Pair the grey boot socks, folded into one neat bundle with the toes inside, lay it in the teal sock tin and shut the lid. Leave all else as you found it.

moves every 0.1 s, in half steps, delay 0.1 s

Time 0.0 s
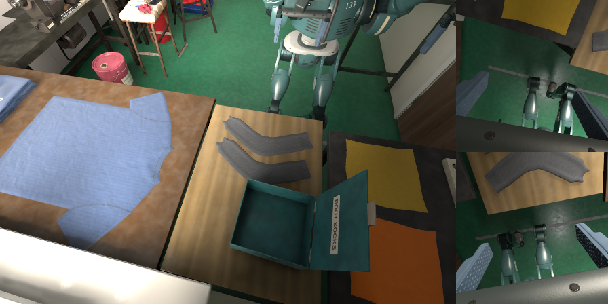C559 R552603407501600500402501519110e532570476 L650599383500600500402500518110e680573446

hold
B502498498
B507494492
B514489483
B521483474
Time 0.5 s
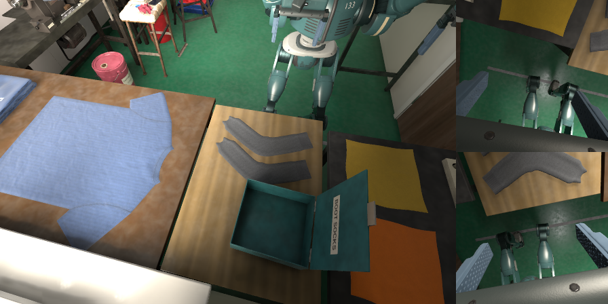C559 R546603406500600499402501521110e528570475 L645599380500600500402500520110e675573442

B528477467
B533472461
B538468455
B541465451
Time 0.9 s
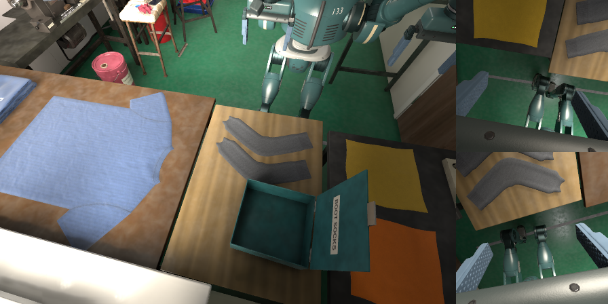C559 R519603403500600499405501532110e509570474 L614599367500600500405500531110e652573425

B543463448
B544462446
B544462446
B543463448
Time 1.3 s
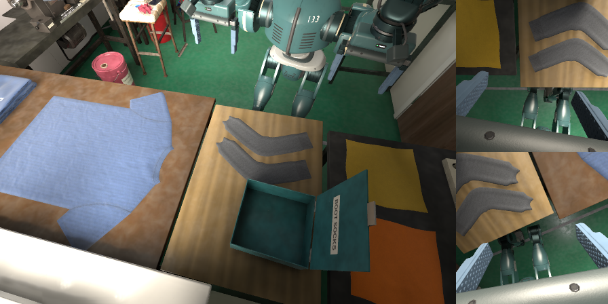C559 R486603404501600499411501545110e490570476 L575599355500600500410500544110e625573409

B541464450
B537467454
B533471459
B529476465
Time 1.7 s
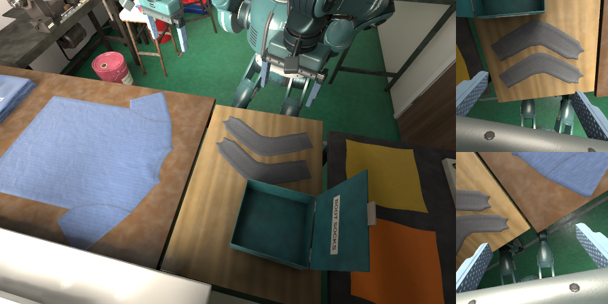C559 R452603411501600499418501558110e465570481 L532600349500600500418500557110e589573395

B523481472
B516487480
B509493489
hold
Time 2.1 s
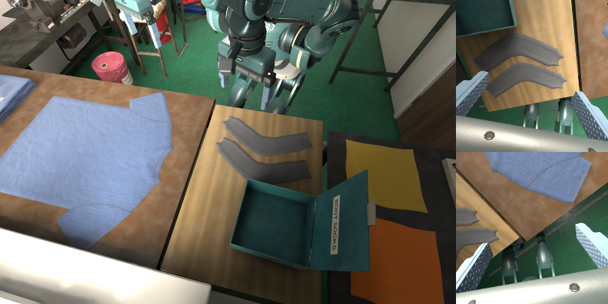C559 R435603416501600499423501564110e452570486 L510600348500600500422500563110e567573389

hold
hold
hold
hold
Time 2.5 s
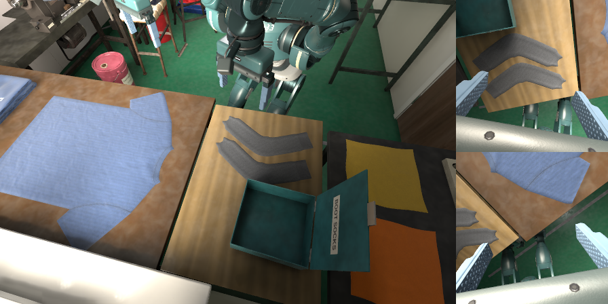C559 R435603416500600499423501564110e451570486 L510599348500600500422500563110e566573389

R509512494500500500460e492506499 L510512500500496500460
R519526487500502500460e486510498 L523528498500492500460e542510479
R533546477500504500460 L538548495500488500460e570524464
R544562467498504500460 L550566495502482502460
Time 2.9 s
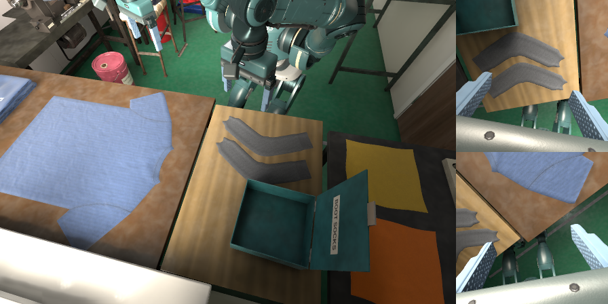C559 R437607414500600499424501565094e450571486 L513603348500600500420500560097e570574387

R554574461498504498460 L558574494502480502460
R558578462500504498460e490522474 L562578495500478502460
R558578462500504500500 L562582495500478500466e583546476
R556578461498504500500 L562582495502478500500e580554476
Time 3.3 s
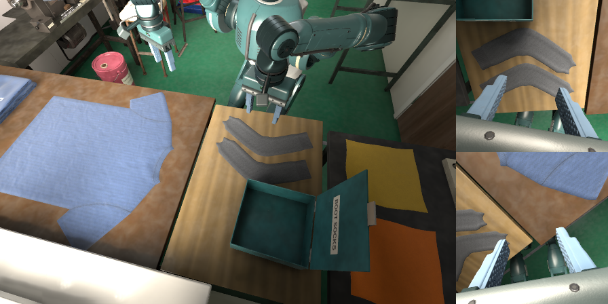C559 R449623406501600499426501567058e448574482 L525620347498600499412499547061e589579381

R556578459498504498500 L564582493502478502500e575562477
R556578461498504498500 L562580495502478502500
R556578461498504500500 L562580495502478500500e567564490
R556576461498504500500 L562580495500478500500e564568493
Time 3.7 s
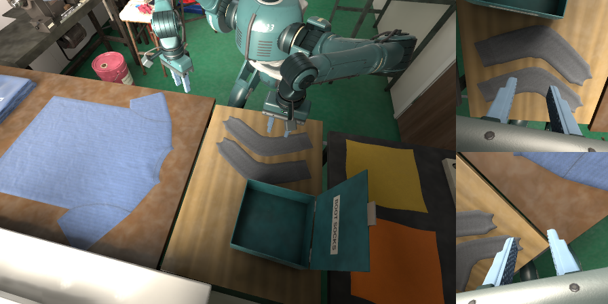C559 R461640398502600498428503569040e450578474 L539638346497600500405497532040e606592377

R558578460498504498500 L562580493500480502500e563572499
R558578460498504498500 L562580493500480502500e560574505
R556578459498504500500 L562582495502478500500e557574510
R556576461498504500500 L562580495502478500500e552570515
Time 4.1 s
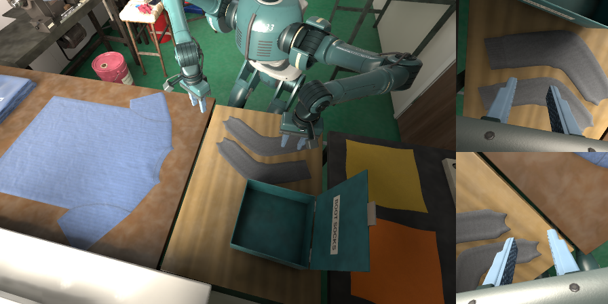C559 R474657389503600498430504572040e455584463 L552655345496600500401496516040e620608377

R556578461498504500500 L562580495500478500500
R556578461498504500500e523560449 L560580495500478502500
R555574463498504498500e517572452 L558578494502480502500
R551568466498504498500e518570456 L554572493502480500500
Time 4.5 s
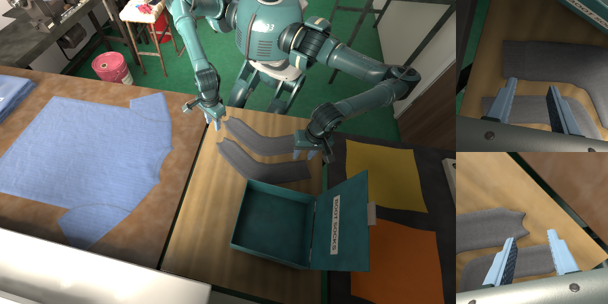C559 R487675380503600497433504574040e463598449 L567675344495600500400495498040e633625383

R537550474e514556470 L543554496500486500500
R524532482e507540483 L527534499498492500500
R512516492e502524490 L512516500500496500500
Re500506498
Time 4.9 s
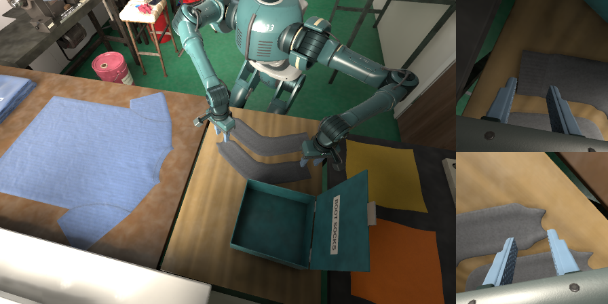C559 R493684376503600497434505575040e465608444 L574683343495600500401495490040e637630387

hold
hold
hold
L500500500
R498506500500502500500 L500506500
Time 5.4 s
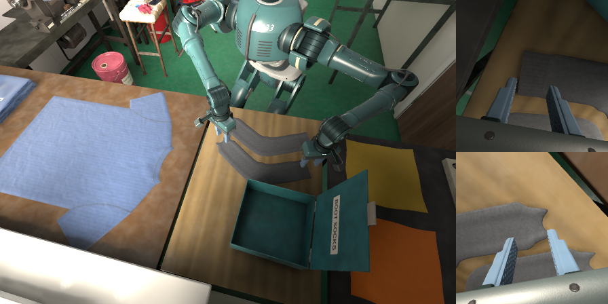C559 R493684376503600496434505575040e465607444 L574683343495600500401495490040e637630387

R498514500 L502516502
R498528500 L501530504
R498542500 L501544504498498500500
R500548500e493536493 L501548504
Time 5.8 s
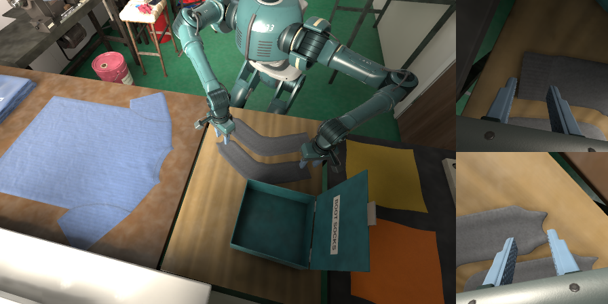C559 R493689376503600496434505575040e465611443 L574689344495600499401495489040e638630387

R500542500e488536498 L501542504
R498530500 L502530502
R498518500 L500520500
R502510498500500500460 L496510499500500500460
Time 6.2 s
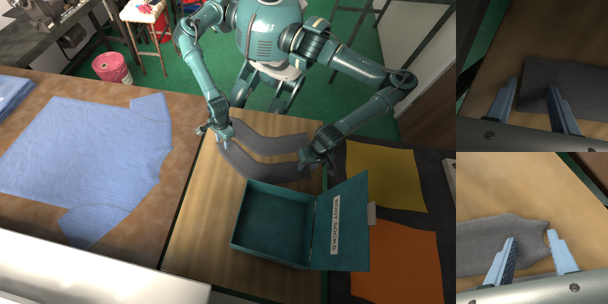C559 R492696375503600496434505575040e463616442 L574697344495600499401495489040e638631387

R505504495 L492502499
R508504491 L490500498
R510502492 L490500498
R509502494 L490500500
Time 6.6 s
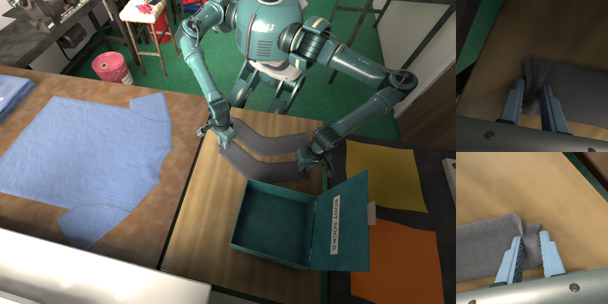C559 R493696374503600496435505575017e465617442 L573697344495600499401495489017e637630386

R505504495 L490502500
R503504496 L494502499
hold
R504496501 L500496500
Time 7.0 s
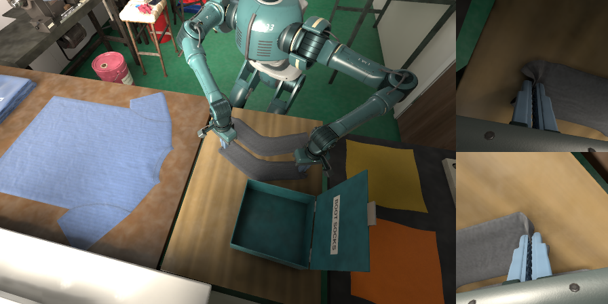C559 R494696373503600496435505575003e466618441 L571697344495600499401495489004e635629385

R506484503 L499482504500500498500
R506462503504500503500 L499462508501500496500
R507440507505500505500 L498442512501500494500
R509438508505500505500 L498438512501500494500
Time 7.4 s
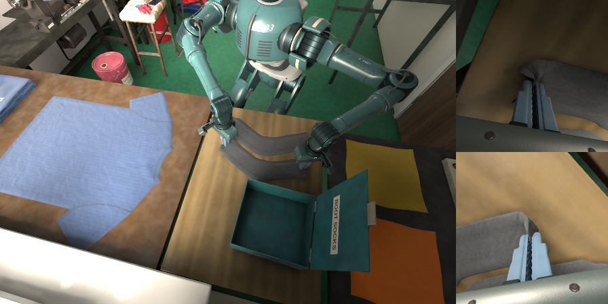C559 R495691374502600498435503576003e467616441 L571691345497600499401497489004e636629385

R505454505 L497452508501500494500
R504472503 L497472504
R500488502502500500500 L500490502
hold
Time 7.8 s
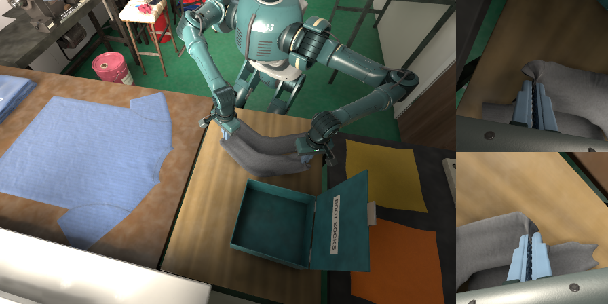C559 R496682375500600500435500576003e468610442 L570682347500600500401500489004e635627384

L500500500
L500500500
hold
hold
L502500500
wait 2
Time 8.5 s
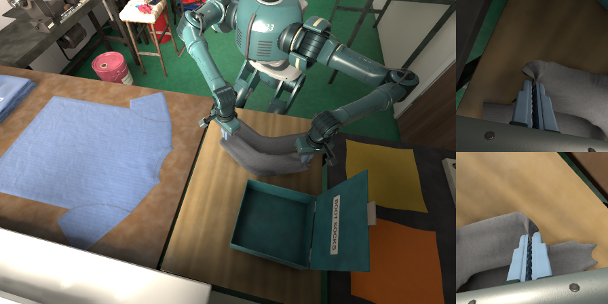C559 R496682375500600500435500576003e468610442 L571682347500600500401500489004e635627385

hold
R502498502 L500500502
R506492513500498500500 L503492515
R510484526500496500500 L506484534
R516476548500496500500 L507476560500498500500
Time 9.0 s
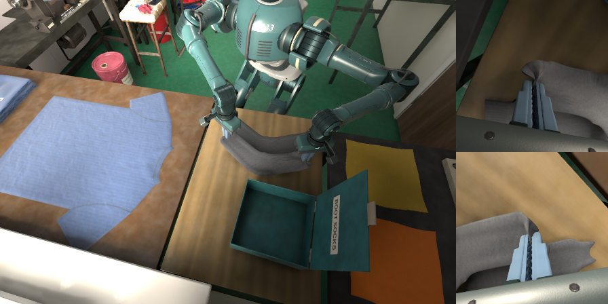C559 R497680378500600500434500575003e467608443 L571680350500600500401500489004e637629386

R521474565500494500500 L510474581500496498500
R522488571500494500500 L513490588500494498500
R519512566500494500500 L513512584502494500500
R514538557 L516538570502496500500
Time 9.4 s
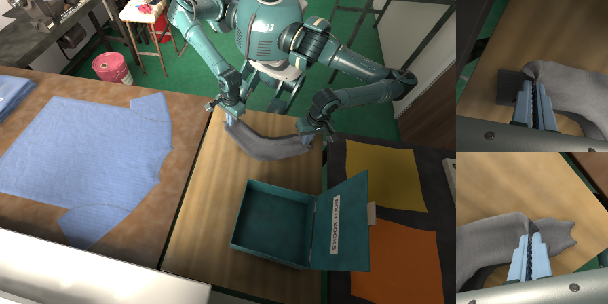C559 R502678392500600499431500572003e460600449 L573678368500600499401500485004e643635394

R510552548502496500500e489500506 L517554554
R503556537e494506501 L516556537
R501550527 L516550523
R499538518 L512538512
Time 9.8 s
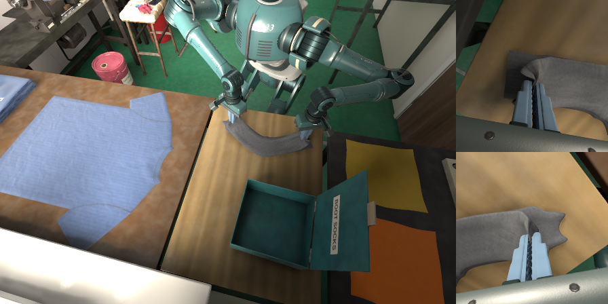C559 R503689400500600500429500571003e458601450 L577690377500600500401500484004e647640401

R496524509500500500533 L507524505500498500532
hold
R500502502 L502502500
hold
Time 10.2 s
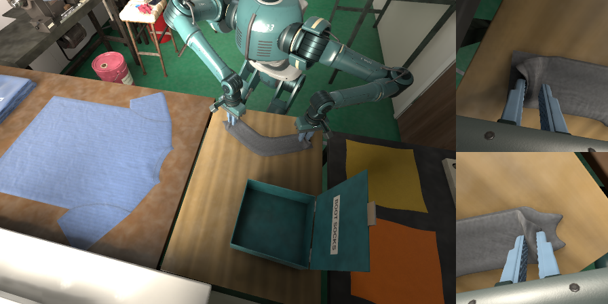C559 R503692402500600500430500571018e458602449 L578693378500600500401500484024e648641403

hold
hold
hold
hold
R498488500498500500500 L498488502500502500500
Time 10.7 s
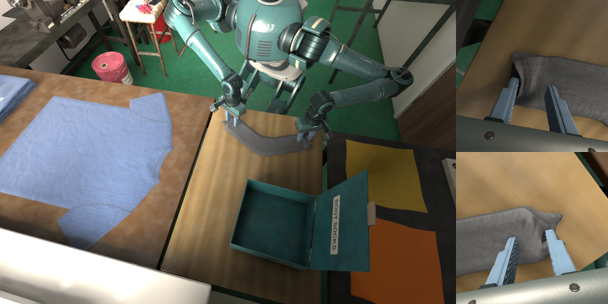C559 R503692402500600500430500571036e458602450 L578693378500600500401500484036e648641403

R495472503496498497540 L495472503500504500510
R486450512495492495540 L482456507500510498500
R476436522491488492540 L463448514500518498500
R461430534486484489540 L439458522498526498500
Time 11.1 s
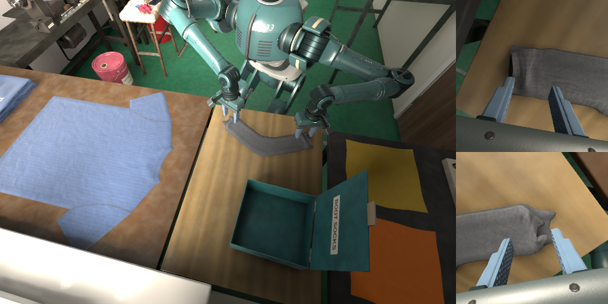C559 R500683404503600495426506567059e452597456 L574684379501600500400501491046e645637398

R449430544484480487540e425466592 L424476529498530498500
R442432551484478487540 L415492533501530496500
R439434554484476487533 L411500533500530498500
R439434556482476487500 L407502534498532498500e390426423
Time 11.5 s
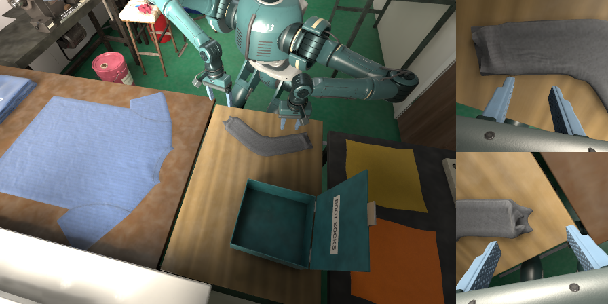C559 R490669413513598485419519555091e439592472 L558681385503600499401503511046e634627384

R437434558484478487500 L407502534498532498500e377430435
R437434558484478487500 L407502534500532498500e371442450
R439434556484478487500 L407504534500532498500
R439432556484478487500 L407504534500532498500
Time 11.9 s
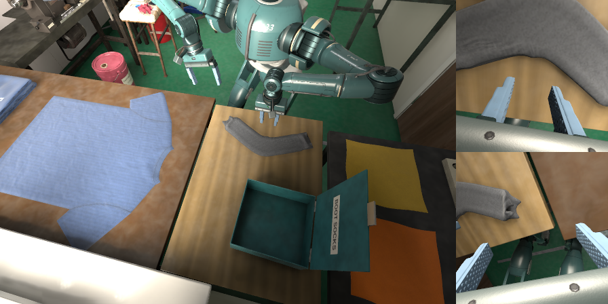C559 R476655426526593475413534537110e424595499 L538682392505600497406506534046e608612369

R439432556484478487500 L407504534500532498500
R439432556484478485500e492540600 L407502534500532500500e381482497
R439432556484478485500e501536587 L408502534498532500500e385484506
R439432556482478487500e505532574 L411502533498530498500e392492513
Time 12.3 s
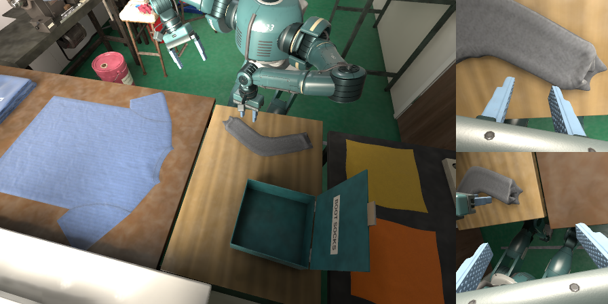C559 R461638440541585468413547514110e420607528 L515682400506600495419508558046e574606366

R444438551484480489500 L417502530500528498500e405500518
R458452539490484490500 L435502523500522500500
R473470526493488493500 L459502515500514500500
R486486512 L481502507500506500500
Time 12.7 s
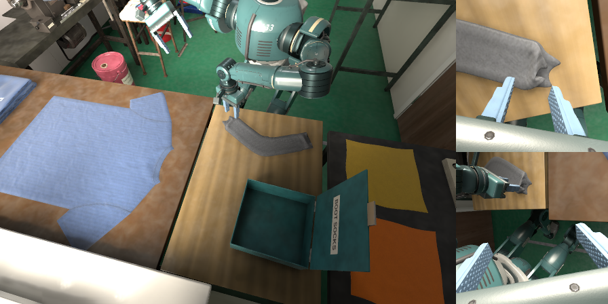C559 R452628449551579466416554499110e421611537 L501683405507600494430509571046e558606370

R495496503 L493500503
hold
hold
hold
hold
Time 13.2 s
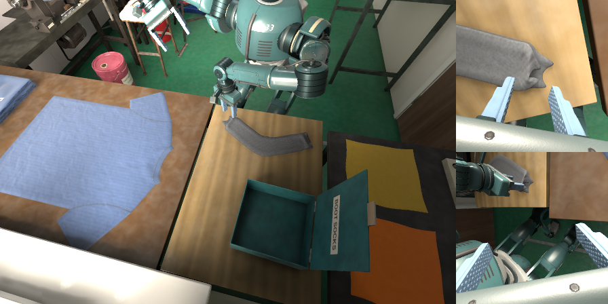C559 R451627449552579466416554498110e421611537 L500683406506600494430509571046e557607370

L500510498500502500503
L501522496
L499538494500500500500
L499550494
L499548496
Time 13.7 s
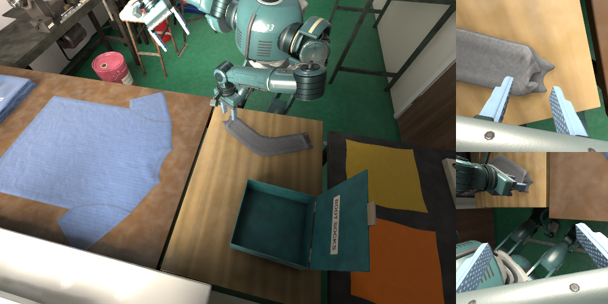C559 R452627449552579466416554498110e421611537 L500687405506600494431509572049e556609369

L501538496
L500526498
L500514498500500502460
L503506494500500500460
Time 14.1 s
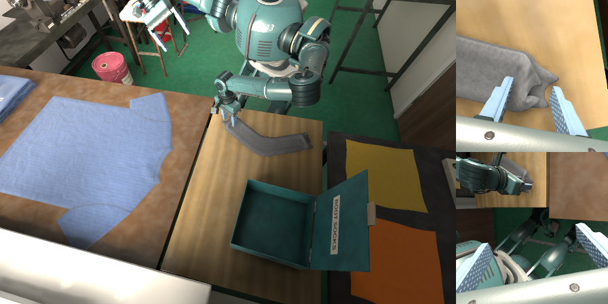C559 R452627449552579466416554498110e421611537 L500696404506600494431509571049e555614369

L510502492500500500460
L510500490500500500490
L510500490500500500490
L508502491500500500490
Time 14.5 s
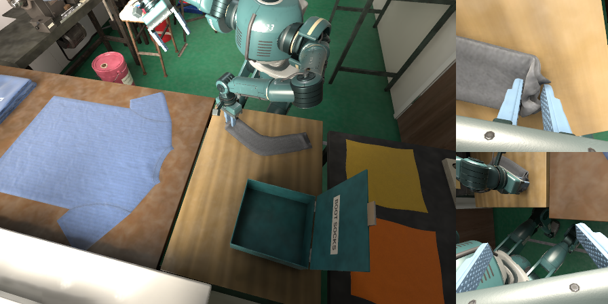C559 R452627449552579466416554498110e421611537 L502696403506600493431509571020e557614368

L507502493500500500490
L505502497502500500494
L502500498502500500495
L502492498502500502500
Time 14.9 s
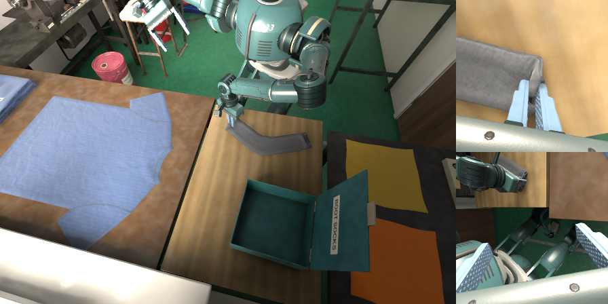C559 R452627449552579466416554498110e421611537 L503696401506600494431509571007e559614367

L503482494504500503500
L506468491505500505500e531482495
L510458492507500507500e541478495
L507462493507500507500
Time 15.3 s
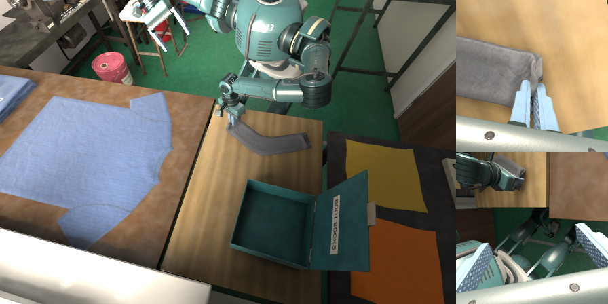C559 R451627449552579466416554498110e421611537 L504693400504600496430505572006e563612367

L505474495505500505500
L503486496
hold
hold
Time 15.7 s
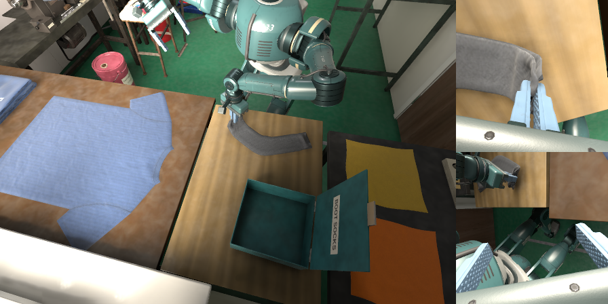C559 R452627449552579466416554498110e421611537 L505686399500600500430500572006e569610366

hold
hold
L509492494506498503500
L519482485509498508500
L534472471514496515500
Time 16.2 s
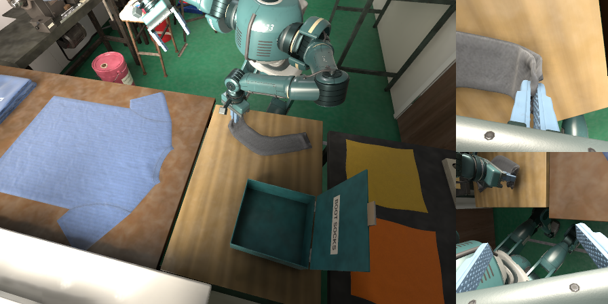C559 R451627449552579466416554498110e421611537 L507685397497600503430496571006e574611365

L546470461519494520500
L553476455520490522500
L553488453522486522500
L551502454522484522500
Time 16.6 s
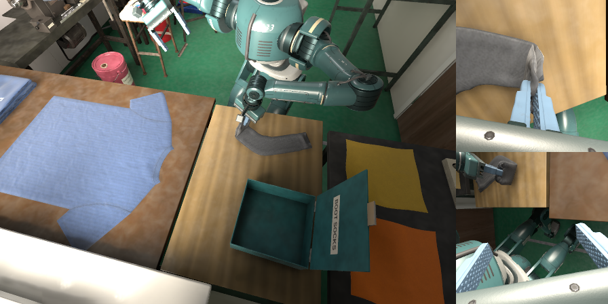C559 R452627449552579466416554498110e421611537 L518680388481597516427475564006e602617366

L550514458520484524500
L547526466518484524500
L544532469518486524500
L539534473517490521490
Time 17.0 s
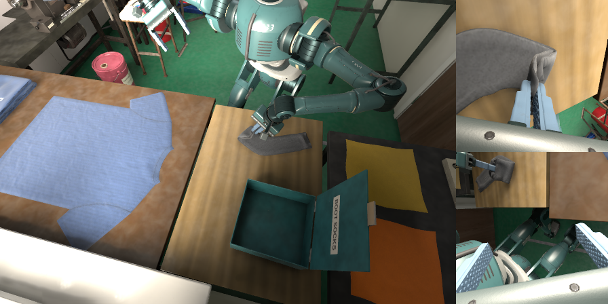C559 R452627449552579466416554498110e421611537 L527684381464590526427456552006e619624373

L533532475513494517500
L523526484508498512500
L514516490505500507525
L507508495
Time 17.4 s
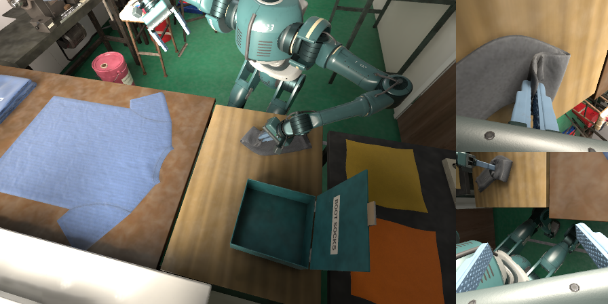C559 R452627449552579466416554498110e421611537 L534690377453582532431443545011e630629380

hold
hold
hold
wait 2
L500498500
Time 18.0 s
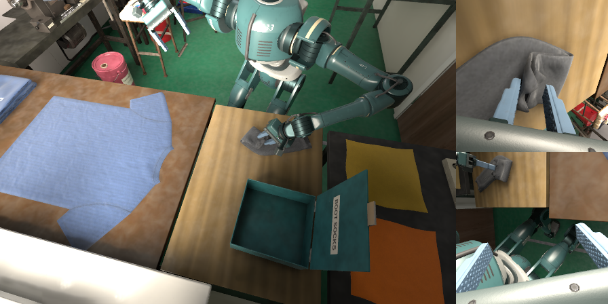C559 R452627449552579466416554498110e421611537 L534690376453582532431443545030e630630380

hold
hold
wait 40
L507492495
L519482487500498500500
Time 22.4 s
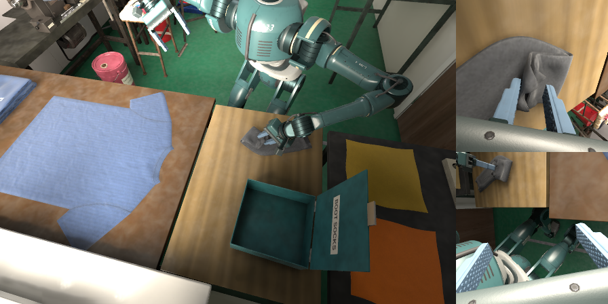C559 R451627449552579466416554498110e421611537 L535690376453582532431443545030e630630380

L532468479500494498500
L541458475499488494512
L544458480496482487500
L547466488495476483500
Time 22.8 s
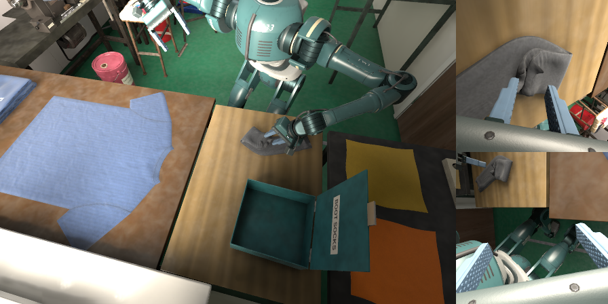C559 R452627449552579466416554498110e421611537 L543682371454585527425447540042e637630386

L551482497495472481500
L556496506496470479500
L557504510496472479500
L559508513496472479500e527518541
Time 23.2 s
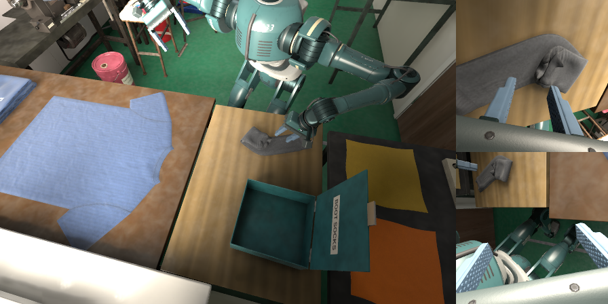C559 R452627449552579466416554498110e421611537 L553679372461591516413458525042e642631392

L561510513496470479500
L559508513496470479500
L561508513496472477500
L561508513496472477500
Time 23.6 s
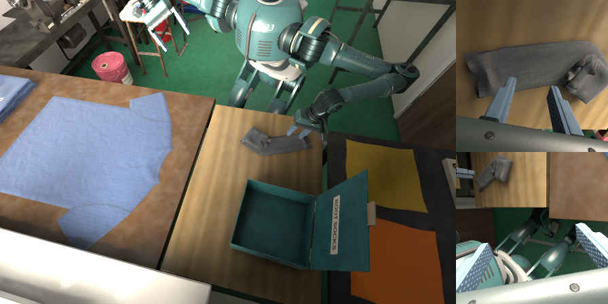C559 R452627449552579466416554498110e421611537 L566681375474596506404473506042e648634401

L557508512496472479500
L552506513497474481500
L541504509499482486500
L527504507497488491500
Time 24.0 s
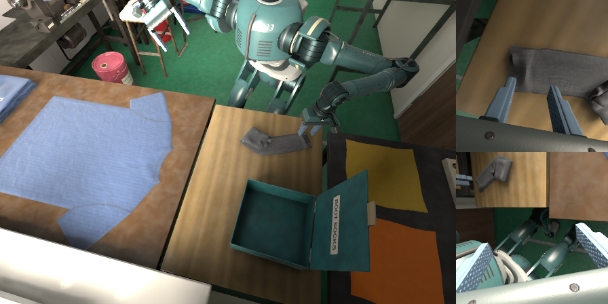C559 R452627449552579466416554498110e421611537 L579682378489599499402489486042e652635410

L511502504499494496500
L504500501e498506500
hold
hold
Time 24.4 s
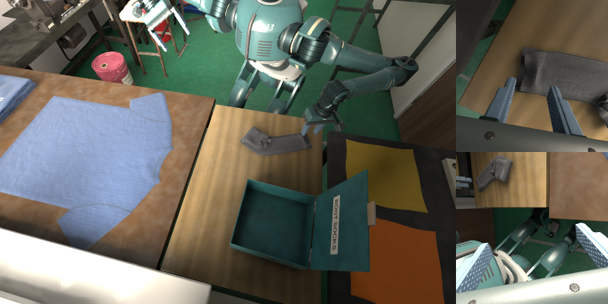C559 R451627449552579466416554498110e421611537 L581683378491600498402491483042e653636411

L500512500
L500524500
L500538500
L502548500500500498500
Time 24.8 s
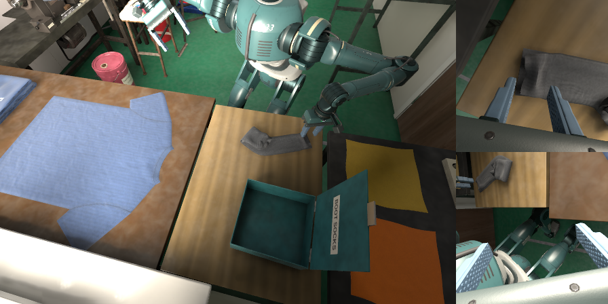C559 R452627449552579466416554498110e421611537 L581688378491600498402491484042e653636412

L502548500
L500540500
L500526500e500504500
L498514500500500500460
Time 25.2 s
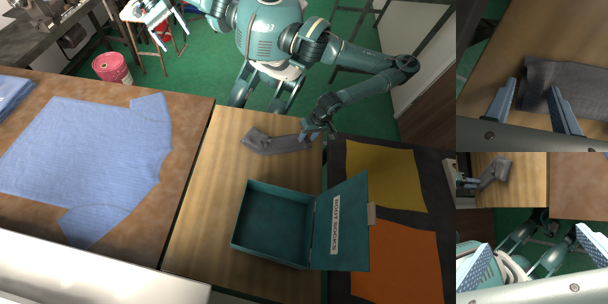C559 R452627449552579466416554498110e421611537 L581696378492600499402492484042e653634411

L494504499500500500460
L490502498500500500460
L488502498
L490502498
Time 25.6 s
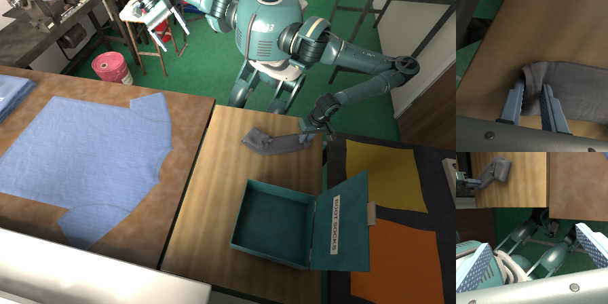C559 R451627449552579466416554498110e421611537 L579697378491600498402491484018e652635410

L492502499
L492504501
hold
L498502502
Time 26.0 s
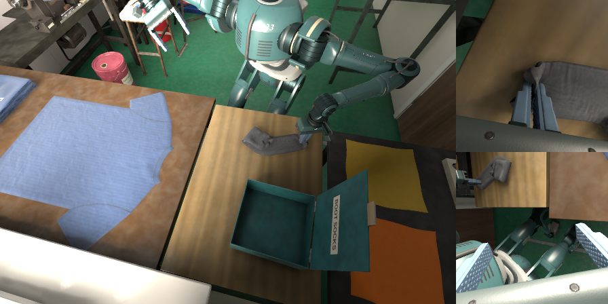C559 R452627449552579466416554498110e421611537 L577696378492600498402491484005e651634407

L496494499500500498500
L494482499501500496500
L490468498501500492500
L488458500502500490500
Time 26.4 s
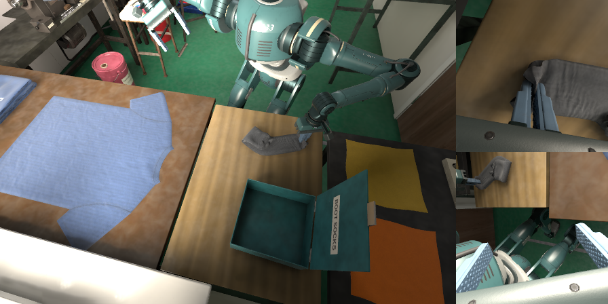C559 R451627449552579466416554498110e421611537 L577694377494600499402494484005e650634405

L488462498502500490500
L492472499501500492500
L496486499
hold
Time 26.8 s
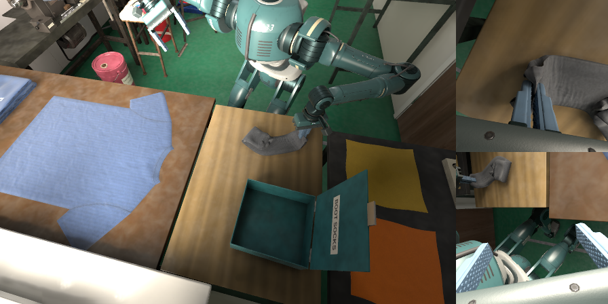C559 R451627449552579466416554498110e421611537 L574687377500600500401500484005e646633398

hold
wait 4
L490488498501500496500
L476474496501500492500
L459458493502500486500
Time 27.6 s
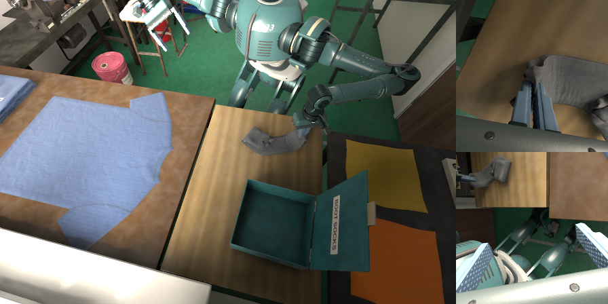C559 R452627449552579466416554498110e421611537 L573685377502600500401502484005e645632397

L445446492504502480500
L432450492504506476500
L424460491503512474500e377452413
L420476492501518472500
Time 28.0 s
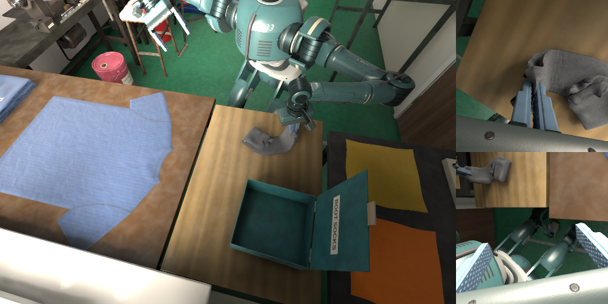C559 R452627449552579466416554498110e421611537 L558674375519598502403520489005e622623375

L419488496501522472500
L425504501501524472500e369466458
L430514506499524471500e366454476
L433520508497524471500e368452490
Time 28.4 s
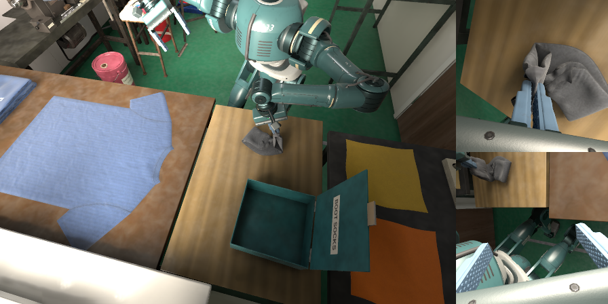C559 R452627449552579466416554498110e421611537 L544673374538593499408538503005e600617366

L437526511497522473500e369462503
L443534512496518475500e378478511
L451538512498512479500e391488517
L460540509497506483500e412504517
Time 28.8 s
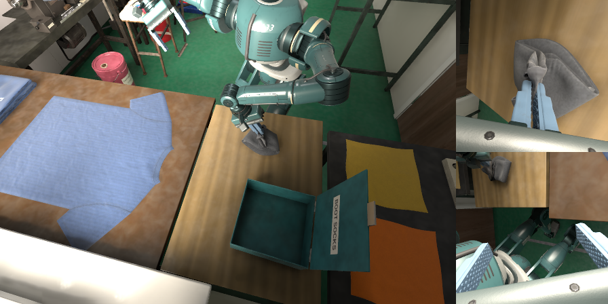C559 R451627449552579466416554498110e421611537 L530679376555583490418556515005e572609366

L466538506496502487500
L477532506498502489500
L485520503499502494523
L494510501
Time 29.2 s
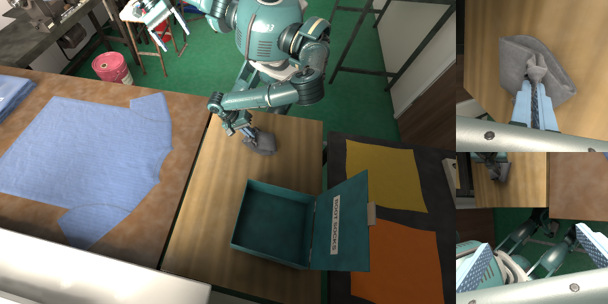C559 R451627449552579466416554498110e421611537 L524687378563577488425564515005e556612369

L498502500
hold
hold
hold
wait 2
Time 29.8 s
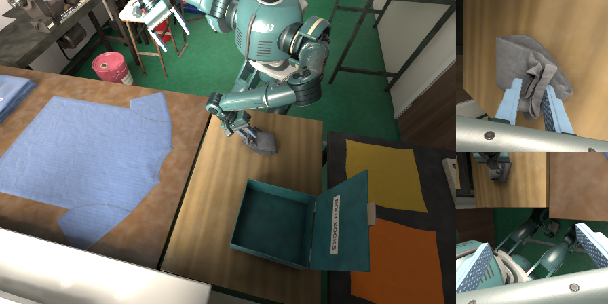C559 R452627449552579466416554498110e421611537 L524687378563577487425564515028e555613369

L496500501501500504500
L489500502502500511500
L483502503504500521500
L477504504507500530500
L470504507508500534500
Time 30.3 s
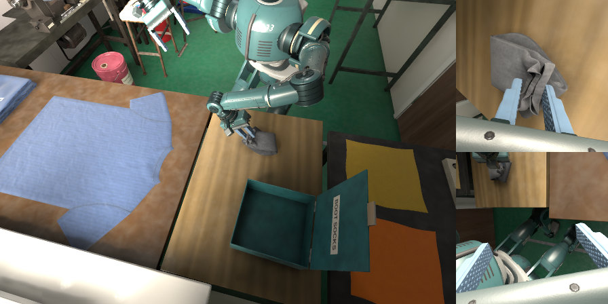C559 R451627449552579466416554498110e421611537 L521688378554584489418555517028e559612368

L468502508508500536500
L466498506508500536500
L466492506506498536540
L473480505505494531540
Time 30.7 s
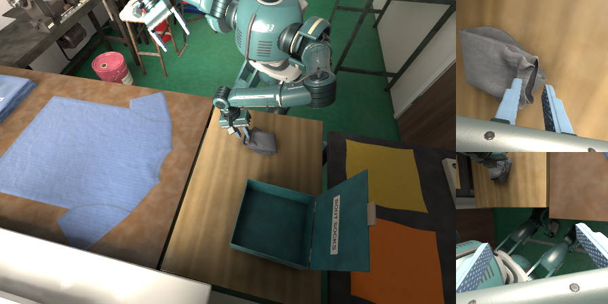C559 R452627449552579466416554498110e421611537 L515688380533594494408533519028e565613366

L483470505504488525540
L496464501499480516540e530480501
L506462499497472508540
L513468496493466503540
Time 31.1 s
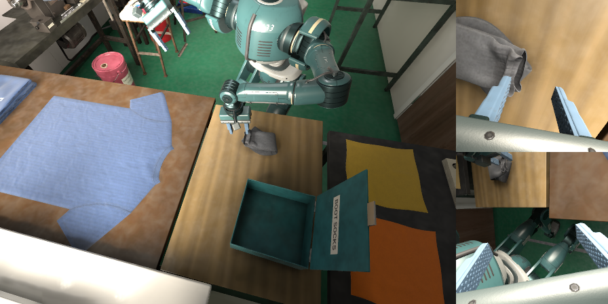C559 R452627449552579466416554498110e421611537 L511681380514599497401514508064e574609366

L517476495494464501540
L521486494494464501533
L525496494494464499500
L528502493494464499500
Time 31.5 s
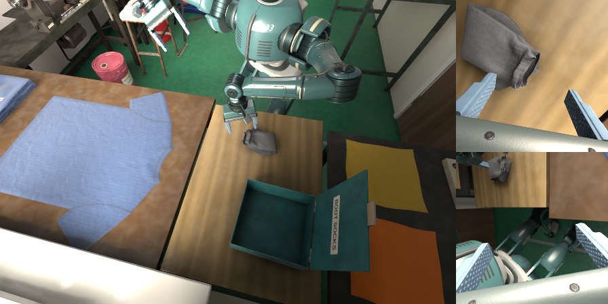C559 R451627449552579466416554498110e421611537 L514677379514599496402513484095e578607366

L526502490494464501500
L526500490494464501500
L526500492494464501500e522490504
L526502492492464501500e522492504
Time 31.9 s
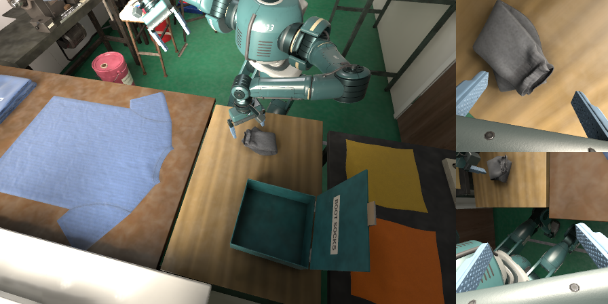C559 R452627449552579466416554498110e421611537 L521677378515599496412511455110e585606366

L526502492492464501500e522498502
L526502492494464499500
L526500492494464499500
L526500492494464501500
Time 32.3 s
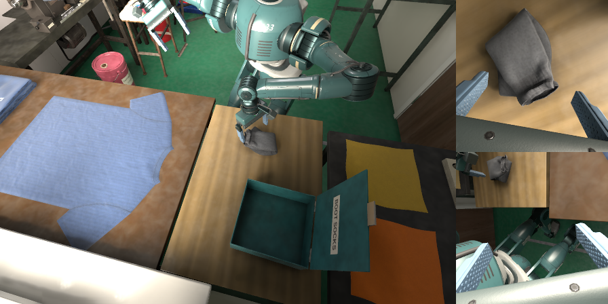C559 R452627449552579466416554498110e421611537 L526677376516599495427508432110e590606366

L526502492494464501500
L526502492494464501500
L526502492494464501500
L524500492494466501500
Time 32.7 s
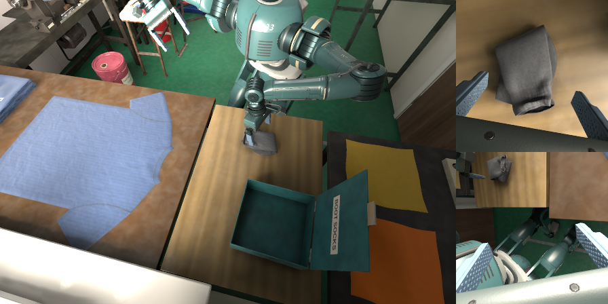C559 R452627449552579466416554498110e421611537 L531677375517598495446505416110e594607367

L521500494494470501500
L517500495496476499500e515496505
L513502496498484500500
L506500499498492500500
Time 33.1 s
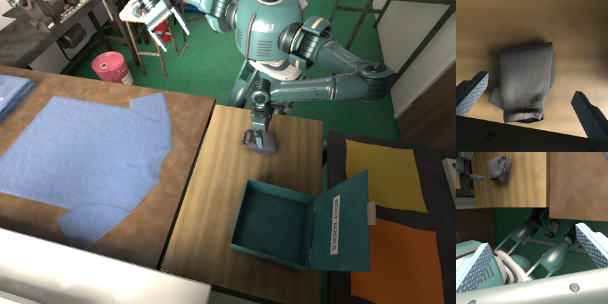C559 R452627449552579466416554498110e421611537 L536678373518598495468501405110e599607368

L502500500
hold
hold
L500514502
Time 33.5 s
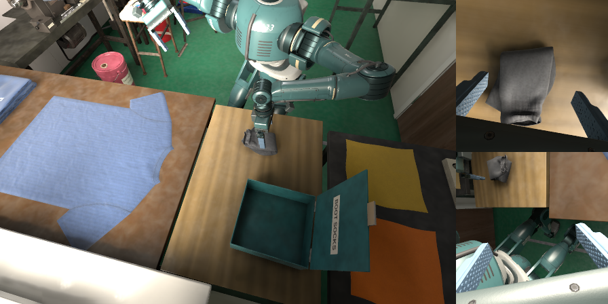C559 R451627449552579466416554498110e421611537 L537678373518598494470500405110e599607368

L500528502
L501548504
L501562504500502500500
L499562504
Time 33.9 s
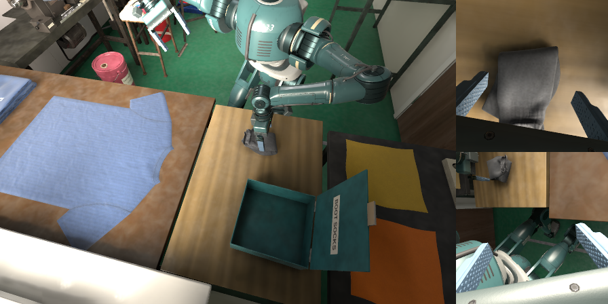C559 R452627449552579466416554498110e421611537 L537685374518598494469500405110e598610367

L500552502
L500536500
L500520498e492502499
L500508500
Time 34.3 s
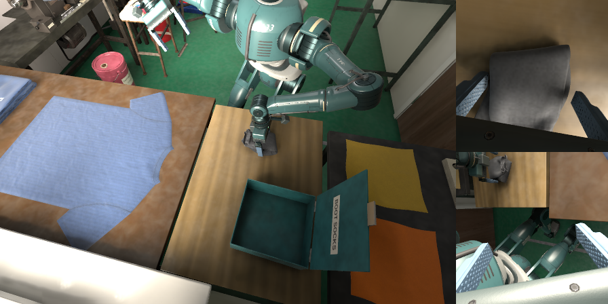C559 R452627449552579466416554498110e421611537 L537695374518598494469500405110e596614366

hold
L500500500
L500500500500500500460
L500500500500500500460
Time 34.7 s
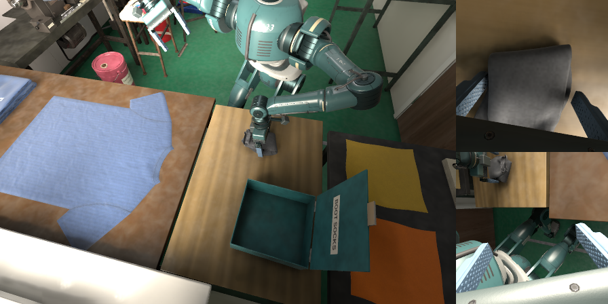C559 R452627449552579466416554498110e421611537 L537696374518598494469500405110e595614365

L500500500500500500460
L500500500500500500490
L500500500500500500490
L500500500500500500490
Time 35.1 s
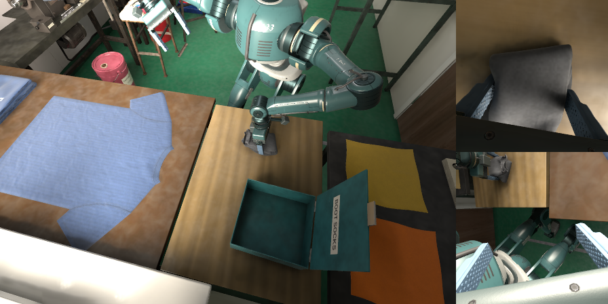C559 R452627449552579466416554498110e421611537 L537696374518598494469500405086e595614365

L500500500500500500490
L500500500500500500490
L500500500500500500490
L500500500500500500490
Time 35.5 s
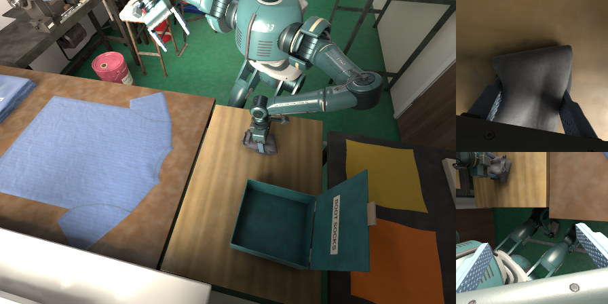C559 R452627449552579466416554498110e421611537 L537696374518598494469500405062e595614365

L500500500500500500490
L500500500500500500490
L500500500500500500490
L500500500500500500490
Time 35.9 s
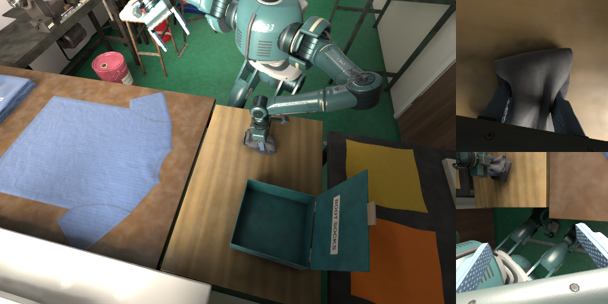C559 R452627449552579466416554498110e421611537 L537696374518598494469500405042e595614365

L500500500500500500490
L500500500500500500492
hold
hold
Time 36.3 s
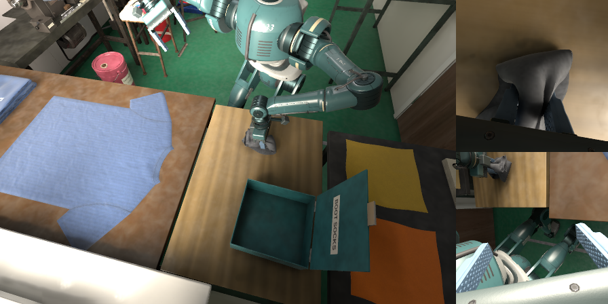C559 R452627449552579466416554498110e421611537 L537696374518598494469500405028e595614365

hold
L500496500
L500490500
L500478500500500500503
L500466498500502500500
L500448490500508500500
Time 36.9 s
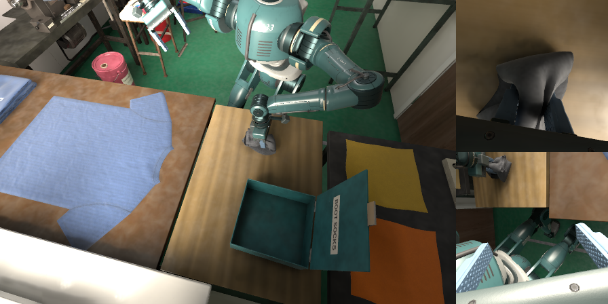C559 R452627449552579466416554498110e421611537 L537693374518598494469500405028e596613366

L500434480500514500497
L497426471500520500500
L498430467500524498500
L499446471500522498500e509480508
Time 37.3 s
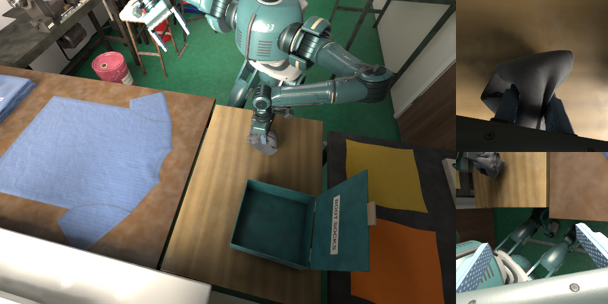C559 R452627449552579466416554498110e421611537 L537680370517598492459500409029e600609368

L500464480500514500500e505484507
L500482490500506500500
hold
hold
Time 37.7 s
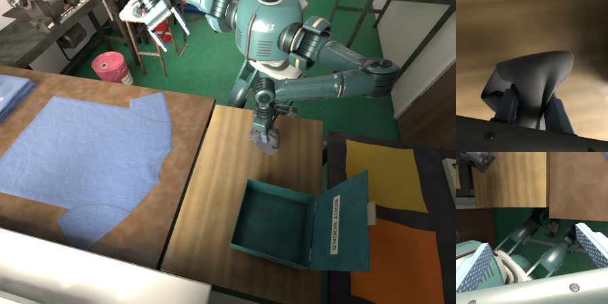C559 R452627449552579466416554498110e421611537 L537672366516598491449500414029e601606369

hold
hold
hold
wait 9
L499492492500506500500
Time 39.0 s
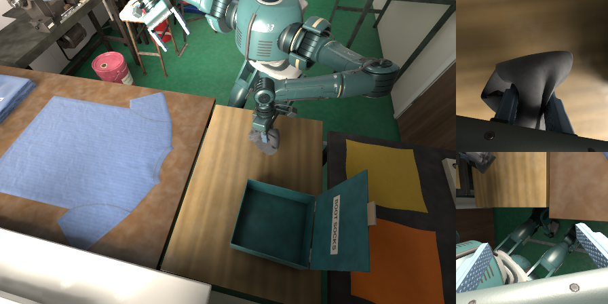C559 R452627449552579466416554498110e421611537 L536672366517598491449500414029e601606369

L497484481500514500500
L494472466498522500500
L492462454496530499500
L491456446496536497500
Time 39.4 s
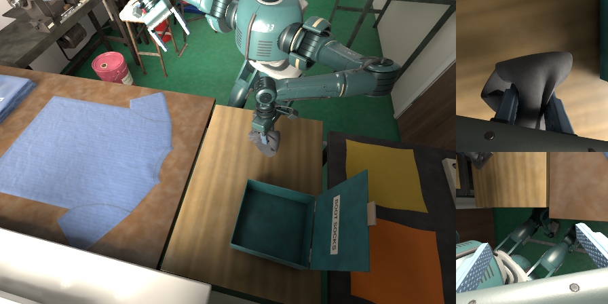C559 R452627449552579466416554498110e421611537 L536667360515598488439500421029e601605369

L492454442496538497500
L491458439496538499500
L489466435496538499500
L488478429496538499500
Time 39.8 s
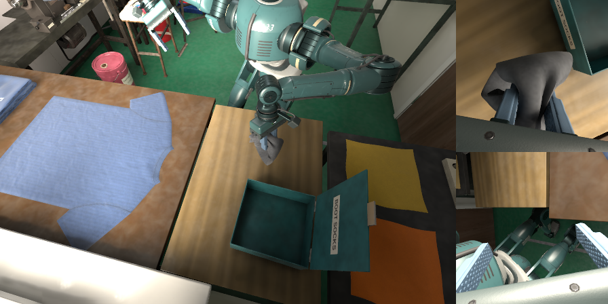C559 R452627449552579466416554498110e421611537 L534658347512598481420498441029e601604370

L489490423498538500500e488498498
L490494421498538500500
L488496419496538499500
L488498419496538499500
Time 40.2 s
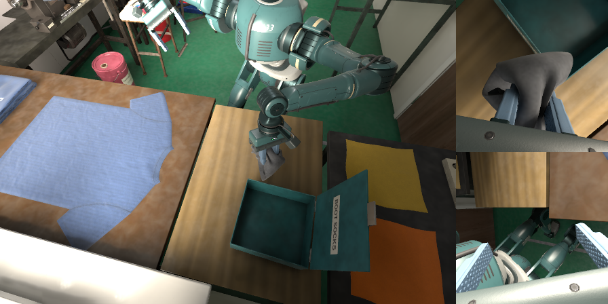C559 R451627449552579466416554498110e421611537 L532655331507597477406498465029e599604369

L488498419496538497500
L488498419496540499500
L488498419498540500500
L490498419498538500500
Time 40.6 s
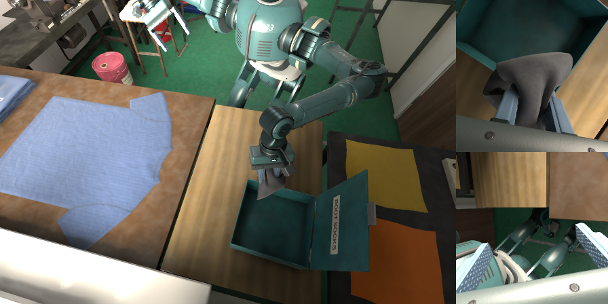C559 R451627449552579466416554498110e421611537 L530655313501597474400499494029e593606367

L487502423498538500500
L486518428498534498500
L487538439500530498500
L489564457504522499500
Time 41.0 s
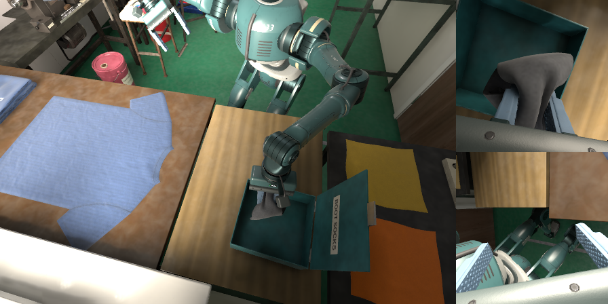C559 R452627449552579466416554498110e421611537 L527658297495597475402500519029e583609365

L493582472508514499500
L501590484507508497500
L508586491505502497500
L518574493504500499500
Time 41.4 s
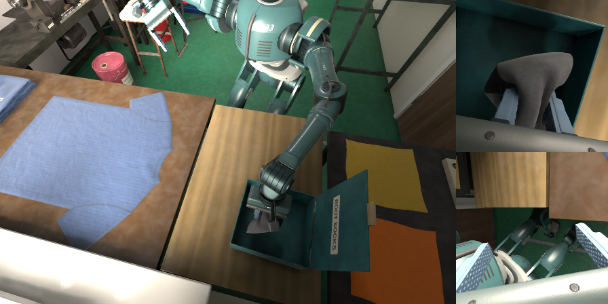C559 R451627449552579466416554498110e421611537 L527675291494598480404500529029e573619364

L524564492
L526554492
L521546494
L515532495
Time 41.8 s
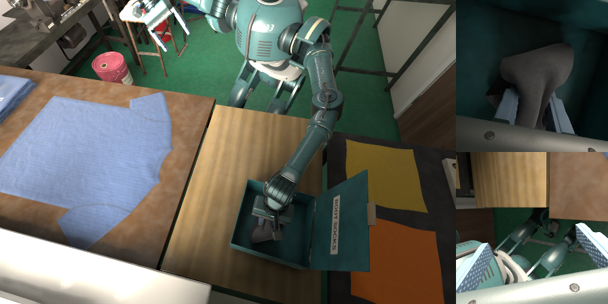C559 R452627449552579466416554498110e421611537 L532690289495598482404500529029e574627363

L509520497500500500540
L504506499500500500540
L500502500500500500540
L500500500500500500540
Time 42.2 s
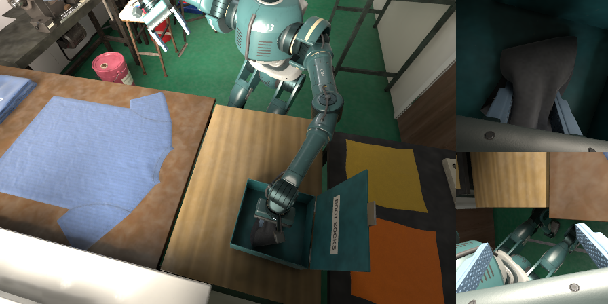C559 R452627449552579466416554498110e421611537 L533692289495598482404500529045e575629363

L500500500500500500540
L500498500500500500540
L500498500500500500533
hold
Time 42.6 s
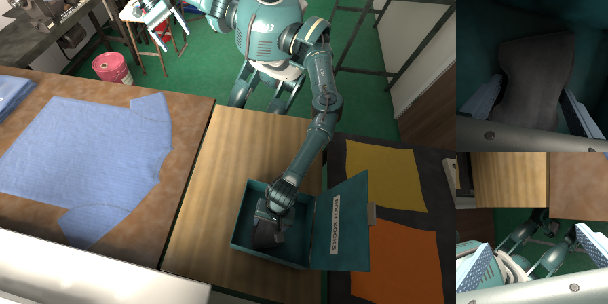C559 R452627449552579466416554498110e421611537 L533692289495598482404500529081e575629363

hold
hold
hold
hold
L500488500500500500510
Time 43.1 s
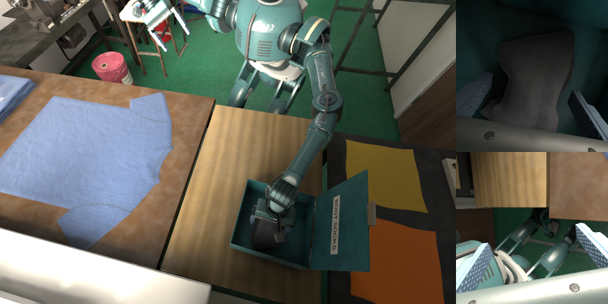C559 R452627449552579466416554498110e421611537 L533692289495598482404500529100e575628363

L502472500
L502446500498500502500
L502424502e518456503
L501410506495498503500e526446505
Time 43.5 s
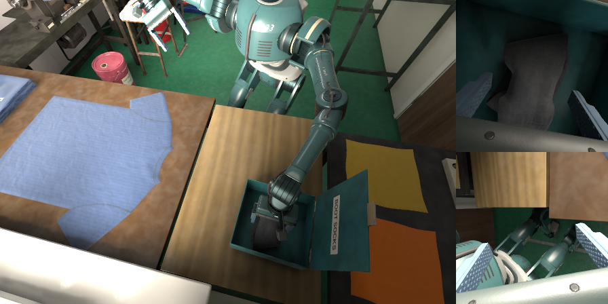C559 R452627449552579466416554498110e421611537 L534681289494598481404500529109e577623363

L501402508491498504460
L508400510487498506460
L516402511482498509460
L531404510477498512460
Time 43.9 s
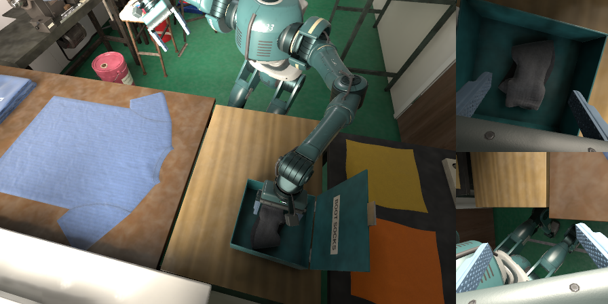C559 R451627449552579466416554498110e421611537 L535660291490595471404498527092e589612365

L543408510473498515460
L551410511471498517460
L553410512471498517466
L551408511471498517500
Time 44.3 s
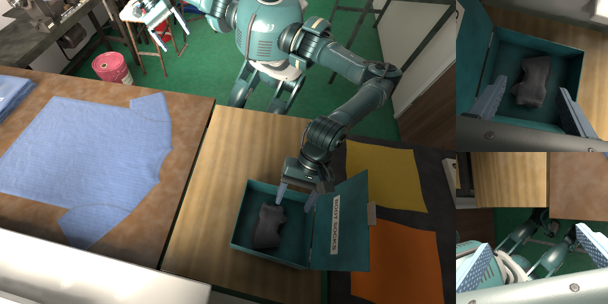C559 R452627449552579466416554498110e421611537 L545640294479585451404492527056e610609371

L551408511471496517500
L553410510471496517500
L556412506471498515500
L562424495475498514500
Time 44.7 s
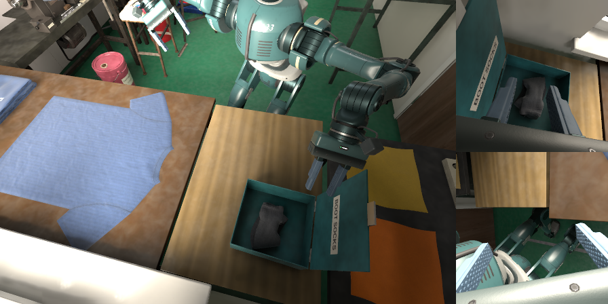C559 R451627449552579466416554498110e421611537 L555623296472571435405487527040e621612376

L570440482480498511500
L575456469486498508500
L576468463491498506500
L558480470493500503500
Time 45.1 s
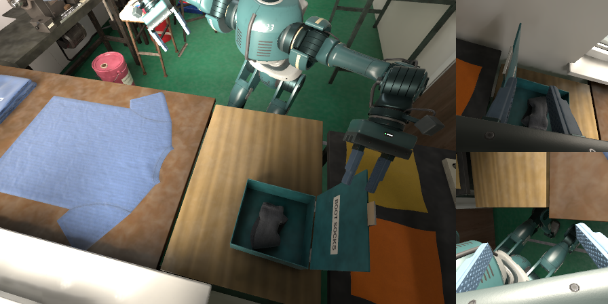C559 R452627449552579466416554498110e421611537 L573610290468558426405483528040e630617381

L538486478496500501500
L518494489
L507498497
hold
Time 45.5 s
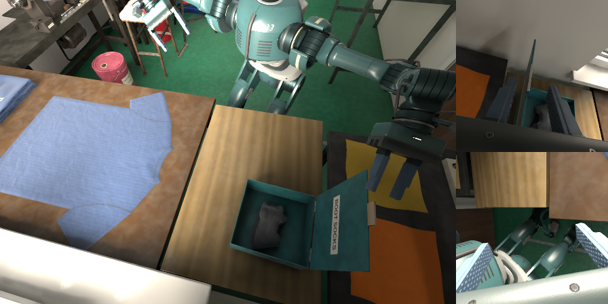C559 R452627449552579466416554498110e421611537 L578608288467557425406483528040e630618381

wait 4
L498502500
hold
hold
hold
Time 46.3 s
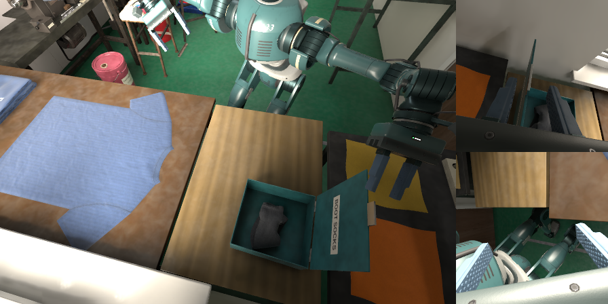C559 R452627449552579466416554498110e421611537 L578608288467557424406483528040e630618381

L495506493
L491516484
L482528474e492492497
L475534471498500498500
L461524481494500489500
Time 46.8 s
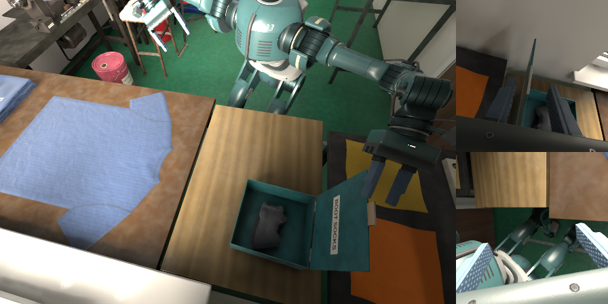C559 R452627449552579466416554498110e421612537 L575612284468557424405483528040e628616380

L446518494493498481474
L433506508491500472500
L428502518488500465500
L427502521486500465500
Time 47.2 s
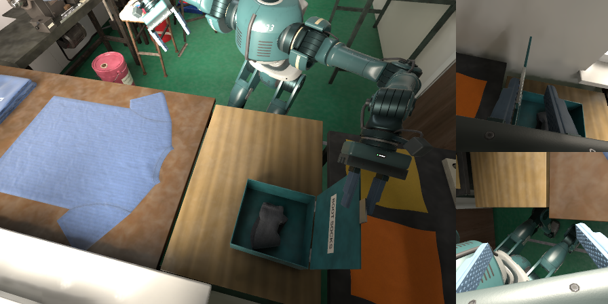C559 R452627449552579466416554498110e421611537 L565615283475557422404497528030e624613378

L429506524484500465500
L429512522484500465500
L427518521486502465500
L429524522486502465500e448470487
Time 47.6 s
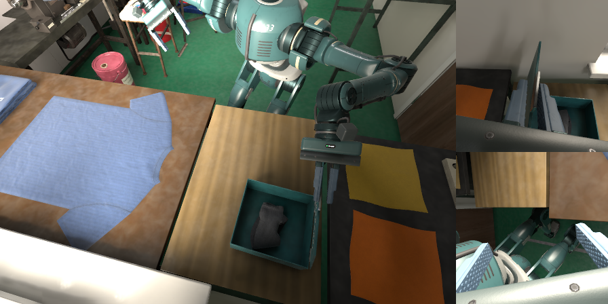C559 R452627449552579466416554498110e421611537 L549617287490552415407526527014e615608374

L431528522486502467500
L433534521486502467500
L436542519486502465500
L438544517486502465500
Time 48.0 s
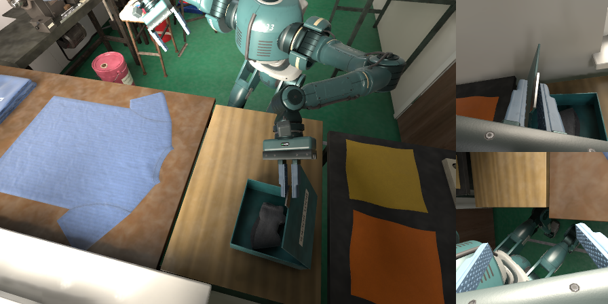C559 R452627449552579466416554498110e421611537 L534623292501544410418552524014e602603370

L440548518486504465500
L444552516486504465500
L448558517486504465500
L450562515486504465500
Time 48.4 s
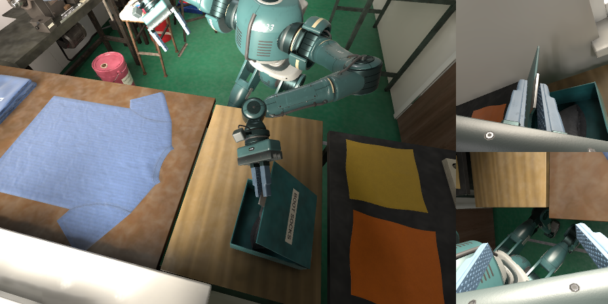C559 R451627449552579466416554498110e421611537 L521633295510533406435574519014e587602368

L455564512488504465500
L461566511488504465500
L465570512488504465500
L470574511488504465500
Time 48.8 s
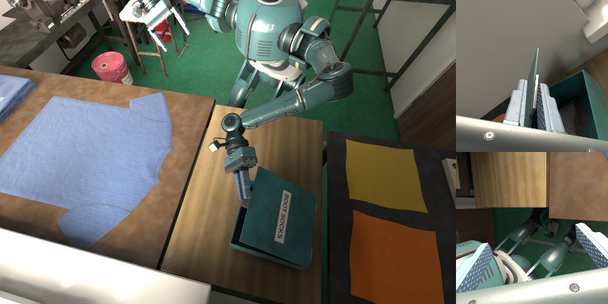C559 R451627449552579466416554498110e421611537 L511647298514520403458590513014e571607367

L474574508488504465510
L481570507490504468500
L485562505491502470500
L491550503492502476500
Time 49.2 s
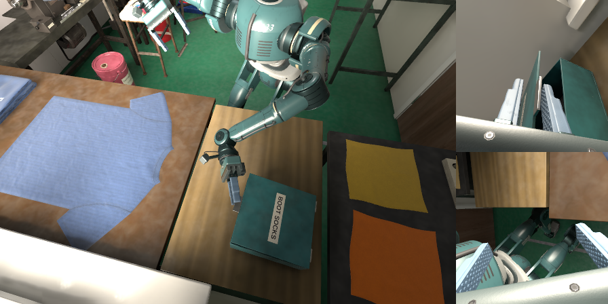C559 R451627449552579466416554498110e421611537 L505663300515508401483598505024e558616367

L494540501493502481500
L498528502496500487500
L498518502497500491500
L500506500499500496500
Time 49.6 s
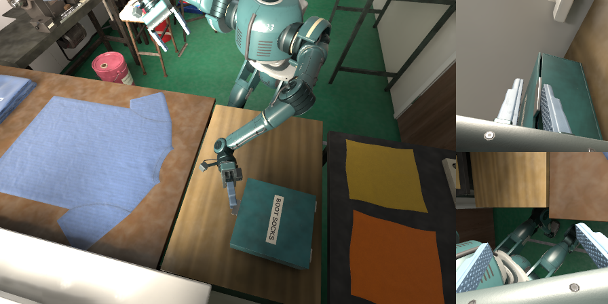C559 R452627449552579466416554498110e421611537 L504672300515501401498600501024e551623369

hold
hold
hold
L498500510500500500540
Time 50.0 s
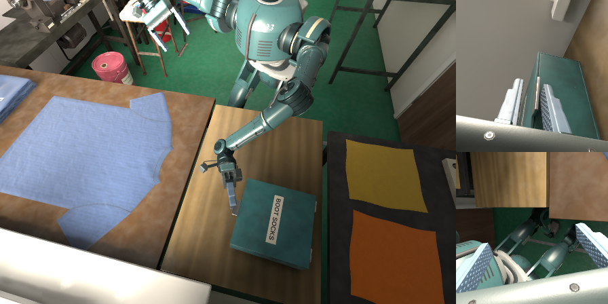C559 R452627449552579466416554498110e421611537 L504673300515500401500600500024e551623369

L496500522500500500540
L493498537502500500540
L491492551506500501540
L487476563512500502537
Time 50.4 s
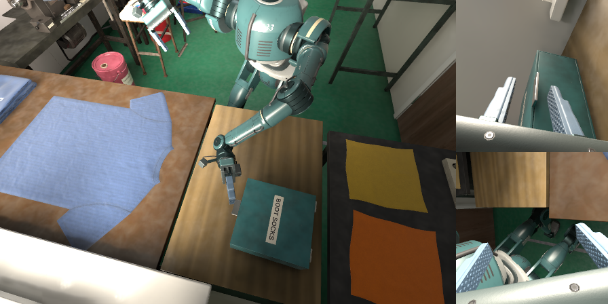C559 R451627449552579466416554498110e421611537 L503673306515501401500600501048e550622369

L486464569518500503500
L486456569524498502500
L486454565526498503500
L489460551520500504500
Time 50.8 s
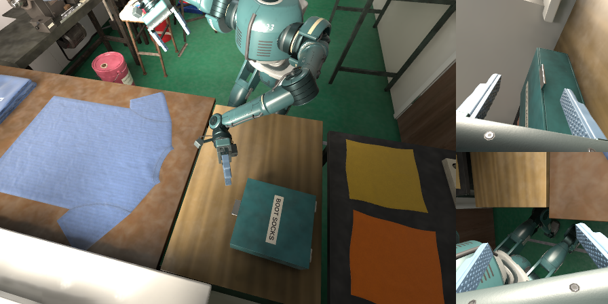C559 R452627449552579466416554498110e421611537 L500665321515516402498599516080e552613370

L492474533514500502500
L495488515
hold
hold
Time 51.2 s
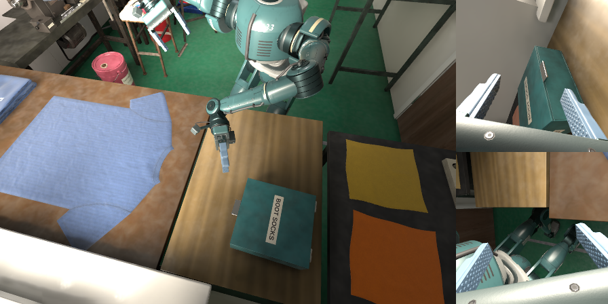C559 R452627449552579466416554498110e421611537 L498660327514525404496597524080e554607371

hold
hold
hold
hold
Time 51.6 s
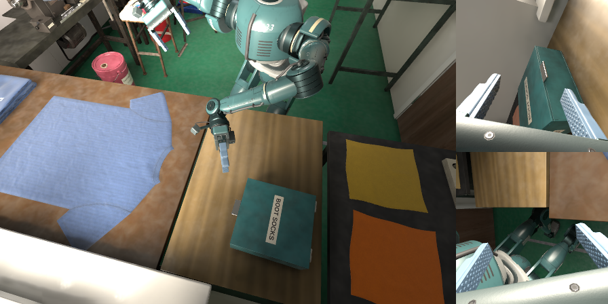C559 R452627449552579466416554498110e421611537 L498660327514524404496597524080e553607371

hold
hold
hold
hold
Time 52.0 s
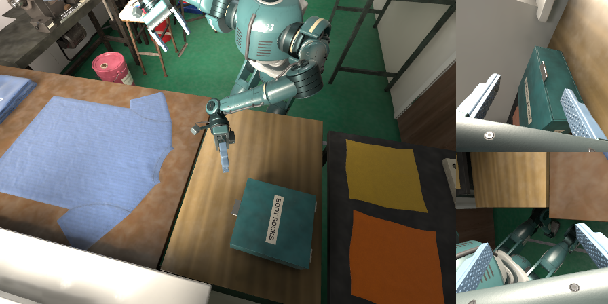C559 R452627449552579466416554498110e421611537 L498660327514524404496597524080e553607371

done
